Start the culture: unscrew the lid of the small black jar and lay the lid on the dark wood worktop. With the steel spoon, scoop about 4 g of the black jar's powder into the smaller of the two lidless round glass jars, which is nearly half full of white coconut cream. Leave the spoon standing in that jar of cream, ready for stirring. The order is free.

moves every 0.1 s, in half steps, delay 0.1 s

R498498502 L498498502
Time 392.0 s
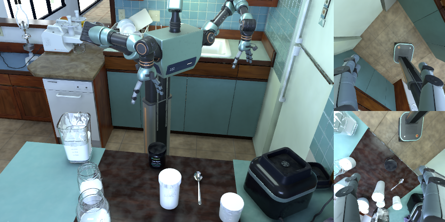C532 R481661534500600500578500563126t500425646i512574647m488574647e416606580 L619675663500600500422500438126t500575645i512426647m488426647e612601740

R498492502 L498494502
R498480502e500480500 L498480502e500484500
R498464502e500466498 L498464504e502468502
R498452504e502452502 L500452504e496452498
R498450504e504450504 L500450502e492448497
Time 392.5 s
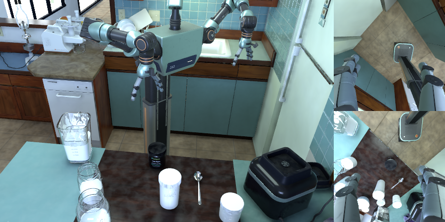C532 R481656534500600500578500563126t500425646i512574647m488574647e416602580 L618670663500600500422500438126t500575645i512426647m488426647e611597740

R498454502e502454502 L498454502e496454498
R498458502e502458500 L498458502e500458500
R500462502e500462498 L498462502e504464500
R500476502e495476493 L498476502e514478500
hold
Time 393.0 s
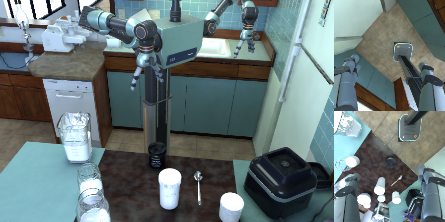C532 R481644534500600500578500563126t500425646i512574647m488574647e416589580 L618658663500600500422500438126t500575645i512426647m488426647e612584740

hold
hold
hold
R496496504
hold
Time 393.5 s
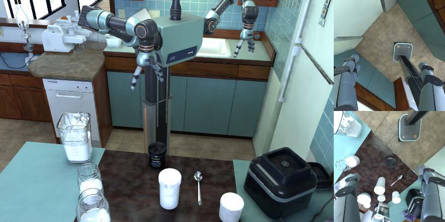C532 R481644534500600500578500563126t500425646i512574647m488574647e416589580 L618658663500600500422500438126t500575645i512426647m488426647e612584740

L500498500498502500500
L504500496496504500500
L507500489492508501500
L510502483488512503500
L511502477484516502500
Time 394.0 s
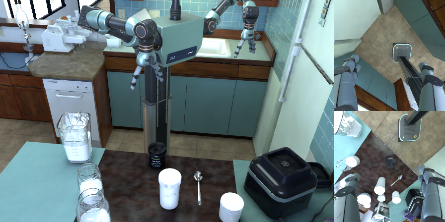C532 R481644534500600500578500563126t500425646i512574647m488574647e416589580 L619658660499600496419497441126t500575645i512426647m488426647e613586741

L515502472482518502500
L516502468478520503500
R498498502 L516504464476522503500
L519504459474524501500
L519506455472524499500
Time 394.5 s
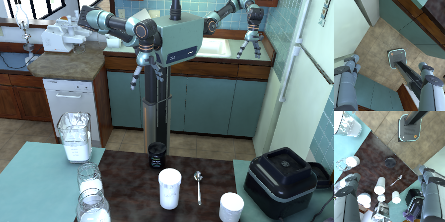C532 R481644534500600500578500563126t500425646i512574647m488574647e416589580 L625659649494597475409484462126t500575645i512426647m488426647e623604743

L519506453470524500500
L519506453470524500500
L519506453470522498500e523584487
L517506454471520497500e515582488
L515506454471518495500e514588480
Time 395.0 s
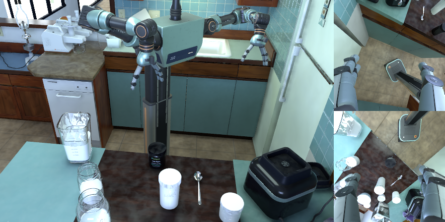C532 R481644534500600500578500563126t500425646i512574647m488574647e416589580 L629661637487588453403478486126t500575645i512426647m488426647e629624742

L515508454471516495500
L513508458473514495500
L509508461475514497500
L508508465479512496500
L506506469481508496500
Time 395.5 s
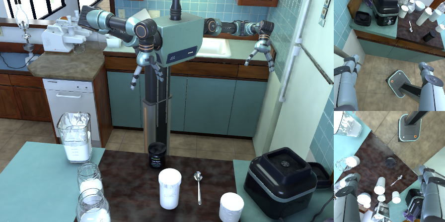C532 R481644534500600500578500563126t500425646i512574647m488574647e416589580 L633663624481574436402480506126t500575645i512426647m488426647e632646736

L505506473483506496500
L502506482488506497500
L500502486492504497500
L499500492494502499500
hold
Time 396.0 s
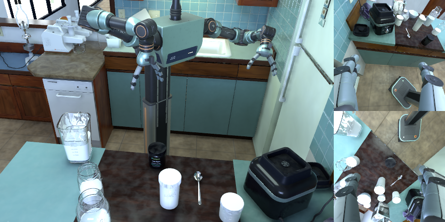C532 R481644534500600500578500563126t500425646i512574647m488574647e416589580 L635665617480567428402485513126t500575645i512426647m488426647e631659730

L498500502
hold
hold
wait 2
L498496504
L497496506
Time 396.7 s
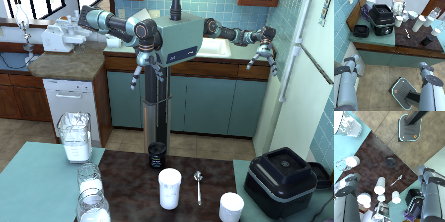C532 R481644534500600500578500563126t500425646i512574647m488574647e416589580 L635665617479566428402484514126t500575645i512426647m488426647e630660730

hold
hold
L498498502
hold
hold
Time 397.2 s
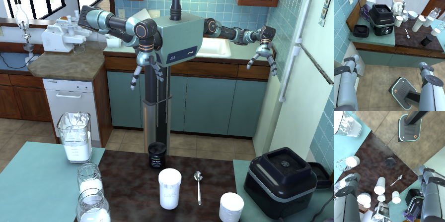C532 R481644534500600500578500563126t500425646i512574647m488574647e416589580 L634665617479566428402484514126t500575645i512426647m488426647e631658730

R500500504
R503502510504500498500
R508504515508500497500
R510506519509500495500
R515508522513498494500
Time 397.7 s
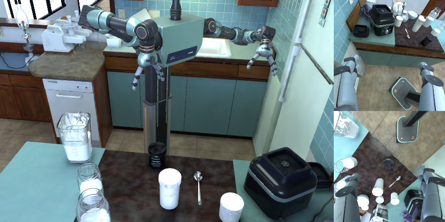C532 R482645536501600504578496563126t500425646i512574647m488574647e416589580 L634665617479566428402484514126t500575645i512426647m488426647e631658730

R519510528515498492500
R524512531517500492500
R527512537521502489500
R531510543525502489500
R536508546529502487500
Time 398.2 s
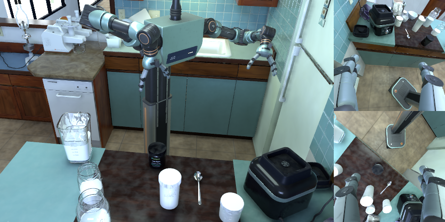C532 R489648545509597521577480560126t500425646i512574647m488574647e418588578 L634665617479566428402484514126t500575645i512426647m488426647e631658730

R538508548531504486500
R540506548531506486500
R544502549532508484500
R546496549534510484500
R550494548538514483500
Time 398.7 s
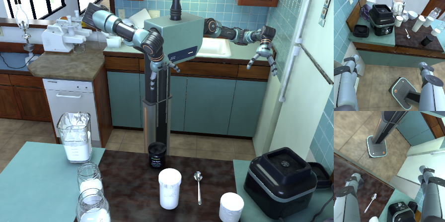C532 R501650558523585547576454547126t500425646i512574647m488574647e423585575 L634665617479566428402484514126t500575645i512426647m488426647e631658730

R554490544540516483500
R555488540541518485500
R556486534541522485500
R560484527541526485500
R560482517541528487500
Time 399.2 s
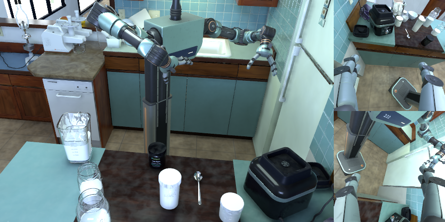C532 R517646569544558568573432512126t500425646i512574647m488574647e429584571 L635665617479566428402484514126t500575645i512426647m488426647e631658730

R561482509541532489500
R560486499541534491500
R557490489541536493500
R558494481544538497500
R552486478544536495500
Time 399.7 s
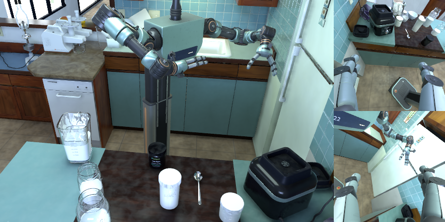C532 R535642569569527568563432463126t500425646i512574647m488574647e436584565 L634665617479566428402484514126t500575645i512426647m488426647e631658730

R544472479545534493500
R537464475547534490500
R530466468547534490500
R526474463545532491500
R523480455545532493500
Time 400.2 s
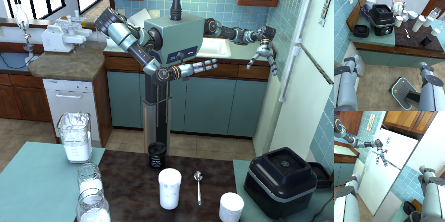C532 R547634560588496547541455421126t500425646i512574647m488574647e440587561 L634665617479566428402484514126t500575645i512426647m488426647e631658731

R518488450546534495500
R514494446544534495500
R508500445542532495500
R504508445540532497500
R500516446540532499500
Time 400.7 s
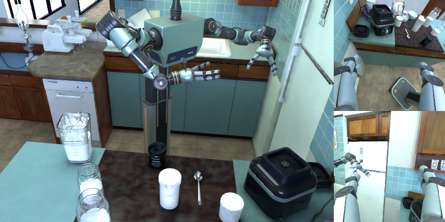C532 R552633544597479513512491401126t500425646i512574647m488574647e442590559 L635665617479566428402484514126t500575645i512426647m488426647e631658730

R496520446538530499500
R492524449536528500500
R488528453534528502500
R485532457532526502500
R483534462529524503500
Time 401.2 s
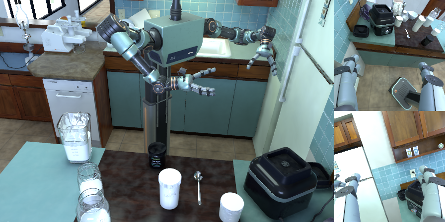C532 R551640529596481480485526405126t500425646i512574647m488574647e442592557 L635665617479566428402484514126t500575645i512426647m488426647e631658731

R482534464527524503500
R482534470527522503500
R483532476522518501500
R483528478520516502500
R484526482518516502500
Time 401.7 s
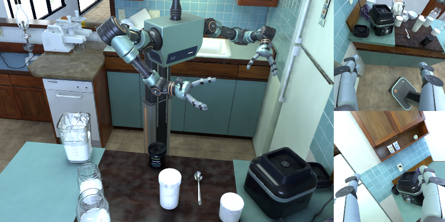C532 R547650520590490458467547418126t500425646i512574647m488574647e443595555 L634665617479566428402484514126t500575645i512426647m488426647e631658731

R484522488514514502500
R487520489512510503500
R489514493510508503500
R491508495506506501500
R494504499
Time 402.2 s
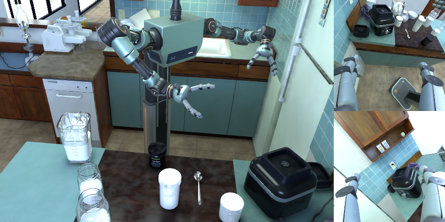C532 R544656516585498448458556428126t500425646i512574647m488574647e443596555 L634665617479566428402484514126t500575645i512426647m488426647e631658731

hold
hold
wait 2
R496498502
R495496505
hold
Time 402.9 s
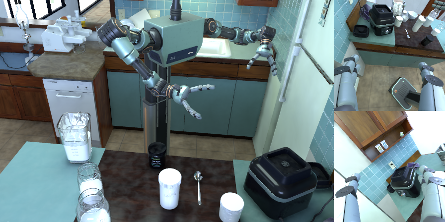C532 R543656516585498447457556429126t500425646i512574647m488574647e443596554 L635665617479566428402484514126t500575645i512426647m488426647e631658731

hold
hold
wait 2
R498498502502500500500
hold
R496500504502498502500
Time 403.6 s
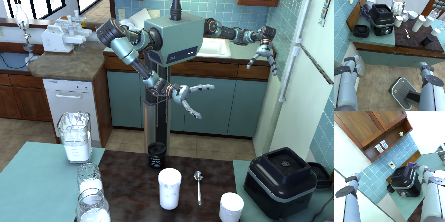C532 R543656516585499447457557429126t500425646i512574647m488574647e442596555 L635665617479566428402484514126t500575645i512426647m488426647e631658731

R496502504504496502500
R496502504506494501500
R498504504508492503500
R498506504508492503500
R497508506511492505500
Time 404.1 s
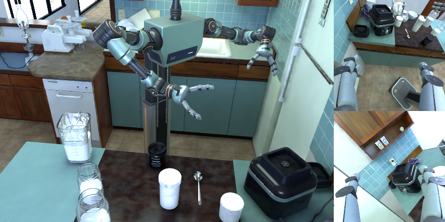C532 R543658517588503452460560431126t500425646i512574647m488574647e438598556 L634665617479566428402484514126t500575645i512426647m488426647e631658731

R495510507511490507500
R493510507511490507500
R491514507513490507500
R491516509513490509500
R489520509513490511500
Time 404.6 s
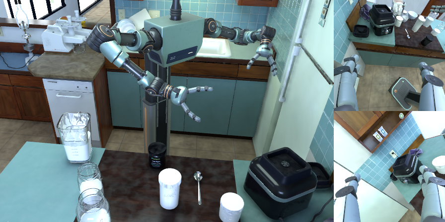C532 R542662518591515462462565434126t500425646i512574647m488574647e428605558 L634665617479566428402484514126t500575645i512426647m488426647e631658731

R487522508516492512500
R483526506516492514500
R479528507516492516500
R476532505516494518500
R474534503515498520500
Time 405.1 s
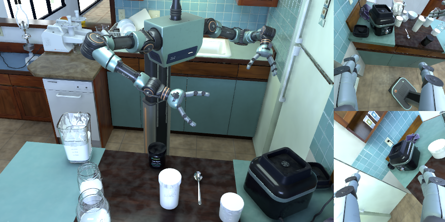C532 R539670520591530471458569441126t500425646i512574647m488574647e420614562 L634665617479566428402484514126t500575645i512426647m488426647e631658730

R470538502515500520500
R468540502517500522500
R464544500517502524500e478558515
R461546497517506524500e480566518
R459546495517508524500e486566516
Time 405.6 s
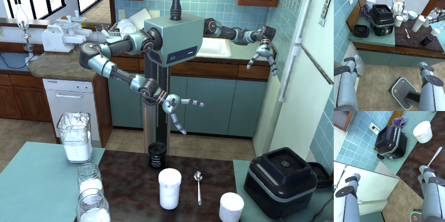C532 R531682519582552477444567451126t500425646i512574647m488574647e414627565 L634665617479566428402484514126t500575645i512426647m488426647e631658730

R455546495517510526500e495560511
R455546495517512528500e498562514
R455544493515514526500e503566508
R455544493515518526500
R455542495517518526500
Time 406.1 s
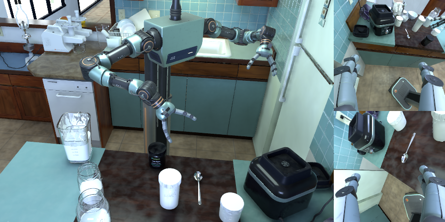C532 R519695516564573478424557469126t500425646i512574647m488574647e412645568 L634665617479566428402484514126t500575645i512426647m488426647e631658730

R456540499517518526500
R456538501515520526500
R458534503515522526500
R460528505515522524500
R462526506515520522500
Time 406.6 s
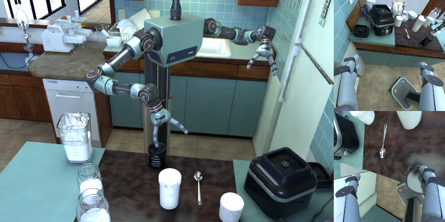C532 R507706516541589481409540492126t500425646i512574647m488574647e417661571 L634665617479566428402484514126t500575645i512426647m488426647e631658730

R467522508515520522500
R471518511515520520500
R473516513512520519500
R475512513512518519500
R477508513512516517500
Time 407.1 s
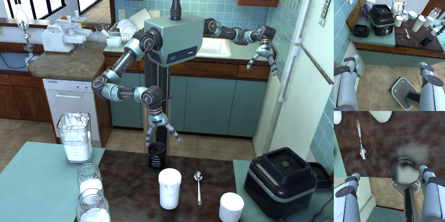C532 R499712518520597488403522514126t500425646i512574647m488574647e424672572 L634665617479566428402484514126t500575645i512426647m488426647e631658730

R482506514510514515500
R484506514508512513500
R488504514507512511500
R489500511507510511500
R491500509505508509500
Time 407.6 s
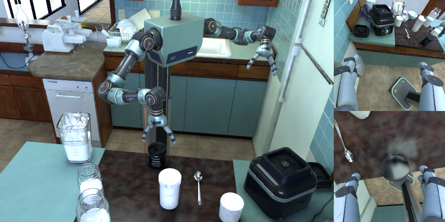C532 R495714521507600495404508528126t500425646i512574647m488574647e431679572 L634665617479566428402484514126t500575645i512426647m488426647e631658730

R493500509503506506500
R495500507502504504500
hold
hold
R496504504500502500500t500501500i500499500m500499500
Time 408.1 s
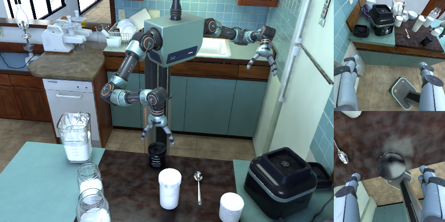C532 R493715522502600497405503532126t500425646i512574647m488574647e434682572 L634665617479566428402484514126t500575645i512426647m488426647e631658730

R495514505502506502500t500505500i500495500m500495500
R493528507504508502500
R493540507502510502500t500504500i500496500m500496500
R495546505502508502500t500504500i500496500m500496500
R496544504i500496500m500496500
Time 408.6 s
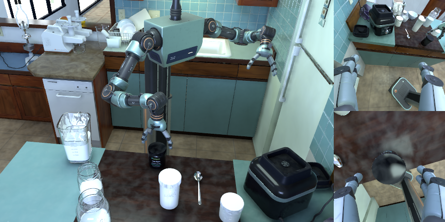C532 R492722523501600500408501538120t500431646i512568647m488568647e434684574 L634665617479566428402484514126t500575645i512426647m488426647e631658730

R498532502t500503500i500496500m500496500
R498520502t500503500i500496500m500496500
R498508502i500496500m500496500
Rt500503500i500496500m500496500
Rt500503500i500496500m500496500
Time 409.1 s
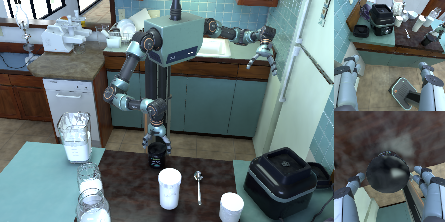C532 R492729524500600500408500539109t500436646i512561647m488561647e436688578 L634665617479566428402484514126t500575645i512426647m488426647e631658730

Rt500503500i500496500m500496500
Rt500503500i500496500m500496500
Rt500503500i500496500m500496500
Rt500503500i500496500m500496500
Rt500503500i500496500m500496500
Rt500503500i500496500m500496500
Rt500504500i500496500m500496500
Ri500496500m500496500
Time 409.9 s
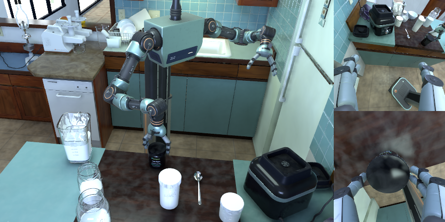C532 R492729524500600500408500539093t500443646i512553647m488553647e436688578 L634665617479566428402484514126t500575645i512426647m488426647e631658730

Rt500504500i500496500m500496500
Rt500504500i500496500m500496500
Ri500496500m500496500
Rt500504500i500496500m500496500
Rt500499500i500501500m500496500
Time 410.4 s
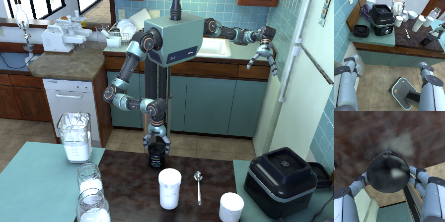C532 R492729524500600500408500539082t500448646i512548647m488546647e436688578 L634665617479566428402484514126t500575645i512426647m488426647e631658730

Ri500501500m500496500
Rt500506500i500496500
Rt500520499i500487499m500489499
Rt500531496i500479498m500481498
Rt500532495i500476497m500477497
Rt500532495i500474497m500475496
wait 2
R500486500 L495500493496500498500t500495500i500505500m500505500
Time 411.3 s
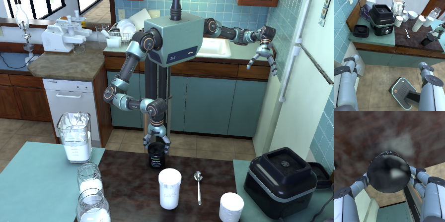C532 R492729524500600500408500539077t500451645i512547647m488544647e436688578 L634665617479566428402484514126t500575645i512426647m488426647e631658730

R506472499500500498500 L491506479492502497500
R522458495497500492500 L485510457485504494500t500495500i500505500m500505500
R541450489494500487500 L481516440481506492500t500496500i500504500m500504500
R565452484494500483500 L477518428479506492500t500496500i500504500m500504500
R580462482496498480500 L477518426477506493500t500498501i500502501m500502501
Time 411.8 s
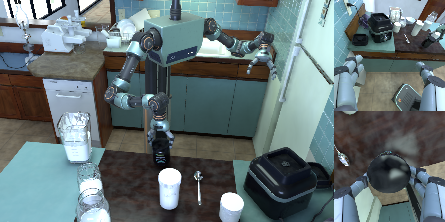C532 R499720522507600497408508538077t500451645i512547647m488544647e438687575 L631667606479558421402491519118t500568646i512433647m488433647e627674719

R587472484496498480500 L477520426477506493500t500490503i500508502m500508502
R589476485494498481500 L475520428477506493500t500499500i500501500m500501500
R591480489496498482500 L475518428475506491500t500493501i500506501m500506501
R594484491496496486500 L475518428475506491500t500504498i500497499m500497499
R596488495497496488500 L475518428477506493500i500497499m500497499
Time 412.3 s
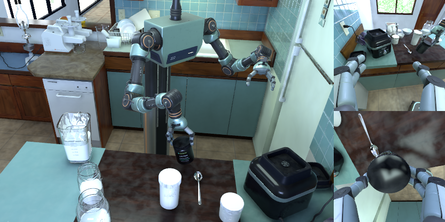C532 R524713517524597495410524536077t500451645i512547647m488544647e460693573 L625673584478540411403503525106t500561647i512439648m488439648e610696695

R600488496499498490500 L477518426477508493500
R600486498499498494500 L479518428477506493500
R599482502502498496500 L480516436479504492500
R593476507502498498500 L483512456483504494500
R588472512502496500500 L489506473489504495500
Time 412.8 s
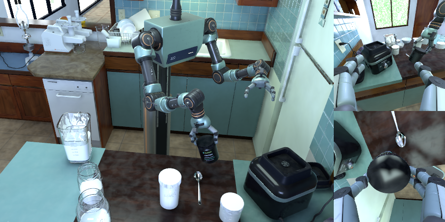C532 R552710516530595496411530534077t500451645i512547647m488544647e489692574 L620677565475523406406515529113t500566646i512435647m488435647e593702676

R588468516504496500500 L495502489
R587464518504498500500 L498498500498500500500
R585458520504498502500
R585452524504496502500 L498498504
R580446529504496502500
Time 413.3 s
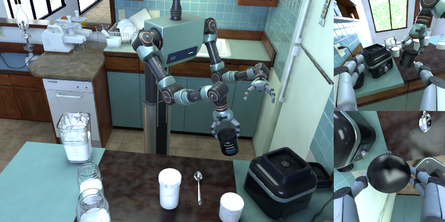C532 R576701520529596501409527532077t500451645i512547647m488544647e511681575 L619678562474520406406517530113t500566646i512435647m488435647e590703673

R578440531506496501500
R574436533506496503500
R569432538506496503500
R561428541506496503500
R557424542504496504500
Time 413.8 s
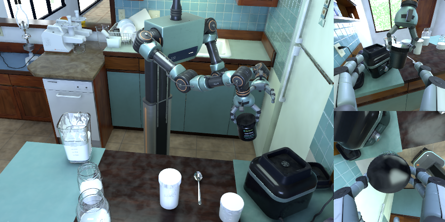C532 R597685529526596508407522530077t500451645i512547647m488544647e528662575 L619678562474520406406517530113t500566646i512435647m488435647e590703674

R549424540504496504500
R539430540504496504500
R528442531504498502500
R515462520502498502500
R505480511
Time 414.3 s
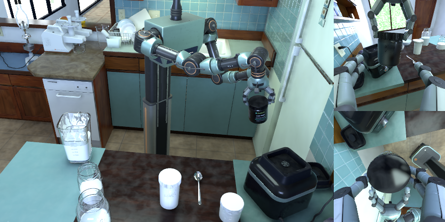C532 R609667538522597512406518528077t500451645i512547647m488544647e536640576 L619678562474520406406517530113t500566646i512435647m488435647e590703674

hold
R494498503502500498500
hold
hold
hold
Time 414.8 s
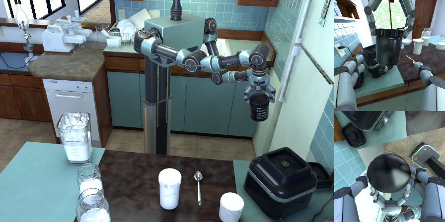C532 R610666539522597513405518527077t500451645i512547647m488544647e536637576 L619678562474520406406517530113t500566646i512435647m488435647e590703674

hold
R494498503
hold
hold
L495500491t500495500i500503500m500503500
R494498503 L491502479t500494500i500504500m500504500
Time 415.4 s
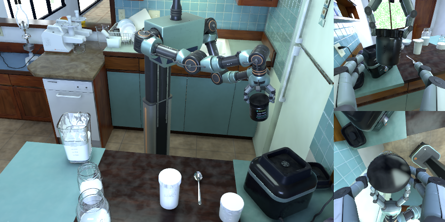C532 R610666539522597513405518527077t500451645i512547647m488544647e536637576 L619678562474520406406517530113t500566646i512435647m488435647e590703674

L487506459
L481510444i500504500m500504500
L478510436t500499500i500504500m500504500
L481510438t500499500i500504500m500504500
L484508454t500498500i500504500m500504500
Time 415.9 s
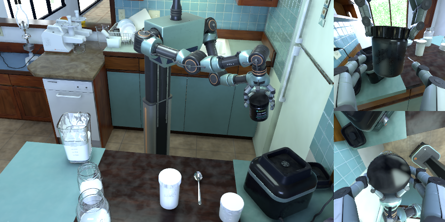C532 R610666539522597513405518527077t500451645i512547647m488544647e536637576 L616681548474520406406517530101t500560646i512442647m488442647e585700663

L491504475t500497500i500504500m500504500
L495498491t500497500i500504500m500504500
Lt500497500i500504500m500504500
Lt500497500i500504500m500504500
Lt500497500i500504500m500504500
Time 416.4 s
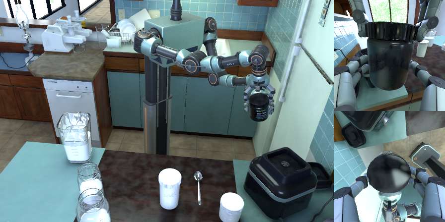C532 R610666539522597513405518527077t500451645i512547647m488544647e536637576 L614682543474520406406517530091t500555646i512448647m488448647e583698657

Lt500497500i500504500m500504500
Lt500497500i500504500m500504500
Lt500496500i500504500m500504500
L496498502t500496500i500499500m500499500
Lt500496500i500499500m500499500
Lt500496500i500505500m500505500
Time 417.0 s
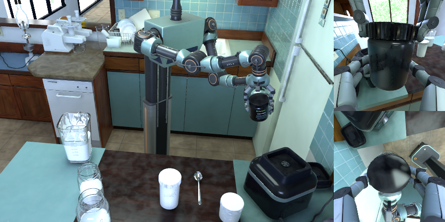C532 R610666539522597513405517527077t500451645i512547647m488544647e536637576 L614682543474520406406517530084t500551646i512450647m488450647e583698657

Lt500485499i500516499m500516499
Lt500474497i500524498m500524498
Lt500471496i500525498m500525498
Lt500470495i500526497m500526497
Lt500470495
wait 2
R496498502498494498500
R496498502496488498500
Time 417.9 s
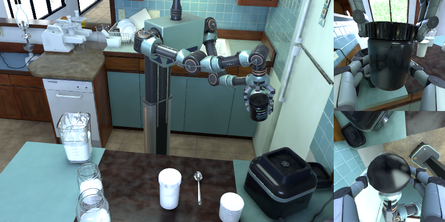C532 R610666539522597513405517527077t500451645i512547647m488545647e536637576 L614682543474520406406517529077t500548645i512453647m488453647e583698657

R496498502496482496500
R496496502496480496500
R496496502494478497500
R496496504494476497500
R496498504496478496500
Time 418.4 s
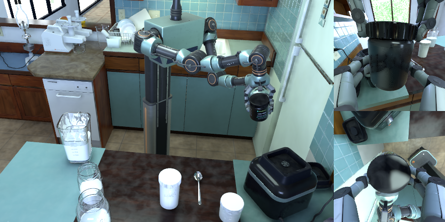C532 R610666539521597513403520513077t500451645i512547647m488544647e536637576 L614682542477520405405518527077t500548645i512454646m488453646e582698657

R496498502496482496500
R496498502496486496500
R496498504496486496500
R496498504496484496500
R496496504496484496500
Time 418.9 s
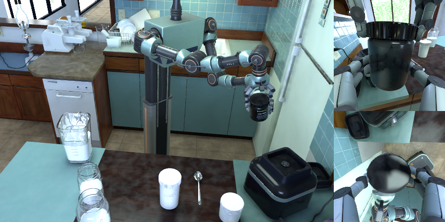C532 R610666539522597513402522502077t500451645i512547647m488544647e536637576 L614682543477520405405518527077t500548645i512454646m488453646e581698658

R496496502496478496500
R496498502493470495500
R496498502491466495500
R498498504491468495500
R498496504495478495500
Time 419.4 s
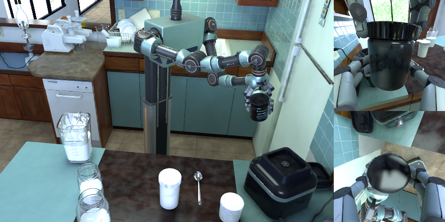C532 R609666539521597513405523481077t500451645i512547647m488545647e536637576 L614682543476520405405517528077t500548645i512453646m488454646e582698658

hold
hold
R498496502494478497500
R498496502489454493500 L496498502
R498496504484428488500
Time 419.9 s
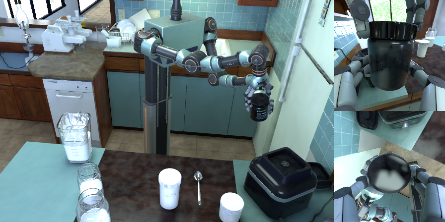C532 R609666539521597513410524464077t500451645i512547647m488545647e536637576 L614682543475520405406517529077t500548645i512453646m488453646e583698657

R498496504480408484500
R498496504478400484500
R498496504478400484500
R498496504478398484500
R498496504478396484500
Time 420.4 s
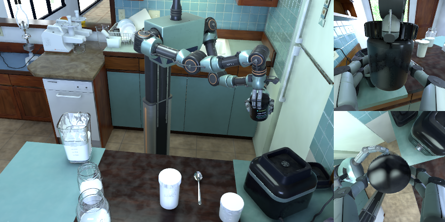C532 R609666539521597513472519406077t500451645i512547647m488545647e536637576 L615682543475520405406516529077t500547645i512453646m488453646e583698658

R499496506478396484500
R499496506478396484500
R499496508480398484500
R497496508480396484500
R497496506478396486500
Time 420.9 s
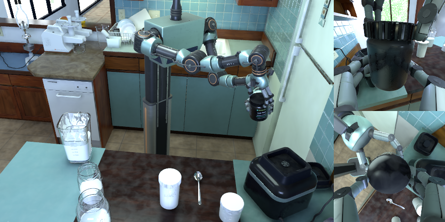C532 R610666538522597513563496422077t500451645i512547647m488545646e536637576 L614682543474520405406516529077t500547645i512453646m488453646e583698658

R497498506478396486500
R497496506478396486500
R495496507478398486500
R495496507478400486500
R495498507478400486500
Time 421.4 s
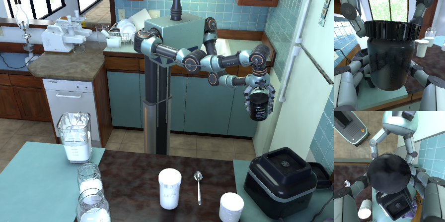C532 R610666538521597513597478509077t500451645i512547647m488545646e536636576 L614682543474520406406517530077t500548645i512454646m488453646e583698658

R495498507478398486500
R495498507478398486500
R495498507478396486500
R495498507478396486500
R495496505478396486500
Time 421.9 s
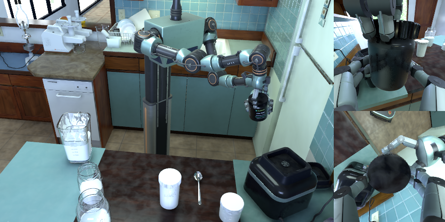C532 R610666538521597513545479587077t500451645i512547647m488545646e536636576 L614682543474520406406518530077t500548645i512454646m488454647e582698658

R493498505478396486500
R493498505478400486500
R493498505478404486500
R495498505480414488500
R494498503485430492500
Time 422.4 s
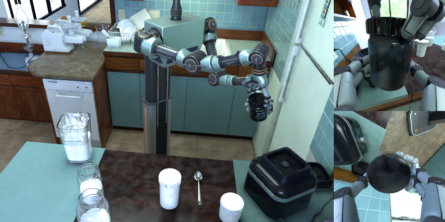C532 R609665539522597513455498589077t500451645i512547647m488545646e536637576 L614682543474520406406518530077t500548645i512454646m488454646e583698657

R494496503491462495500
R494492503498488498500
R494494503
hold
hold
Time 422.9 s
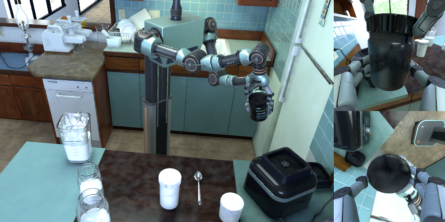C532 R609665539521597513434504575077t500451645i512547647m488545646e536636576 L614682543474520406406517530077t500548645i512454646m488454646e583698657

hold
R496500502 L498500502
R496510502e500504498 L496508502e504508498
R494522503e500518498 L496520502e504522496
R495534505e500530498 L498532502e505534495
R496542502e500538498 L498540500e506538497
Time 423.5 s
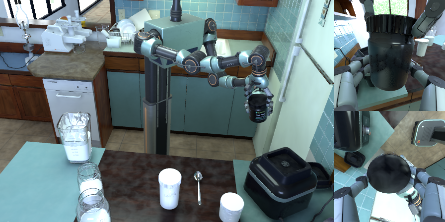C532 R609668539521597513434504575077t500451645i512547647m488545646e536638576 L614685543474520406406517530077t500548645i512454646m488454646e583701657

R496552502e500546500 L498552502e504542500
R496548502e500542500 L498550502e502540500
R496540504e500536498 L498540502e504538498
R496534504e500532498 L498532502e505536495
R495536505e500534498 L496536502e504538498
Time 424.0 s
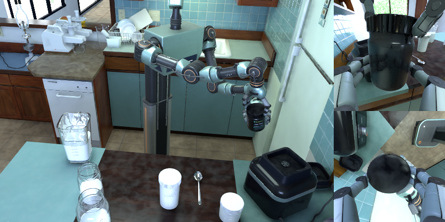C532 R609681538521597513434504575077t500451645i512547647m488545646e536651576 L614698543474520406406517530077t500548645i512454646m488454646e583712658

R495540505e500536498 L496540502e504538498
R496536502e500532498 L498536502e506536497
R496536502e500530498 L498536502e506536497
R496536502e500532498 L498536502e505536495
R496540502e500534498 L498538502e504538498
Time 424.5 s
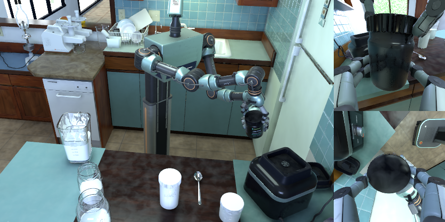C532 R609691539521597513434504575077t500451645i512547647m488545646e536662576 L614709543474520406406517530077t500548645i512454646m488454646e583723658

R496540502e500536498 L498538502e504538498
R494538503e500534498 L498536502e504538496
R494538503e500534498 L498536500e504538496
R496534502e500532498 L498534500e504536496
R496530504e500526498 L498528502e505536495
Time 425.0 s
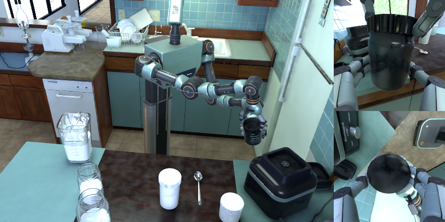C532 R609703539521597513434504575077t500451645i512547647m488545646e536673576 L614720543474520406406517530077t500548645i512454646m488454646e583734658

R496518504e500516498 L498516502e505528495
hold
L496498502
hold
hold
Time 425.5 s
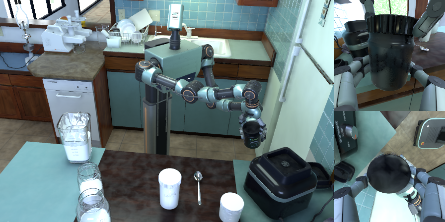C532 R609707539521597513434504575077t500451645i512547647m488545646e536678576 L614724543474520406406517530077t500548645i512454646m488454646e583740657

hold
R496498500 L500506502
R496494500 L502514504
R494488501500502498500 L503524506
R494484499500504496500 L505530507
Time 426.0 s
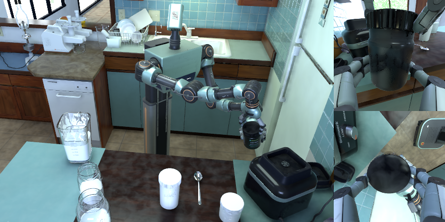C532 R609707538521597513434504575077t500451645i512547647m488545646e536677576 L615726543474520406406517530077t500548645i512454646m488454646e583740658

R493476491499508488500 L505526507
R494470483500514482500 L503518506
R491468479501520478500 L498508502
R487468475501522474500
R477476479501522474500
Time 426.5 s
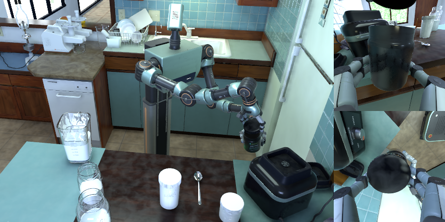C532 R609700535535593510444512582077t500451645i512547647m488545646e534683574 L616732544474520406406517530077t500548645i512454646m488454646e583742660

R470484481499524474500
R462496484499526476500 L498498502
R451508482502526480500
R443522477503528488500
R438536469503530494500
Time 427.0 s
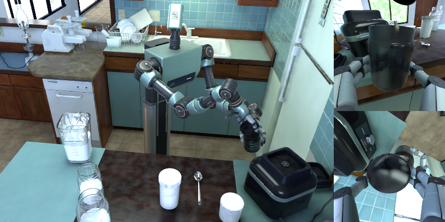C532 R601697528556583499469522592077t500451645i512547647m488545646e527702572 L616732544474520406406517530077t500548645i512454646m488454646e583742660

R441546463506528503500
R449552458507526511500
R458556455508526519500
R469558457511524523500
R478558464511522525500
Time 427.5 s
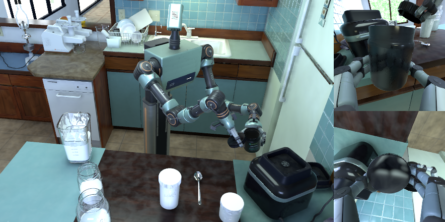C532 R586711517550586489493516598077t500451645i512547647m488545646e518712570 L616732544474520406406517530077t500548645i512454646m488454646e583742660

R480560470511522525500
R479556478509520527500
R476554483509520527500
R473554489511520527500
R469550494511520527500
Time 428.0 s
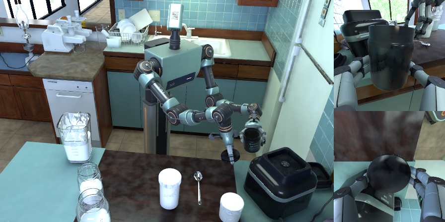C532 R580728509526596492511506599077t500451645i512547647m488545646e519708568 L616732544474520406406517530077t500548645i512454646m488454646e583742660

R464548498511520527500
R466546500509516525500
R472548501506512519500
R482550502503508512500
R490542503
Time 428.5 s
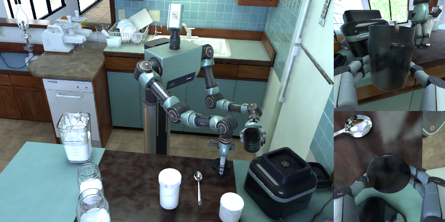C532 R571742507502600499526501597077t500451645i512547647m488545646e520705567 L616732544474520406406517530077t500548645i512454646m488454646e583742660

R494526503
R498510502500500500500
R498502504
hold
hold
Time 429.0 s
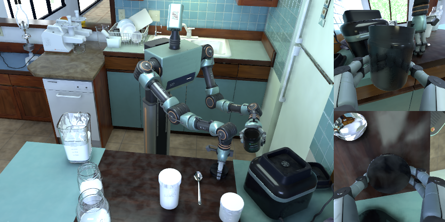C532 R570749507499600500528501596077t500451645i512547647m488545646e519706567 L616732544474520406406517530077t500548645i512454646m488454646e583742660

hold
hold
R500498502
hold
R500496504
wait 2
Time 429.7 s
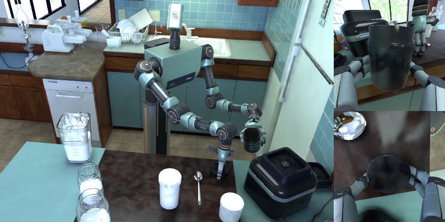C532 R570749507499600500528500596077t500451645i512547647m488545646e519706567 L616732544474520406406517530077t500548645i512454646m488454646e583742660

hold
R498500502
R498504502
R496508502
R496510502
R498510502
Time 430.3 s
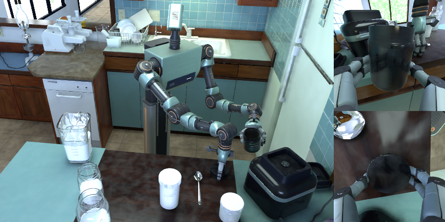C532 R570750508499600500528500596077t500451645i512547647m488545646e519706567 L616732544474520406406517530077t500548645i512454646m488454646e583742660

R498496502
hold
hold
hold
hold
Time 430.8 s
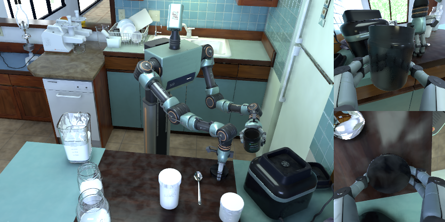C532 R570750507499600500528500596077t500451645i512547647m488545646e519706567 L616733544474520406406517530077t500548645i512454646m488454646e583742660

hold
Rt500524498i500480498m500481498
R498500502t500508500i500493500m500494500
Rt500499500i500501500m500501500
Rt500498500i500502500m500502500
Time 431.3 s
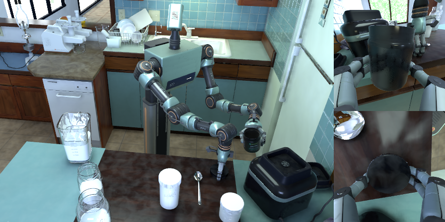C532 R570750507499600500528501596078t500451645i512547647m488545647e519706567 L616732544474520406406517530077t500548645i512454646m488454646e583742660

Rt500498500i500503500m500503500
Rt500497500i500504500m500504500
Rt500490500i500511500m500513500
Rt500493500i500513500m500514500
Rm500513499
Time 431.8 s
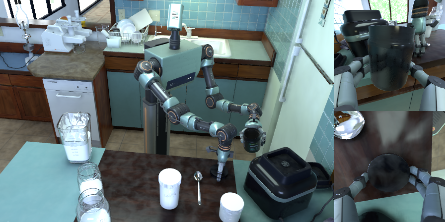C532 R570750507500600500528500596090t500445645i512553647m488551647e519706567 L616732544474520406406517530077t500548645i512454646m488454646e583742660

Ri500501500m500505500
Ri500497500m500499500
Rm500496500
hold
hold
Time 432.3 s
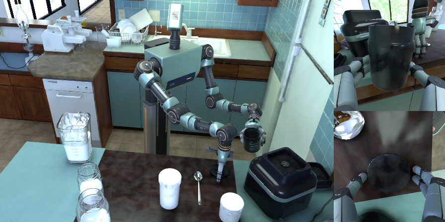C532 R570750507499600500528501596101t500441645i512559647m488559646e519706567 L616732544474520406406517530077t500548645i512454646m488454646e583742660

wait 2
R498492502
R498472502
R498454504
R498462504
hold
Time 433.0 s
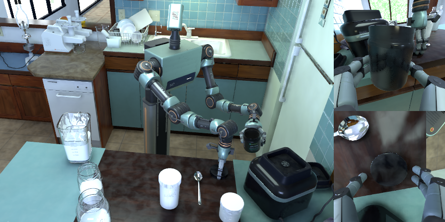C532 R570744507500600499528501596101t500440645i512559647m488558646e520705567 L616732544474520406406517530077t500548645i512454646m488454646e583742660

hold
hold
R498498502500542500500t500503500i500496500m500495500
R498498502500584498500t500511500i500489500m500487500
R496498502500598498500i500489500m500487500
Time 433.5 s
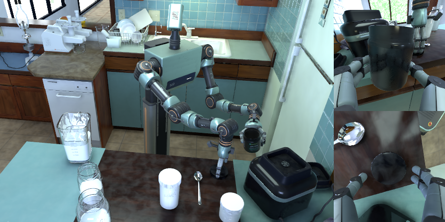C532 R570744507499600500547500588097t500442645i512557647m488556646e520704567 L616732544474520406406517530077t500548645i512454646m488454646e583742660

R496498502500600500500t500509500i500489500m500487500
R498498502500600500500t500505500i500488500m500487500
R498498504498600500500t500505500i500488500m500488500
R498498504500598500500t500506500i500488500m500488500
R498496504500598498500t500508500i500488500m500488500
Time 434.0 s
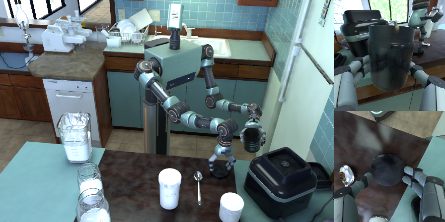C532 R570744507499600499599501514066t500454645i512538647m488536646e520705567 L616732544474520406406517530077t500548645i512454646m488454646e583742660

R498496502498600498500t500509500i500488500m500488500
R496498502500600500500t500512500i500488500m500489500
R498498502500600500500t500512500i500494500m500495500
R498498502500600500500t500512500i500494500m500496500
R498498504500598498500i500499500m500500501
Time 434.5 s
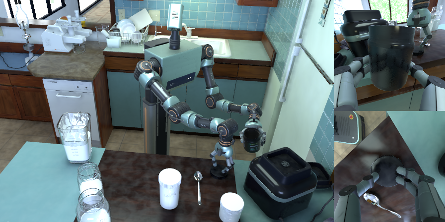C532 R570744507499600500570500429036t500469646i512524647m488522646e520704567 L616732544474520406406517530077t500548645i512454646m488454646e583742660

R498498502498600498500t500506498i500492498m500493498
R496498502498600500500t500503500i500498500m500499500
R498496504500598500500t500505499i500496499m500496499
R498496504500598500500t500512497i500492498m500492498
R498498502500600500500t500501500i500499500m500500501
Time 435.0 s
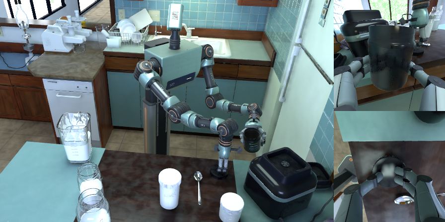C532 R570744508499600499484499401022t500479645i512518646m488518646e520704567 L616732544474520406406517530077t500548645i512454646m488454646e583742660

R498498502500600498500t500498501i500503501m500504501
R498498502498600498500
R496498502498600500500t500498501
R496496502500594500500
R494488497500560500500
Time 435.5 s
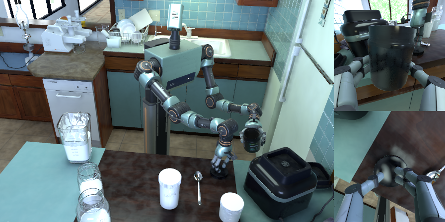C532 R570744507499600500408499461024t500479645i512520647m488520647e520704567 L616732544474520406406517530077t500548645i512454646m488454646e583742660

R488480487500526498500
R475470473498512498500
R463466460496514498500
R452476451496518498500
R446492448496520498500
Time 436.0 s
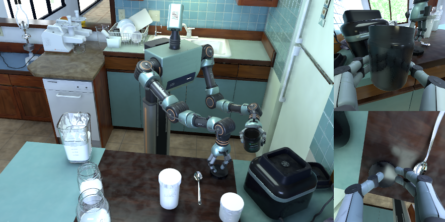C532 R564738500500600498402500478024t500479645i512520647m488520647e517701563 L616732544474520406406517530077t500548645i512454646m488454646e583742660

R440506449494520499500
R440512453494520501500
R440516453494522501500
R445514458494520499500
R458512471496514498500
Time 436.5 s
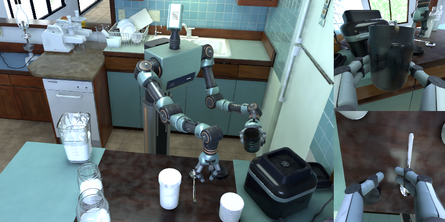C532 R549741485500600493400500498024t500479645i512520647m488520647e509700556 L616732544474520406406517530077t500548645i512454646m488454646e583742660

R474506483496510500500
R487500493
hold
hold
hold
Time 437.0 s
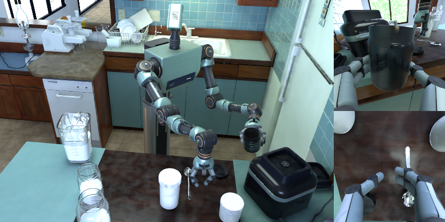C532 R544742481499600491400500504024t500479645i512520647m488520647e505700554 L616732544474520406406517530077t500548645i512454646m488454646e583742660

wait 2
R485500506504498500500
R466502506506498499500
R446508504510498499500
R438514505512496499500
R448522506508496499500
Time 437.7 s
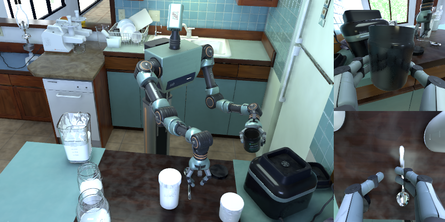C532 R538744482500600496400500503024t500479645i512520647m488520647e501702553 L616732544474520406406517530077t500548645i512454646m488454646e583742660

R472526505504498500500
R489524505
R498514504
R500506504
hold
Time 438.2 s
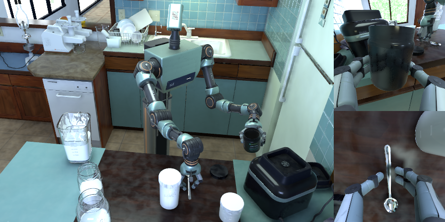C532 R530750482500600500400500501024t500479645i512520647m488520647e496706553 L616732544474520406406517530077t500548645i512454646m488454646e583742660

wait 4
R500496504
hold
hold
hold
Rt500504500i500495500m500495500
hold
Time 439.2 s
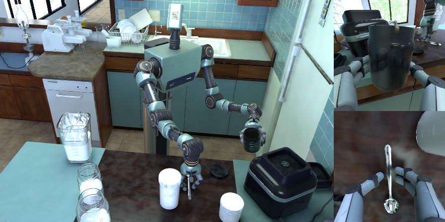C532 R530750482500600500400500501024t500479645i512520647m488520647e496706553 L616732544474520406406517530077t500548645i512454646m488454646e583742660

Rt500504500i500495500m500495500
Rt500504500i500495500m500495500
Rt500504500i500495500m500495500
Rt500504500i500495500m500495500
Rt500504500i500495500m500495500
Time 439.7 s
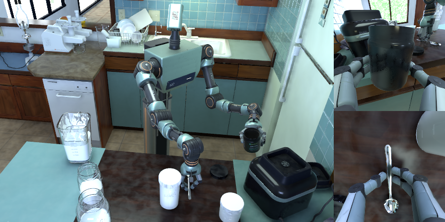C532 R530750482500600500400500501010t500485645i512512647m488512647e496706553 L616732544474520406406517530077t500548645i512454646m488454646e583742660

Rt500504500i500495500m500495500
Rt500501500i500499500m500499500
Rt500503498i500497498m500497498
Rt500506497i500495497m500495497
Rt500509496i500493497m500493497
Ri500494498m500494498
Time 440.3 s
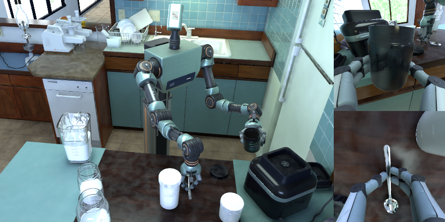C532 R530750482500600500400500501005t500487645i512509646m488509646e496706553 L616732544474520406406517530077t500548645i512454646m488454646e583742660

hold
Rt500505498i500496498m500496498
Rt500503499i500497499m500497499
hold
R499500508
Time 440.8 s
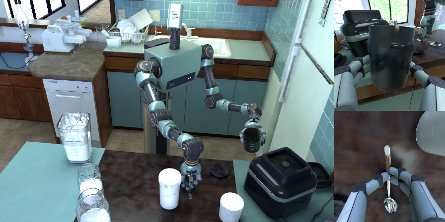C532 R531750482500600500400500501000t500490644i512507646m488508646e496705553 L616732544474520406406517530077t500548645i512454646m488454646e583742660

R501502512
R504502520
R509502529
R512502535
R513504539
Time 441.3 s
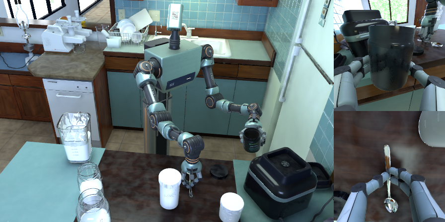C532 R532750486500600500400500501000t500490644i512507646m488508646e496709555 L616732544474520406406517530077t500548645i512454646m488454646e583742660

R513504539
R512504537
R510504531
R507504523
R504504516
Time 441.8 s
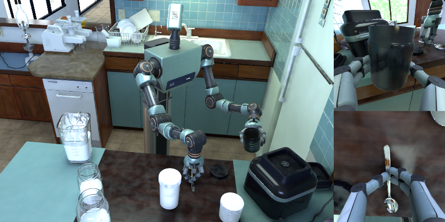C532 R535750494500600499400500501000t500490644i512508646m488508646e496716559 L616732544474520406406517530077t500548645i512454646m488454646e583742660

hold
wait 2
R500498502500500500500
hold
hold
Rm500497499
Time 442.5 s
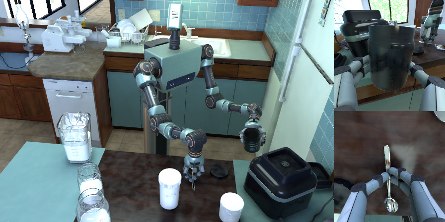C532 R535750495500600500400500501000t500490644i512507646m488508646e496717560 L616732544474520406406517530077t500548645i512454646m488454646e583742660

R498498502
hold
R500498502
hold
hold
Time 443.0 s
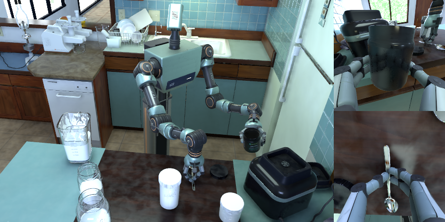C532 R535749495500600500400500501000t500491644i512507646m488508646e496717560 L616732544474520406406517530077t500548645i512454646m488454646e583742660

Rt500498500i500502500m500501499
Rt500492501i500509500m500508500
Rt500489502i500513501m500512501
Rt500490502
Rt500494501
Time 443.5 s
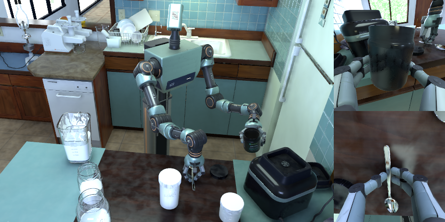C532 R535750495500600500400500501012t500484645i512513646m488514646e496717560 L616732544474520406406517530077t500548645i512454646m488454646e583742660

R498496504
Rm500501500
hold
hold
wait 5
R498496496
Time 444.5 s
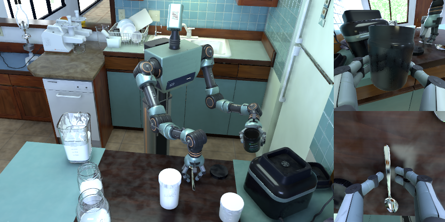C532 R535750495500600500400500501024t500479646i512520647m488520647e496717560 L616732544474520406406517530077t500548645i512454646m488454646e583742660

R498492486502500498500
R497484472
R496478462500500496500
R496480466500500496500
R495486476
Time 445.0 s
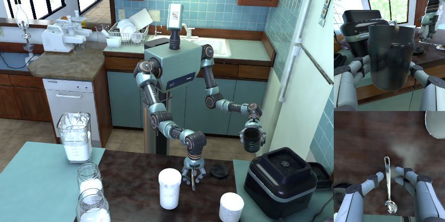C532 R535747488502600501400502501024t500479646i512520647m488520647e497711556 L616732544474520406406517530077t500548645i512454646m488454646e583742660

R497492490500500498500
hold
hold
R500502502498498500500
R502506498498496500500
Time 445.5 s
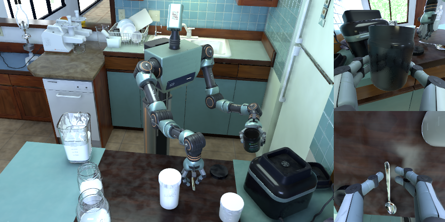C532 R534746485504600501400504501024t500479646i512520647m488520647e497706554 L616732544474520406406517530077t500548645i512454646m488454646e583742660

R502512498498496500500
R500514498498496500500
R500514500
R500508502
R498504502
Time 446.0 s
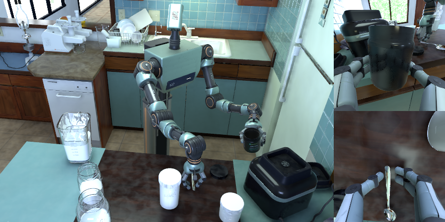C532 R535750484503600500400503497024t500479646i512520647m488520647e497706554 L616732544474520406406517530077t500548645i512454646m488454646e583742660

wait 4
R500498504
R500500504
hold
hold
hold
R498500504t500506500i500495500m500495500
hold
Rt500506500i500495500m500495500
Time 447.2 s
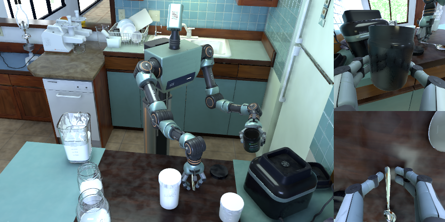C532 R535750484503600500400503497022t500480646i512519647m488519647e497707554 L616732544474520406406517530077t500548645i512454646m488454646e583742660

Rt500506500i500494500m500495500
Rt500506500i500495500m500495500
Rt500506500i500494500m500495500
Rt500506500i500494500m500495500
Rt500505500i500494500m500495500
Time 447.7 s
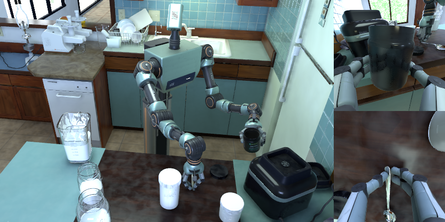C532 R535750484503600500400503498005t500489646i512511647m488512647e497707554 L616732544474520406406517530077t500548645i512454646m488454646e583742660

Ri500497500m500495500
Rt500501499
Rt500506497i500495498m500496498
hold
Rt500507497i500495498m500496498
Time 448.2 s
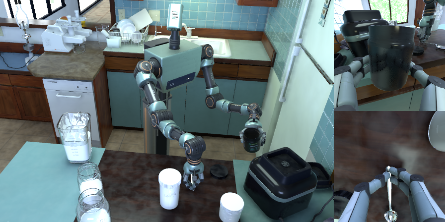C532 R535750484503600500400503497000t500494645i512507647m488507647e497707554 L616732544474520406406517530077t500548645i512454646m488454646e583742660

Rt500508497i500494498m500496499
Ri500494497m500495498
Rt500509496i500493497
Rt500510495m500494497
Rt500511495i500492496m500493497
hold
Rt500512494i500490496m500492497
Rt500513493i500490495m500491496
hold
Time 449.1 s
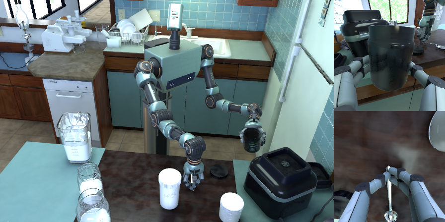C532 R535750484503600500400503497000t500494646i512507647m488507646e497707554 L616732544474520406406517530077t500548645i512454646m488454646e583742660

Rt500515492i500488494m500490495
hold
Rt500516491i500487494m500489495
hold
Rt500518490i500486493m500487494
hold
Rt500520489i500484492m500486493
hold
Rt500521488i500483492m500485493
hold
Rt500522487i500482491m500484492
Rt500523486i500481490m500483491
hold
Rt500525485i500480490m500482491
hold
Rt500526484i500479489m500481490
R498496502
R498494502
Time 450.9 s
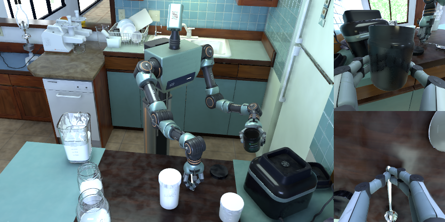C532 R535750484503600500400503497000t500494646i512507647m488507646e497707554 L616732544474520406406517530077t500548645i512454646m488454646e583742660

R498488504
R498482504
R498478504
R500472504
R500474504
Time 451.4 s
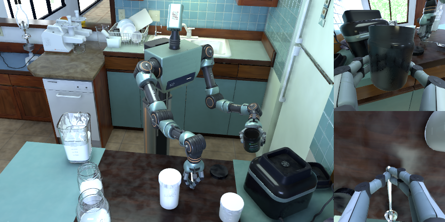C532 R535747484503600500400503498000t500494646i512507647m488507646e497706554 L616732544474520406406517530077t500548645i512454646m488454646e583742660

R500480502
R498488502
hold
hold
hold
L495494505502502504500
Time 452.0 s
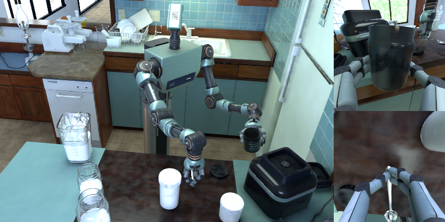C532 R535744484503600500400503498000t500494645i512507647m488507646e498704553 L616732544474520406406517530077t500548645i512454646m488454646e583742660

L491492509507504509500
L483486512512506515500
L476482515516508520500
L472478517519510524500
L472478519521512524500
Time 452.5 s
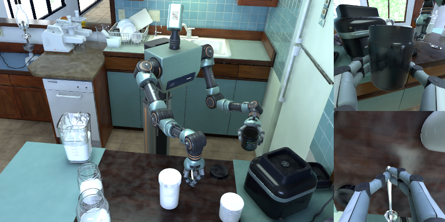C532 R535744484503600500400503498000t500494646i512507647m488507646e498704553 L612730546468525409406504535077t500548645i512454646m488454646e584741659

L472476519521512526500
R502494504 L472478519521512526500
R509486505500498498500 L472478517521512526500
R521472506496496498500 L470480518521512526500t500470496i500524497m500524496
R537452506492494499500 L470478518521510524500
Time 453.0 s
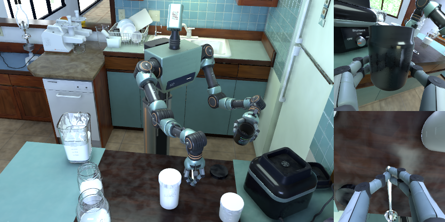C532 R536743484504600500400504497000t500494645i512507647m488507646e498704553 L604725550451533419413474542077t500548645i512454646m488454646e587738656

R549436506490492499500 L472478519519510524500
R557428507490490499500 L472478519519512526500
R561422507488490499500 L472480517521512526500
R559424505488490499500 L472482517521512526500
R559424507488490499500 L472480517521512526500
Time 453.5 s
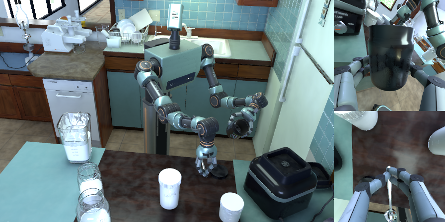C532 R549726484505599490401504489000t500494645i512507647m488507646e507695554 L596720555435534432427447542077t500548645i512454646m488454646e589735652

R559426509488490499500 L472480517521510524500
R562424511488490497500 L470480518521510524500
R558426513488490497500 L470480520519512526500
R556430517486490498500 L472480517519512526500
R557434523486490498500 L470480518521512526500
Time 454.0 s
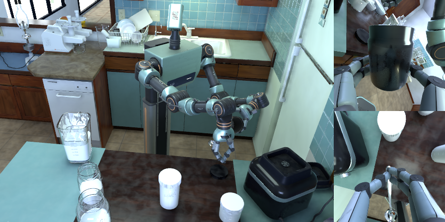C532 R566706485507598480402503479000t500494645i512507647m488507646e518679557 L588715559421529446447423536077t500548645i512454646m488454646e589732649

R558438529486490498500 L470480518521512526500
R559446537486490498500 L470480518521510524500
R562454545488490497500 L470480518521510524500
R563464553490492497500 L472482517519510524500
R561472559492494499500 L472484515519510524500
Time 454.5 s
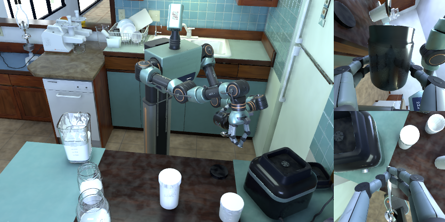C532 R583691493512594468405502469000t500494645i512507647m488507646e526670564 L579710564411519459470407523077t500548645i512454646m488454646e588731647

R543484559496496500500 L479488513514508516500
R523492556498498500500 L487492510509506511500
R505500542 L493494505
R495502525
R491500513 Lt500468495i500526497m500526497
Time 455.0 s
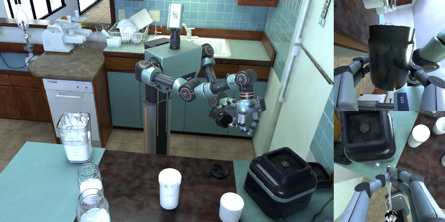C532 R594687506513592464406500466000t500494645i512507647m488507646e533674571 L575708566406510467485402513077t500548645i512454646m488454646e586731646

hold
hold
hold
hold
hold
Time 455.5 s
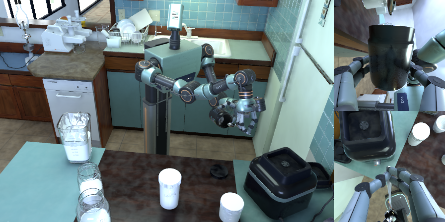C532 R593688508513593465406500466000t500494645i512507647m488507646e534676572 L575708566406510467485402513077t500548645i512454646m488454646e586731646

R494498503
hold
hold
hold
hold
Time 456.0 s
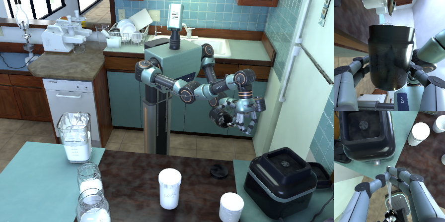C532 R593688508513593465406500466000t500494645i512507647m488507646e533676572 L575708566406510467485402513077t500548645i512454646m488454646e586731646

hold
hold
hold
hold
hold
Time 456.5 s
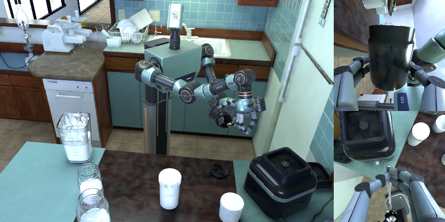C532 R593688508513593465406500466000t500494645i512507647m488507646e533676572 L575708566406510467485402513077t500548645i512454646m488454646e586731646

hold
hold
hold
hold
hold
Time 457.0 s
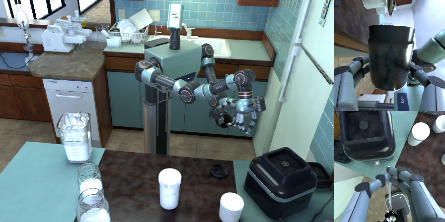C532 R593688508513593465406500466000t500494645i512507647m488507646e533676572 L575708566406510467485402513077t500548645i512454646m488454646e586731646

hold
hold
hold
hold
hold
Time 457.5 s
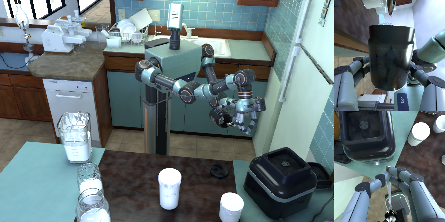C532 R593688508513593465406500466000t500494645i512507647m488507646e533676572 L575708566406510467485402513077t500548645i512454646m488454646e586731646

hold
hold
hold
hold
hold
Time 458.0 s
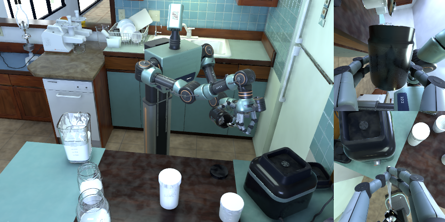C532 R593688508513593465406500466000t500494645i512507647m488507646e533676572 L575708566406510467485402513077t500548645i512454646m488454646e586731646

hold
hold
hold
hold
hold
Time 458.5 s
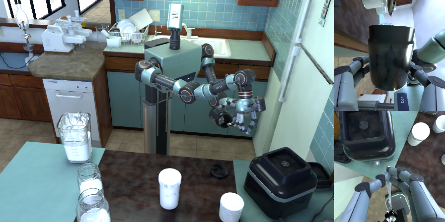C532 R593688508513593465406500466000t500494645i512507647m488507646e533676572 L575708566406510467485402513077t500548645i512454646m488454646e586731646

hold
hold
hold
hold
hold
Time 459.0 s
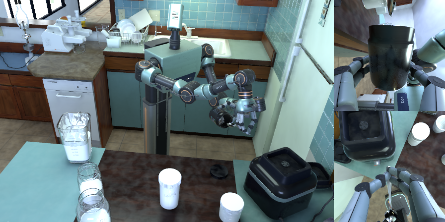C532 R593688508513593465406500466000t500494645i512507647m488507646e533676572 L575708566406510467485402513077t500548645i512454646m488454646e586731646

hold
hold
hold
hold
hold
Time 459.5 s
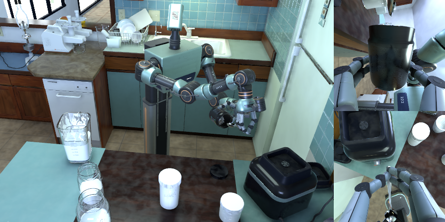C532 R593688508513593465406500466000t500494645i512507647m488507646e533676572 L575708566406510467485402513077t500548645i512454646m488454646e586731646

hold
hold
hold
hold
hold
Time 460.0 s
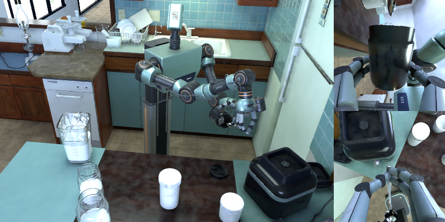C532 R593688508513593465406500466000t500494645i512507647m488507646e533676572 L575708566406510467485402513077t500548645i512454646m488454646e586731646

hold
hold
hold
hold
hold
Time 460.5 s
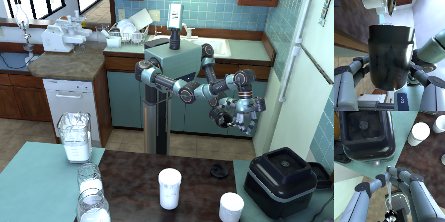C532 R593688508513593465406500466000t500494645i512507647m488507646e533676572 L575708566406510467485402513077t500548645i512454646m488454646e586731646

hold
hold
hold
hold
hold
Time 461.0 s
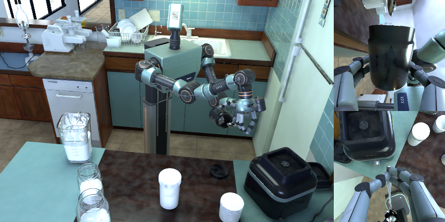C532 R593688508513593465406500466000t500494645i512507647m488507646e533676572 L575708566406510467485402513077t500548645i512454646m488454646e586731646

hold
hold
hold
hold
hold
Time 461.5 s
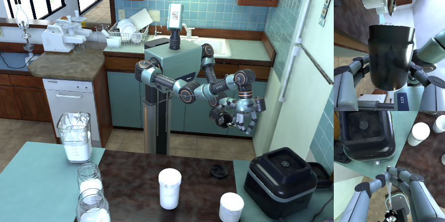C532 R593688508513593465406500466000t500494645i512507647m488507646e533676572 L575708566406510467485402513077t500548645i512454646m488454646e586731646

hold
hold
hold
hold
hold
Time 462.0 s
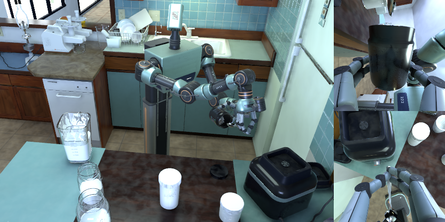C532 R593688508513593465406500466000t500494645i512507647m488507646e533676572 L575708566406510467485402513077t500548645i512454646m488454646e586731646

hold
hold
hold
hold
hold
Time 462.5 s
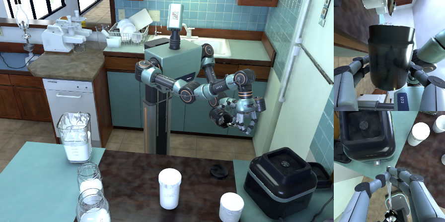C532 R593688508513593465406500466000t500494645i512507647m488507646e533676572 L575708566406510467485402513077t500548645i512454646m488454646e586731646

hold
hold
hold
hold
hold
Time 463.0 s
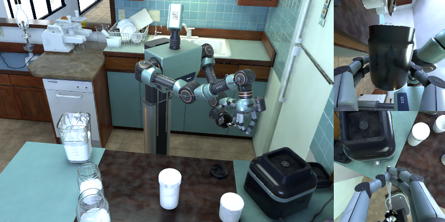C532 R593688508513593465406500466000t500494645i512507647m488507646e533676572 L575708566406510467485402513077t500548645i512454646m488454646e586731646

hold
hold
hold
hold
hold
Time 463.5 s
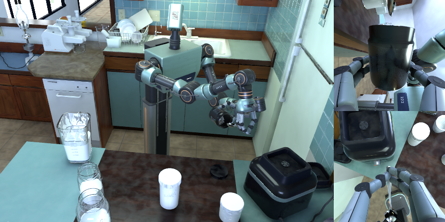C532 R593688508513593465406500466000t500494645i512507647m488507646e533676572 L575708566406510467485402513077t500548645i512454646m488454646e586731646

hold
hold
hold
hold
hold
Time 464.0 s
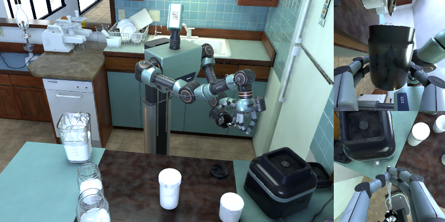C532 R593688508513593465406500466000t500494645i512507647m488507646e533676572 L575708566406510467485402513077t500548645i512454646m488454646e586731646

hold
hold
hold
hold
hold
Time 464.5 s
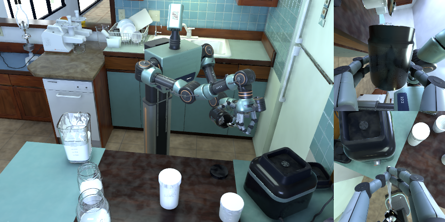C532 R593688508513593465406500466000t500494645i512507647m488507646e533676572 L575708566406510467485402513077t500548645i512454646m488454646e586731646

hold
hold
hold
R496500504496500500500 L501496492
R495502505492500499500 L506494479
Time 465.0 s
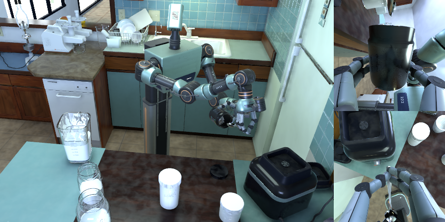C532 R593688508513593465406500466000t500494645i512507647m488507646e533676572 L575708566406510467485402513077t500548645i512454646m488454646e586731646

R493506509490500497500 L510490465
R489506513487500495500 L513490456
R490506515487500495500 L514488452
R490504515490500497500 L515488454
R491502511492500499500 L512490462
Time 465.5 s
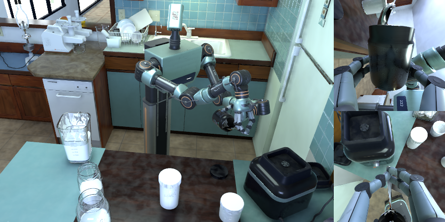C532 R591689510516588455406500466000t500494645i512507647m488507646e535688576 L578706556406510467485402513077t500548645i512454646m488454646e590723640

R495502511 L509492473
R495502511 L507492477
R495502509 L506494481
R497502506 L504494481500500502500
R498506504504500502500 L504494483504500502500
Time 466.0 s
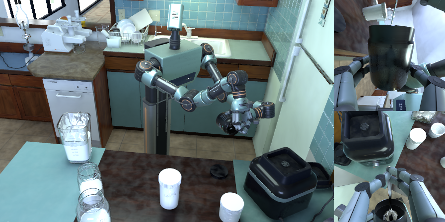C532 R590691512517586452406499466000t500494645i512507647m488507646e535693579 L581704547406510467485402514077t500548645i512454646m488454646e595713634

R500518498513500505500 L503500490513498505500
R501530492521500508500 L501504494521498508500
R501532492525500507500 L500504498523500507500
R499528494523500507500 L498504502521500506500
R498516496513500505500 L496502504513500505500
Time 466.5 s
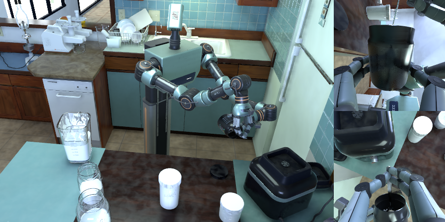C532 R591697511512593465406499466000t500494645i512507647m488507646e534688574 L582705544406509468490400500077t500548645i512454646m488454646e597706632

R498502498506500501500 L497498506
R502492498504500500500 L497494506496500498500
R501486494504500502500 L497494506489500495500
R501482492506500501500 L495494509487500495500
R499478494504500502500 L494494515485500496500
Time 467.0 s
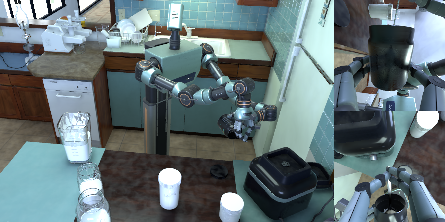C532 R592698509509596472406499466000t500494645i512507647m488507646e533680571 L582705544406509468491400498077t500548645i512454646m488454646e597707632

R498478500500500500500 L488496534485500496500
R495478511496500498500 L480500553485500496500
R494480515492500497500 L477504561487500495500
R493484513492498497500 L479504561490500497500
R495490507 L480506555494500499500
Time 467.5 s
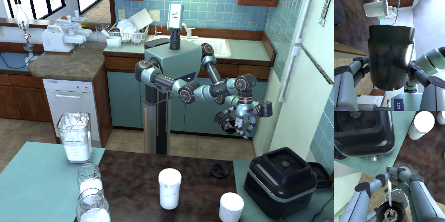C532 R592693509510595471406500466000t500494645i512507647m488507646e533676571 L579706554406510467486402511077t500548645i512454646m488454646e591721638

R498494500 L482508549
R500496496 L482508549
R500496496 L483506546
R500496498 L486504538
R498496500 L491502525
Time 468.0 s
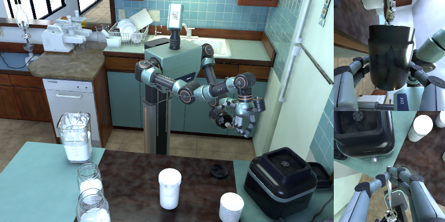C532 R592692508511595470406499466000t500494645i512507647m488507646e533676571 L574708567406509466485402513077t500548645i512454646m488454646e585732647

L493500513
hold
L498498502
hold
hold
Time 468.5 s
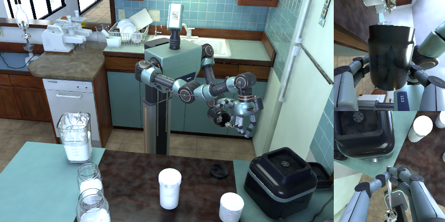C532 R592692508511595470406500466000t500494645i512507647m488507646e533675571 L573709570406509466486402513077t500548645i512454646m488454646e583734649

R496496504496502498500 L503494490
R497496506492502497500 L509492475498502498500
R495496511487500495500 L515490456
R493496513483500494500 L519488443
R496494515481500494500 L521486439
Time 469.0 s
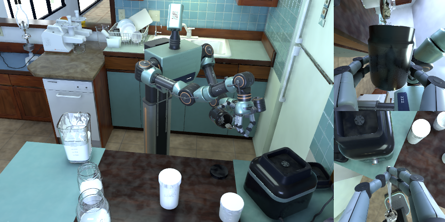C532 R591691508512592464406500466000t500494645i512507647m488507646e533681572 L575707565406509467485402514077t500548645i512454646m488454646e586730645

R494494515483502494500 L519486443
R494496515489500495500 L515488454
R493498511496500498500 L508490469
R495500511 L507492475
R495502509 L506494479
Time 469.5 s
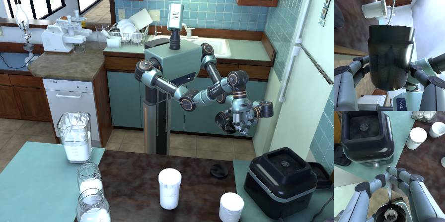C532 R591690511517587453406500467000t500494645i512507647m488507646e535692578 L580705550406509468485402514077t500548645i512454646m488454646e593716636

R495502509 L506494481
R497504506502500502500 L506494481504500500500
R500516500511500505500 L505498487512500503500
R501528494521500508500 L501502494519500508500
R501540490527500509500 L500506498527498511500
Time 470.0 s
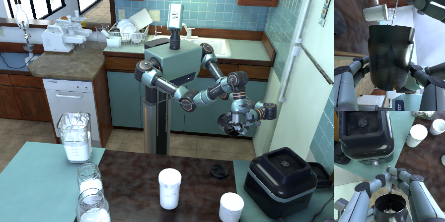C532 R590693512515589456406499467000t500494645i512507647m488507646e535692578 L582704545406510468486401510077t500548645i512454646m488454646e597707632

R501548490533500510500 L498506500533498510500
R499544494531500510500 L496508504531500508500
R498532498523500507500 L497504506523500507500
R498516502512500503500 L497500506513500505500
R498500502 L497498506502500502500
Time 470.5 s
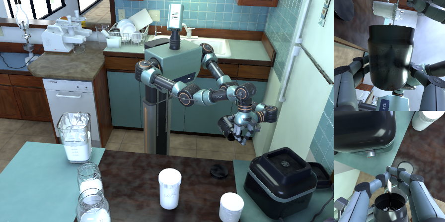C532 R591705510506598481406499467000t500494645i512507647m488507646e532678570 L582707544405510470495401484077t500548645i512454646m488454646e597705631

R498482498498500498500 L496494504492500497500
R500466496494500497500 L496492504483500494500
R500458496490500497500 L495490509479500492500
R500458498490500497500 L494490517477500493500
R496464504490500497500 L488492534477500493500
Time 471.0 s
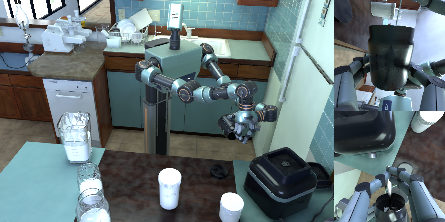C532 R592700508507597479406500467000t500494645i512507647m488507646e532673570 L582706544405510469492401493077t500548645i512454646m488454646e597706632

R495470511492500497500 L482496549479500492500
R493478513492500497500 L479502559481500494500
R493482511492500497500 L479504559483502494500
R495490507 L479508557487502495500
R498494500 L480506553
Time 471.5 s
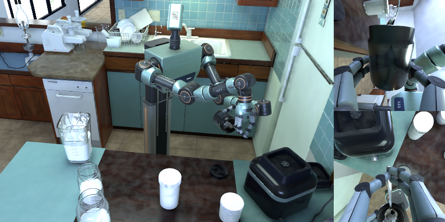C532 R591693509510595470406500467000t500494645i512507647m488507646e533678571 L578706556406510467485402511077t500548645i512454646m488454646e590723640

R500496496 L482508549
R500496496 L483506546
R500496498 L487504540
R498496500 L489502527
L494500515
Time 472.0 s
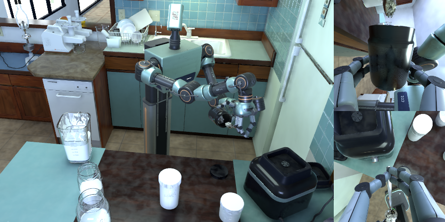C532 R592692508510595470406500467000t500494645i512507647m488507646e533675571 L574708569406510467485402514077t500548645i512454646m488454646e584733647

hold
L498498500498500500500
hold
L498498502
hold
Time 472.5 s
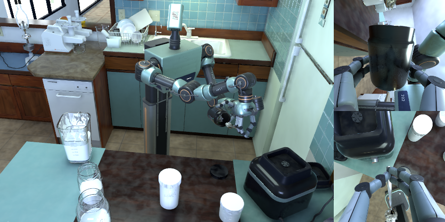C532 R592692508510595470406500467000t500494645i512507647m488507646e533675571 L573709570406510467485402514077t500548645i512454646m488454646e584734649

hold
R496496504496498498500 L503496490
R497494506492498497500 L509492475
R495494511487500495500 L515488458
R495494513483500494500 L518488446502500500500
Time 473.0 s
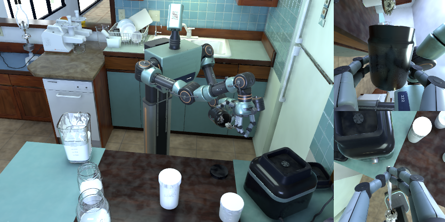C532 R592691508512594467406500466000t500494645i512507647m488507646e533678571 L574708567406510467485402514077t500548645i512454646m488454646e585732647

R496494515481500494500 L519488439
R494494515483500494500 L517486444500498500500
R494496515487500495500 L515488456
R493498511494500499500 L510490469
R495498511498500500500 L507492475
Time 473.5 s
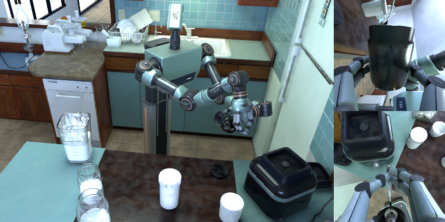C532 R591690510517587453406500466000t500494645i512507647m488507646e535691577 L580705552406509467485402514077t500548645i512454646m488454646e592719637

R495500511 L506494479
R495502509 L506494481
R495504507 L504494483502500500500
R497510506506500503500 L503496490508500503500
R498522504515500506500 L500500496515498506500
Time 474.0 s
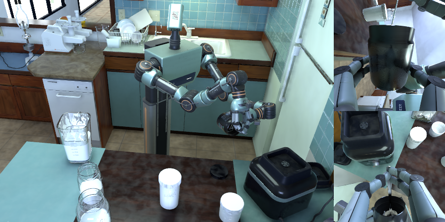C532 R590691512517586453406500466000t500494645i512507647m488507646e535694579 L582704546406510467485402513077t500548645i512454646m488454646e596710633

R498534500525500509500 L498504504523498507500
R498542500531500510500 L495506511531500510500
R496544502533500510500 L493506513536500512500
R495544507533500510500 L494504515536500512500
R495534509527500509500 L494502515529500511500
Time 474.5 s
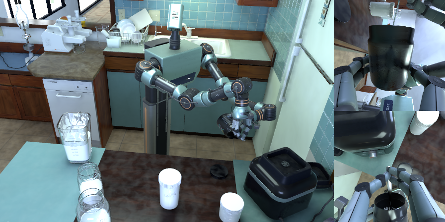C532 R590701513509596474406500466000t500494645i512507647m488507646e533686573 L582706546405509469494401489077t500548645i512454646m488454646e596710633

R497522508521500506500 L495500513519500508500
R496508504510500503500
R498494500500500500500 L498496504498500498500
R501476494492500497500 L498496498487500495500
R503458488485500494500 L500494496479500492500
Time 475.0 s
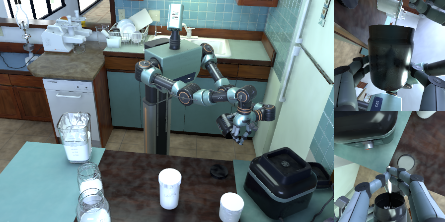C532 R590707513504599489406500466000t500494645i512507647m488507646e531678570 L581706548405509470499403474077t500548645i512454646m488454646e595711634

R503452488483500494500 L498492500475500491500
R501452492483500494500 L497492508473500489500
R500460498485500496500 L491494525471500489500
R498470502487500495500 L485496542471500491500
R496478502492500497500 L482500550477500493500
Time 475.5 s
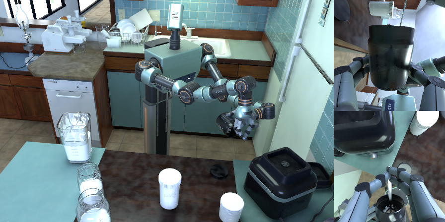C532 R591696510509596475406500466000t500494645i512507647m488507646e532677571 L581705549406510468490400498077t500548645i512454646m488454646e594714635

R496482502494500499500 L480504553481502492500
R498486500496500498500 L480506551487502495500
R500494498 L482508550494500499500
R500496496 L482506549
R500496496 L483506546
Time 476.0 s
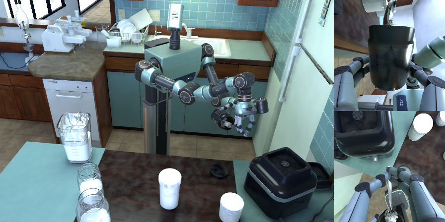C532 R591692509511595470406500466000t500494645i512507647m488507646e533677571 L576707562406510466485402513077t500548645i512454646m488454646e587728643

R498496496 L486504538
R498498498 L489502527
L493500513
hold
hold
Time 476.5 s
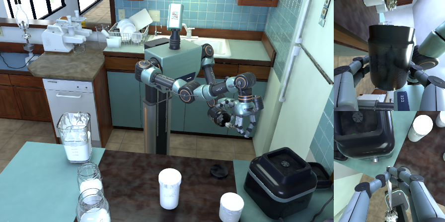C532 R592692508511595470406500466000t500494645i512507647m488507646e533675571 L573708570406510466485402513077t500548645i512454646m488454646e584734649

L498498502
hold
hold
R490498499500502500500
R483498492502504500500
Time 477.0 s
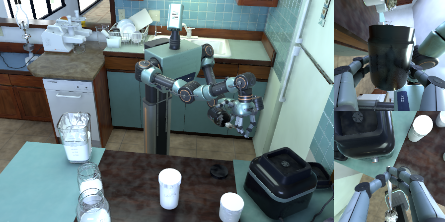C532 R592692508511595470406500466000t500494645i512507647m488507646e533675571 L573708570406510467485402513077t500548645i512454646m488454646e584734649

R470500481504508500500
R457500473506512501500
R441504463508518501500
R432502456510522499500
R426502452510524499500
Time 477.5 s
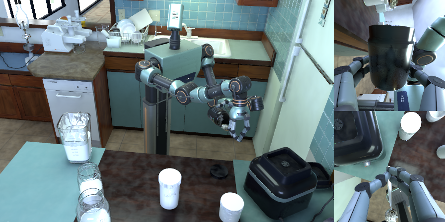C532 R581693500507596474402501478000t500494645i512507647m488507646e528675566 L573708570406510467485402513077t500548645i512454646m488454646e584734649

R424502455508524501500 L498498502498500498500
R422502457506524501500 L504500500496500496500
R420500457506524499500 L510502497493498493500
R418500455504526500500 L517506492488494485500
R416500458504526500500 L523510489482490480500
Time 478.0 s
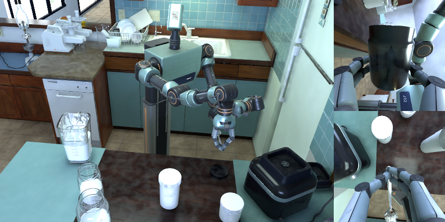C532 R560694486502598480400503501000t500494645i512507647m488507646e518672557 L575709569407513465481403517077t500548645i512454646m488454646e584734649

R417498460502526498500 L527512487479490476500
R415496460500526498500 L529514487479490474500
R413496462500526498500 L530514484479488474500
R413496466500526498500 L530514484479488474500
R412496468500526498500 L531514486479488474500
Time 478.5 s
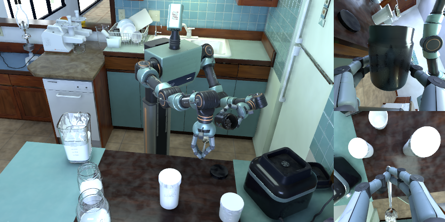C532 R537694474499598481403504526000t500494645i512507647m488507646e507671550 L583714564416525452457415531077t500548645i512454646m488454646e588733650

R410496470498526498500 L529514487479490474500
R410496472498526498500 L528514485479490474500
R408496475498528498500 L528516485479488474500
R409494479498528498500 L529516487479488474500
R409494483500526498500 L529514487477488475500
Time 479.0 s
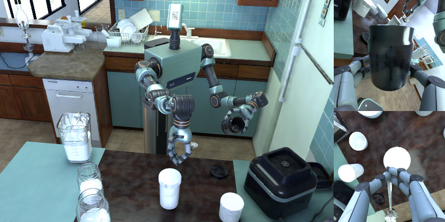C532 R513693464496598480413507549000t500494645i512507647m488507646e495671545 L591719559428533438435436541077t500548645i512454646m488454646e589734651

R410494487500524498500 L531514486477488475500
R412494490498524498500 L529514487479490474500
R410496492498526498500 L530516484479490474500
R411494494500526498500 L530516484479488474500
R409492497500526500500 L529516487479488474500
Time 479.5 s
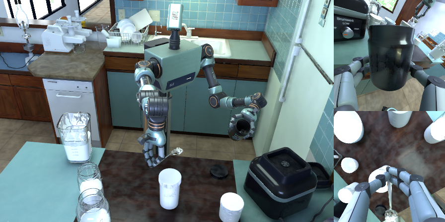C532 R488693460494598481428509568000t500494645i512507647m488507646e482671542 L600723553444535425418462544077t500548645i512454646m488454646e588737654

R407492501498526500500 L529514487479488476500
R404492505498526498500 L531516486477488477500
R404494505500526498500 L528516485477488475500
R404492509498526498500 L528516485479490474500
R409492513498526498500 L528516485479490474500
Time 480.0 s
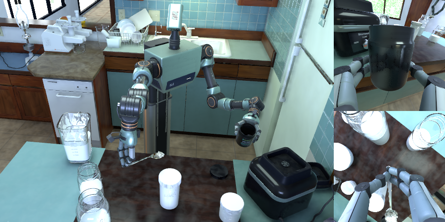C532 R460691459490598482449511585000t500494645i512507647m488507646e467669542 L609728548462529412408495539077t500548645i512454646m488454646e585740658

R407494515498528498500 L531518486479488476500
R405496517498528498500 L527514487481490478500
R408498521498526500500 L519508492486492482500
R410500523498526500500 L512504497491494489500
R410502525496526498500 L506502499495498495500
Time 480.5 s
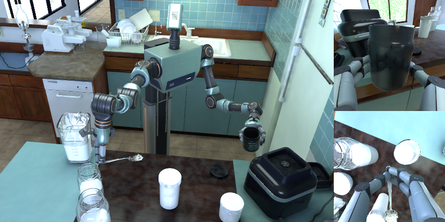C532 R436691462487598483470513594000t500494645i512507647m488507646e457669543 L615732544473522406406517531077t500548645i512454646m488454646e584741660

R412502525496526498500
R414504526498524498500 L500498504
R415506530498524498500
R415510532498526500500
R415512532500526500500
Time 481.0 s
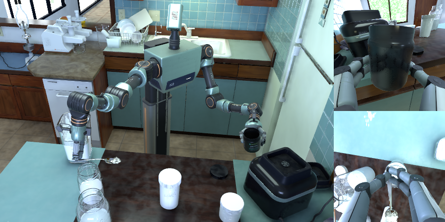C532 R412693468484597484493515599000t500494645i512507647m488507646e444670546 L616732544474521406406518530077t500548645i512454646m488454646e584741660

R417514534500524500500
R422512535498522500500
R433510532498520502500
R447508526500516500500
R464506520500510500500
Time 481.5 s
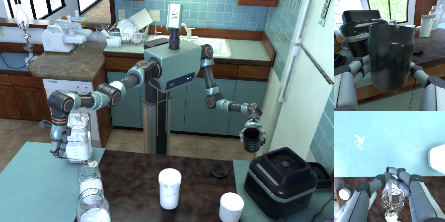C532 R391697476481597487514516598000t500494645i512507647m488507646e434670551 L616732544474521406406518530077t500548645i512454646m488454646e584741660

R482502514498506500500
R491498509
hold
R501496506500500500500
R503498506
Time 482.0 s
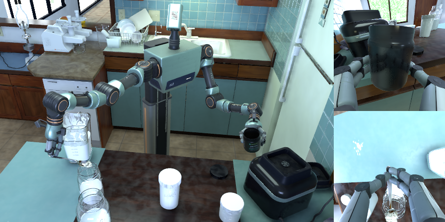C532 R386698477480597487518516597000t500494645i512507647m488507646e431669552 L616732544474521406406518530077t500548645i512454646m488454646e584741660

hold
hold
R501496506
L500496504
hold
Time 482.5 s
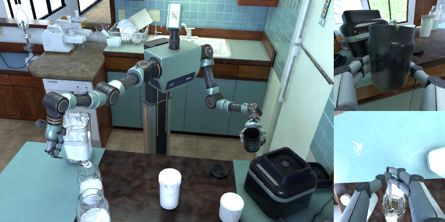C532 R387698477480597488518516597000t500494645i512507647m488507646e431669552 L616732544474521406406518530077t500548645i512454646m488454646e584741660

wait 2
R501498506500500502500
R501496508503500508500
R503486508506500515500
R508474503509500523500
R514466500510500531500
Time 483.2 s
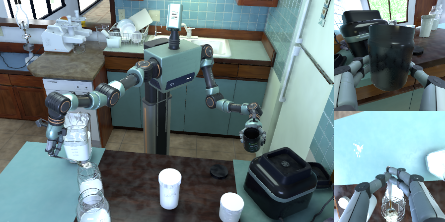C532 R386697478474596490517515597000t500494645i512507647m488507646e432670551 L616732544474521406406518530077t500548645i512454646m488454646e584741660

R520464498512498535500
R522466495512496535500
R523466493512496533500
R523470493512496533500
R527472491510494533500
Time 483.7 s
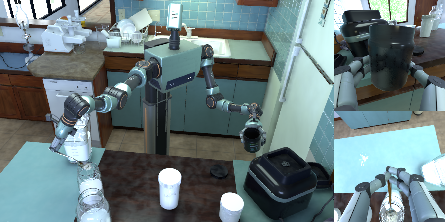C532 R391688475446584499511509599000t500494645i512507647m488507646e443671546 L616732544474521406406518530077t500548645i512454646m488454646e584741660

R531476490510494533500
R533476490510492533500
R535478488510490533500
R535482488508488533500
R537484492506486534500
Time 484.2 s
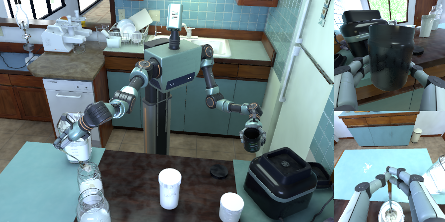C532 R398682471423564501503501600000t500494645i512507647m488507646e453676543 L616732544474521406406518530077t500548645i512454646m488454646e584741660

R538488494504486532500
R538490496500484532500
R536492500498484530500
R539496503495482529500
R537498508495482527500
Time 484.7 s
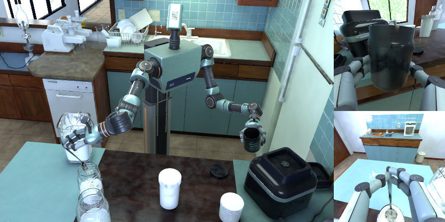C532 R408679468408537490489498599000t500494645i512507647m488507646e455692545 L616732544474521406406518530077t500548645i512454646m488454646e584741660

R533506510493482525500
R532518512492484521500
R523540511493490513500
R517558508497496506500
R513568507
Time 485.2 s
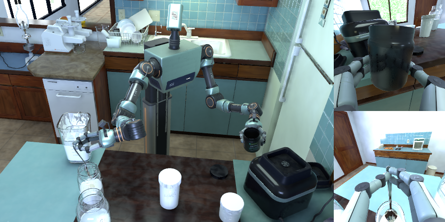C532 R417683469405516474474499597000t500494645i512507647m488507646e448707552 L616732544474521406406518530077t500548645i512454646m488454646e584741660

R513570507
R511564507
R509552505
R507540505
R502530504
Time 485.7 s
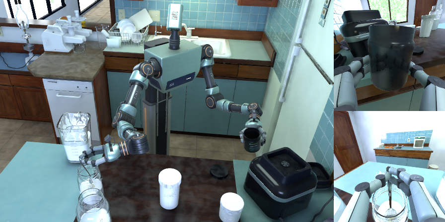C532 R420701470405515474474500596000t500494645i512507647m488507646e448714557 L616732544474521406406518530077t500548645i512454646m488454646e584741660

R500516504
R500508504
R500502504
hold
hold
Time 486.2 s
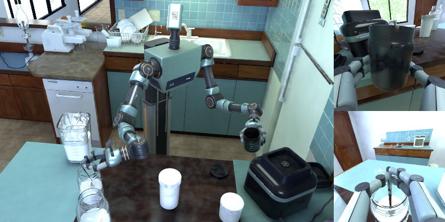C532 R421707470405516474474499597000t500494645i512507647m488507646e449716558 L616732544474521406406518530077t500548645i512454646m488454646e584741660

hold
hold
hold
R503494506
hold
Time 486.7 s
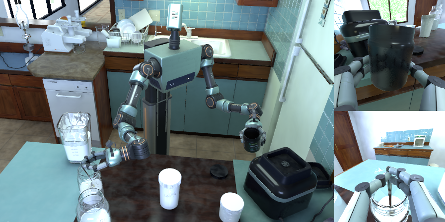C532 R421707470405516474474499597000t500494645i512507647m488507646e449716558 L616732544474521406406518530077t500548645i512454646m488454646e584741660

hold
hold
hold
hold
hold
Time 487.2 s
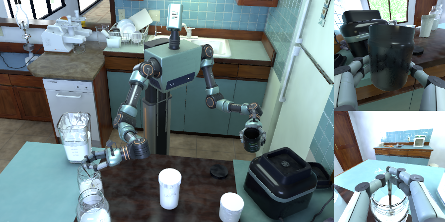C532 R421706470405516474474499596000t500494645i512507647m488507646e449716558 L616732544474521406406518530077t500548645i512454646m488454646e584741660

hold
Rt500520488i500484492m500486493
Rt500492500i500511501m500512501
Rt500459503i500539502m500536503
Rt500446501i500547501m500552500
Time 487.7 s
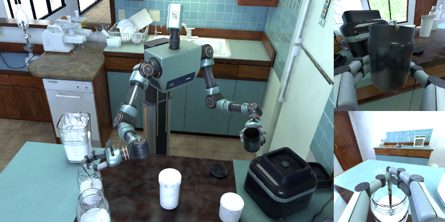C532 R421706470405516474474499597000t500495645i512508647m488507646e449716558 L616732544474521406406518530077t500548645i512454646m488454646e584741660

Rt500455499i500538500m500543499
Rt500476497i500524497
hold
hold
Ri500503499
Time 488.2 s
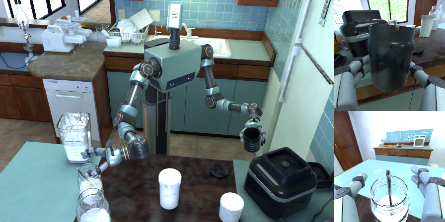C532 R421706470405516474474499597100t500440646i512557648m488559647e449716558 L616732544474521406406518530077t500548645i512454646m488454646e584741660

hold
hold
hold
hold
hold
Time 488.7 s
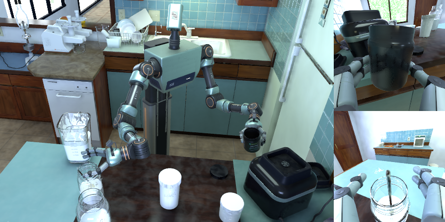C532 R421706470405516474474499597103t500439646i512560647m488560647e449716558 L616732544474521406406518530077t500548645i512454646m488454646e584741660

hold
hold
R502492504
R505484505
R513470509
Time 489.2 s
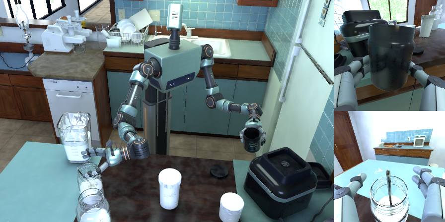C532 R421706470405516474474499597103t500439646i512560647m488560647e449716557 L616732544474521406406518530077t500548645i512454646m488454646e584741660

R519456510
R529450511500498500500
R540454513502494500500
R554466518508488497500
R573482520511480495500
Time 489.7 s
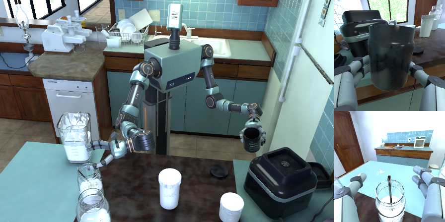C532 R428696471405516472472499596103t500439646i512560647m488560647e452715556 L616732544474521406406518530077t500548645i512454646m488454646e584741660

R585494522515474494500
R589500524518472496500
R591502521518470496500
R589500522515472494500
R591500521515472494500
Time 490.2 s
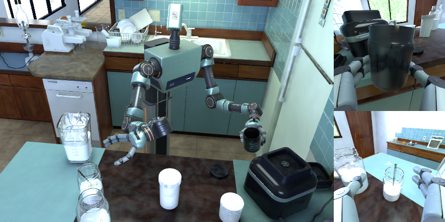C532 R451695476415526454449487585103t500439646i512560647m488560647e460721558 L616732544474521406406518530077t500548645i512454646m488454646e584741660

R591502521515472494500
R591502519515472494500
R589502520517472494500
R591502519517470494500
R589502520515470494500
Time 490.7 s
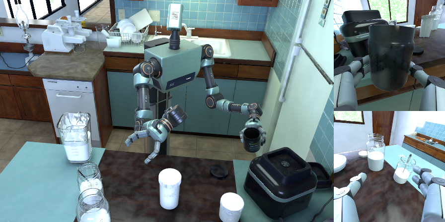C532 R476696480432539438428479566103t500439646i512560647m488560647e477726562 L616732544474521406406518530077t500548645i512454646m488454646e584741660

R589504520515470494500
R587504520515470494500
R585504520515470494500
R583504520513472494500
R583504520515472494500
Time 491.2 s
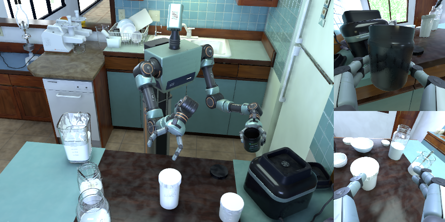C532 R501698485454552428411475539103t500439646i512560647m488560647e493727567 L616732544474521406406518530077t500548645i512454646m488454646e584741660

R585506522515470494500
R585506522515470494500
R583506522515470494500
R583504522515470494500
R583504522515470494500
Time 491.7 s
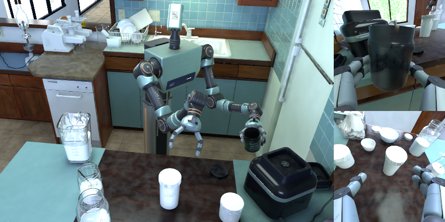C532 R525701490477565427403476510103t500439646i512560647m488560647e507724572 L616732544474521406406518530077t500548645i512454646m488454646e584741660

R583504522515470494500
R583504522517470494500
R583506524518470496500
R581506525518470496500
R584504526517470494500
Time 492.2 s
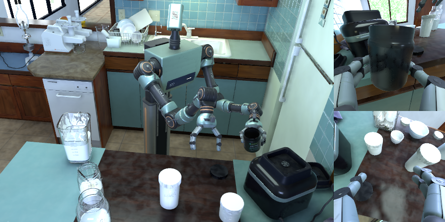C532 R549703496499576435404481479103t500439646i512560647m488560647e517718575 L616732544474521406406518530077t500548645i512454646m488454646e584741660

R580504527517470494500
R580504527517468494500
R576504529518470496500
R574504533518470496500
R573504538518470496500
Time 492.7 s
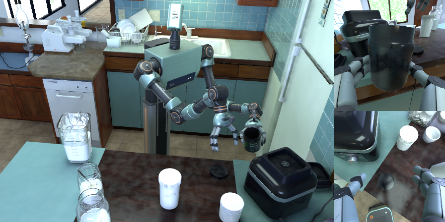C532 R572705503519585452414491450103t500439646i512560647m488560647e524710575 L616732544474521406406518530077t500548645i512454646m488454646e584741660

R567502540518470496500
R564502545518470496500
R562504549518470498500
R559504555518470498500
R555502560518470498500
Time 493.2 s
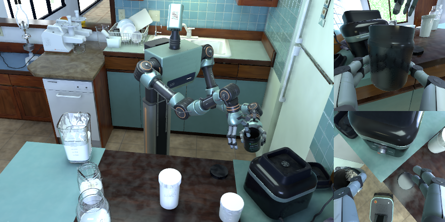C532 R592707515531591474431503427103t500439646i512560647m488560647e529702575 L616732544474521406406518530077t500548645i512454646m488454646e584741660

R552502564518470500500
R546500567518472500500
R540502570518470500500
R531500559516476500500
R521500544512484499500
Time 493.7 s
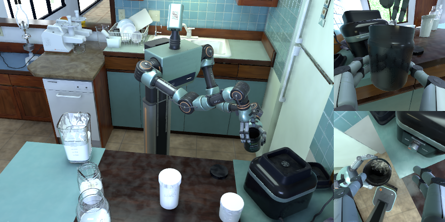C532 R606708533535594499454517413103t500439646i512560647m488560647e534695578 L616732544474521406406518530077t500548645i512454646m488454646e584741660

R509498525506490499500
R501500512
hold
hold
hold
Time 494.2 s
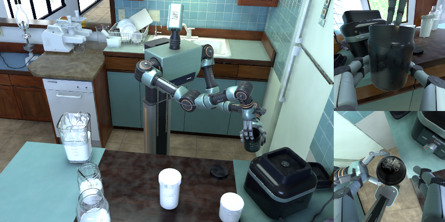C532 R610708539535593508461522410103t500439646i512560647m488560647e535693579 L616732544474521406406518530077t500548645i512454646m488454646e584741660

hold
hold
R494498499
hold
hold
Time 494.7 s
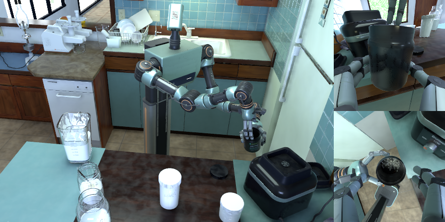C532 R609708539535593508461522410103t500439646i512560647m488560647e535693578 L616732544474521406406518530077t500548645i512454646m488454646e584741660

hold
R500506502t500506500i500495500m500496500
R500514504
R503524506i500495500m500496500
R504530504i500495500m500495500
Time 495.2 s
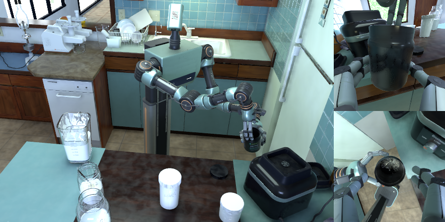C532 R609710539535593508461522410096t500443646i512557647m488557647e535694579 L616732544474521406406518530077t500548645i512454646m488454646e584741660

R504526504i500495500
R500516504t500501500i500495500m500495500
R498508502t500502499i500495500m500495500
R498500502500498498500t500503500i500495500m500495500
Rt500504500i500495500m500495500
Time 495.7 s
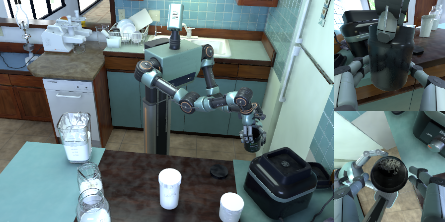C532 R611716539535593508461522410087t500446646i512550646m488551647e535697580 L616732544474521406406518530077t500548645i512454646m488454646e584741660

Rt500504500i500495500m500495500
Rt500504500i500495500m500495500
Rt500504500i500495500m500495500
Rt500504500i500495500m500495500
Rt500499500i500499500m500499500
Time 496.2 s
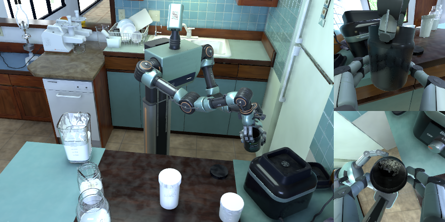C532 R611716539535593508462522410076t500451646i512544646m488544647e535697580 L616732544474521406406518530077t500548645i512454646m488454646e584741660

Rt500506500i500495500m500495500
Rt500513499i500490499m500490499
Rt500518499i500487499m500487499
Ri500487499m500487499
Rt500518498i500485498m500485498 Lt500476497i500520498m500520498
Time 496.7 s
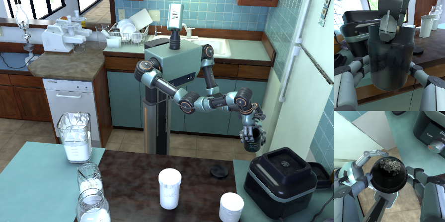C532 R611716539535593508462522410073t500453645i512542646m488543647e535697580 L616732544474521406406518530077t500548645i512454646m488454646e584741660

Lt500492500i500507500m500507500
Lt500501500i500499500m500499500
Lt500502500i500498500m500498500
Lt500502500i500497500m500497500
Lt500503500i500496500m500496500
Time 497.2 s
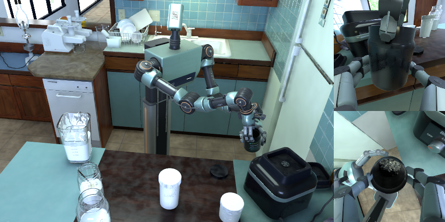C532 R611716539535593508462522410071t500454645i512542646m488542646e535697580 L616732544474521406406518530082t500551645i512452646m488452646e584741660

Lt500511500i500488500m500489500
Lt500516500i500484500m500484500
Lt500513500
hold
hold
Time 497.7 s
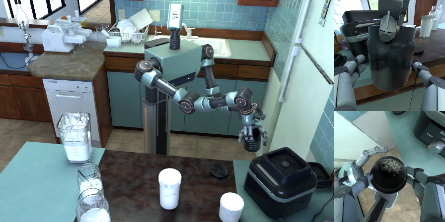C532 R611716539535593508462522410071t500453645i512542646m488542646e535697580 L616732544474521406406518530112t500566645i512436647m488437647e584741660

hold
hold
hold
hold
Lt500499500
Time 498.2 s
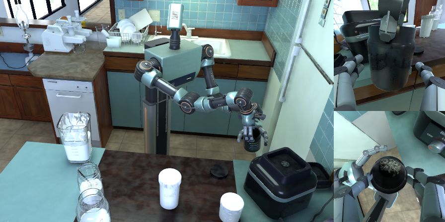C532 R611716539535593508462522410071t500453645i512542646m488542646e535697580 L616732544474521406406518530116t500568645i512434646m488434646e584741660

hold
hold
L498498504
L502494516
L508490531
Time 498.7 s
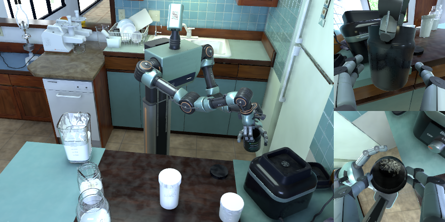C532 R611716539535593508462522410071t500453645i512542646m488542646e535697580 L616732544474521406406518530115t500567645i512434646m488434646e584741660

L515486557
R496498500 L521480578
R489498495504496502500 L522478586
R480498486506492503500 L522480584
R462496468511486505500 L515484563
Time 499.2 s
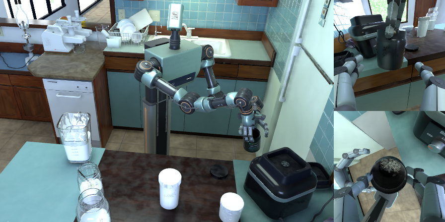C532 R610716539535593510463523410071t500453645i512542646m488542646e534697579 L621728560474521406406518530115t500567645i512434646m488434646e589745673

R446494452513482507500 L509488539
R435492441511482505500 L500494516
R428490436508484503500 L496498504
R428486436504488502500
R430484436500492498500
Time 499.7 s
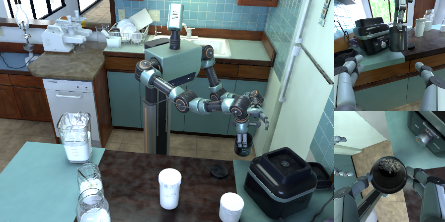C532 R596715526528593523475530408071t500453645i512542646m488542646e527687566 L623726570474521406406518530115t500567645i512434646m488434646e594746684

R432484434498496496500
R429484430495498495500
R429486432493500493500
R428488434491502493500
R426488436489506493500
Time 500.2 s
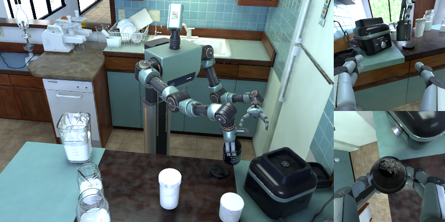C532 R578712506530593522480529406071t500453645i512542646m488542646e516681556 L623726570474521406406518530115t500567645i512434646m488434646e594746684

R424492438487506491500
R423496443483508492500
R422498451481510492500
R417504462479512492500
R412510474477514495500
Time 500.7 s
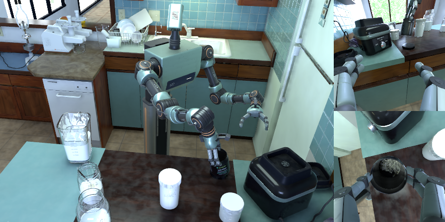C532 R558710489538592507476517405071t500453645i512542646m488542646e502689550 L623726570474521406406518530115t500567645i512434646m488434646e594746683

R411512494475516497500
R417512512478516499500
R419512530482514500500
R421508544486512502500
R420504556490512503500
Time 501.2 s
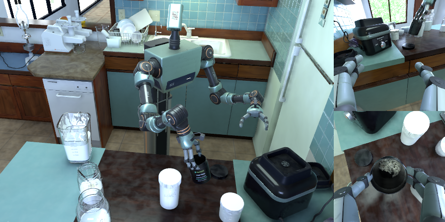C532 R535714487540590482462498407071t500453645i512541646m488542646e479711552 L623726570473521406406518530115t500567645i512434646m488434646e594746683

R422502560496510504500
R425500561505508505500
R427500563509508507500
R427506565511508511500
R431510567516508514500
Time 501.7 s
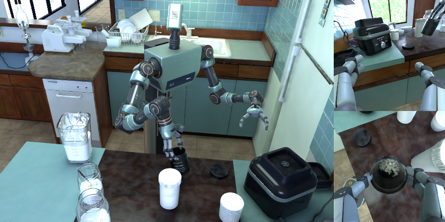C532 R513716503533591476454494411071t500453645i512541646m488542646e448714556 L623726570473521406406518530115t500567645i512434646m488434646e594746683

R436516568518508518500
R440524568521508522500
R454530556518506520500
R469534542514504516500
R486528522509502509500
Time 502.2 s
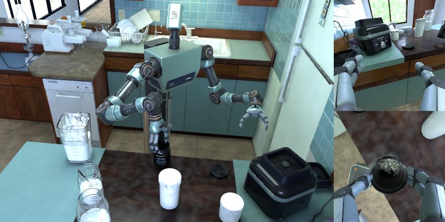C532 R497722520516598489449499414071t500453645i512541646m488542646e427703561 L623726570474521406406518530115t500567645i512434646m488434646e594746683

R495520509
R500510502
hold
hold
L500498504
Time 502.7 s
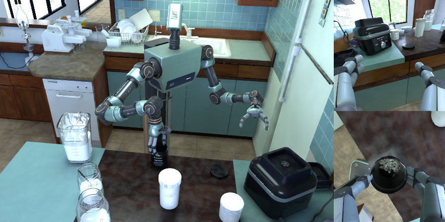C532 R495727522512599493448500415071t500453645i512541646m488542646e426705563 L623726570474521406406518530115t500567645i512434646m488434646e594746683

hold
hold
R500496504 L502498504
hold
hold
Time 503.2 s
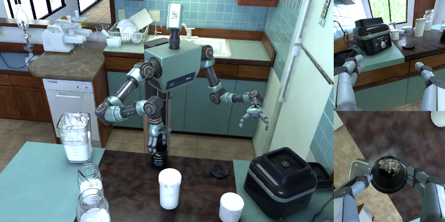C532 R495727522512599493448500415071t500453645i512541646m488542646e427705563 L623726570474521406406518530115t500567645i512434646m488434646e594746683

R500498504
hold
R498498504
R498500504
R498504504
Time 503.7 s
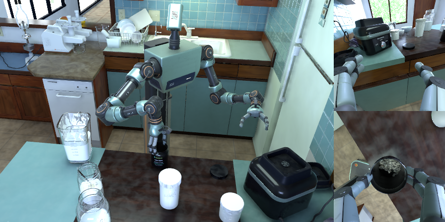C532 R495727523512599493448500415071t500453645i512541646m488542646e427705563 L623726570474521406406518530115t500567645i512434646m488434646e595746683

R498506502
R498504502
R498504504
R500504504
R500496502
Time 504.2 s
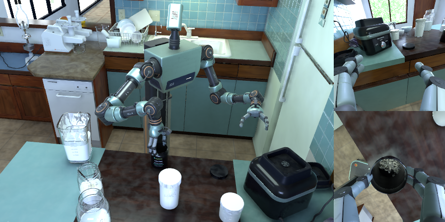C532 R495729523512599493448500415071t500454645i512542646m488542646e426705563 L623726570474521406406518530115t500567645i512434646m488434646e595746683

hold
hold
R498498504
hold
hold
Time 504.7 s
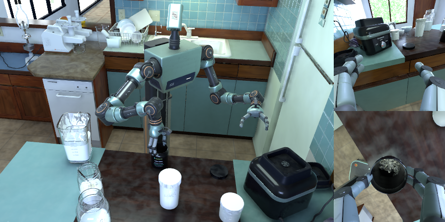C532 R495729522512599493448501415071t500454645i512541646m488542646e427705563 L623726570474521406406518530115t500567645i512434646m488434646e595746683

Rt500509500i500493500m500493500
Rt500501500i500499500m500500501
Rt500499500i500502500m500502500
Rt500498500i500503500m500502500
Rt500497500i500503500m500503500
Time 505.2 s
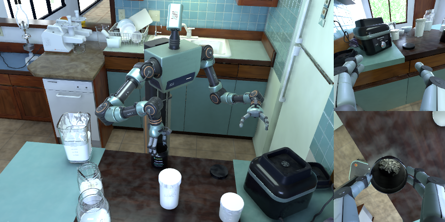C532 R495729522512599493448500415075t500452645i512543646m488544647e427705563 L623726570474521406406518530115t500567645i512434646m488434646e595746683

Rt500493500i500509500m500508500
Rt500486500i500517500m500516500
Rt500487500i500517500m500517500
Rt500489500
hold
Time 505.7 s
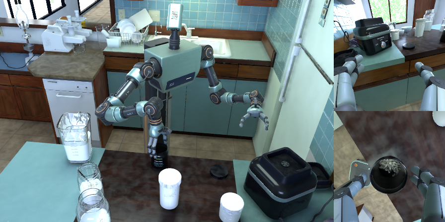C532 R495729522512599493448500415102t500439646i512559647m488559647e427705563 L623726570474521406406518530115t500567645i512434646m488434646e595746683

hold
Rt500501500
hold
Rt500501500
hold
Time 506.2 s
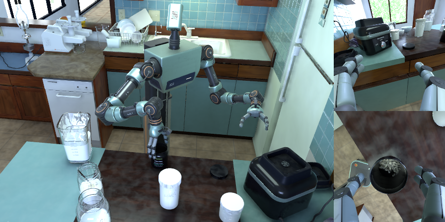C532 R495729522512599493448500415111t500435645i512563646m488564647e427705563 L623726570474521406406518530115t500567645i512434646m488434646e595746683

hold
hold
hold
R498490504
R498476504498500498500
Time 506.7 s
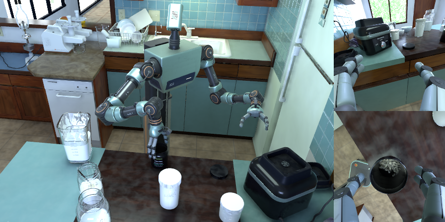C532 R495729522512599493448500415112t500435645i512563646m488564647e427705563 L623726570474521406406518530115t500567645i512434646m488434646e595746683

R498456504496500496500
R498434504495500493500
R498432504497500492500
R498448504499500494500
R498468502500500496500
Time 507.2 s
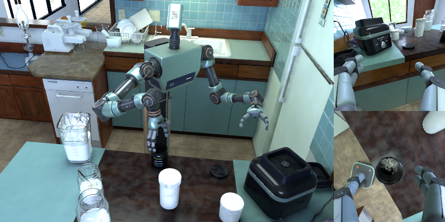C532 R495716523516598490448500415112t500435645i512563646m488564647e424697561 L623726570474521406406518530115t500567645i512434646m488434646e595746683

R498486502
hold
hold
hold
hold
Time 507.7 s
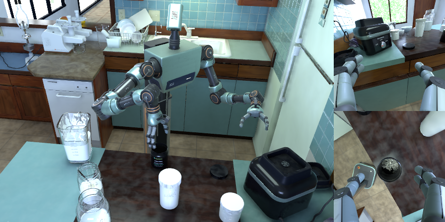C532 R495712523518598490448501415112t500435645i512563646m488564647e424695560 L623726570474521406406518530115t500567645i512434646m488434646e595746683

hold
hold
hold
hold
hold
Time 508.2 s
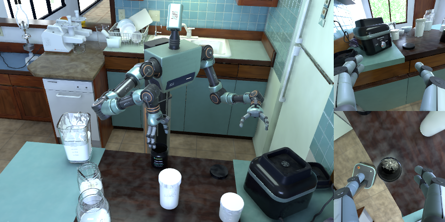C532 R495713523518598490448501415112t500435645i512563646m488564647e424695560 L623726570474521406406518530115t500567645i512434646m488434646e595746683

hold
hold
hold
hold
hold
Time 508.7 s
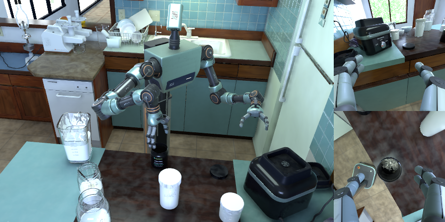C532 R495713523518598490448501415112t500435645i512563646m488564647e424695560 L623726570474521406406518530115t500567645i512434646m488434646e595746683

hold
hold
hold
hold
hold
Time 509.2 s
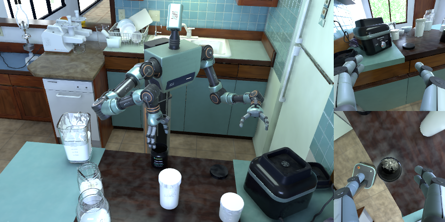C532 R495713523518598490448501415112t500435645i512563646m488564647e424695560 L623726570474521406406518530115t500567645i512434646m488434646e595746683

done
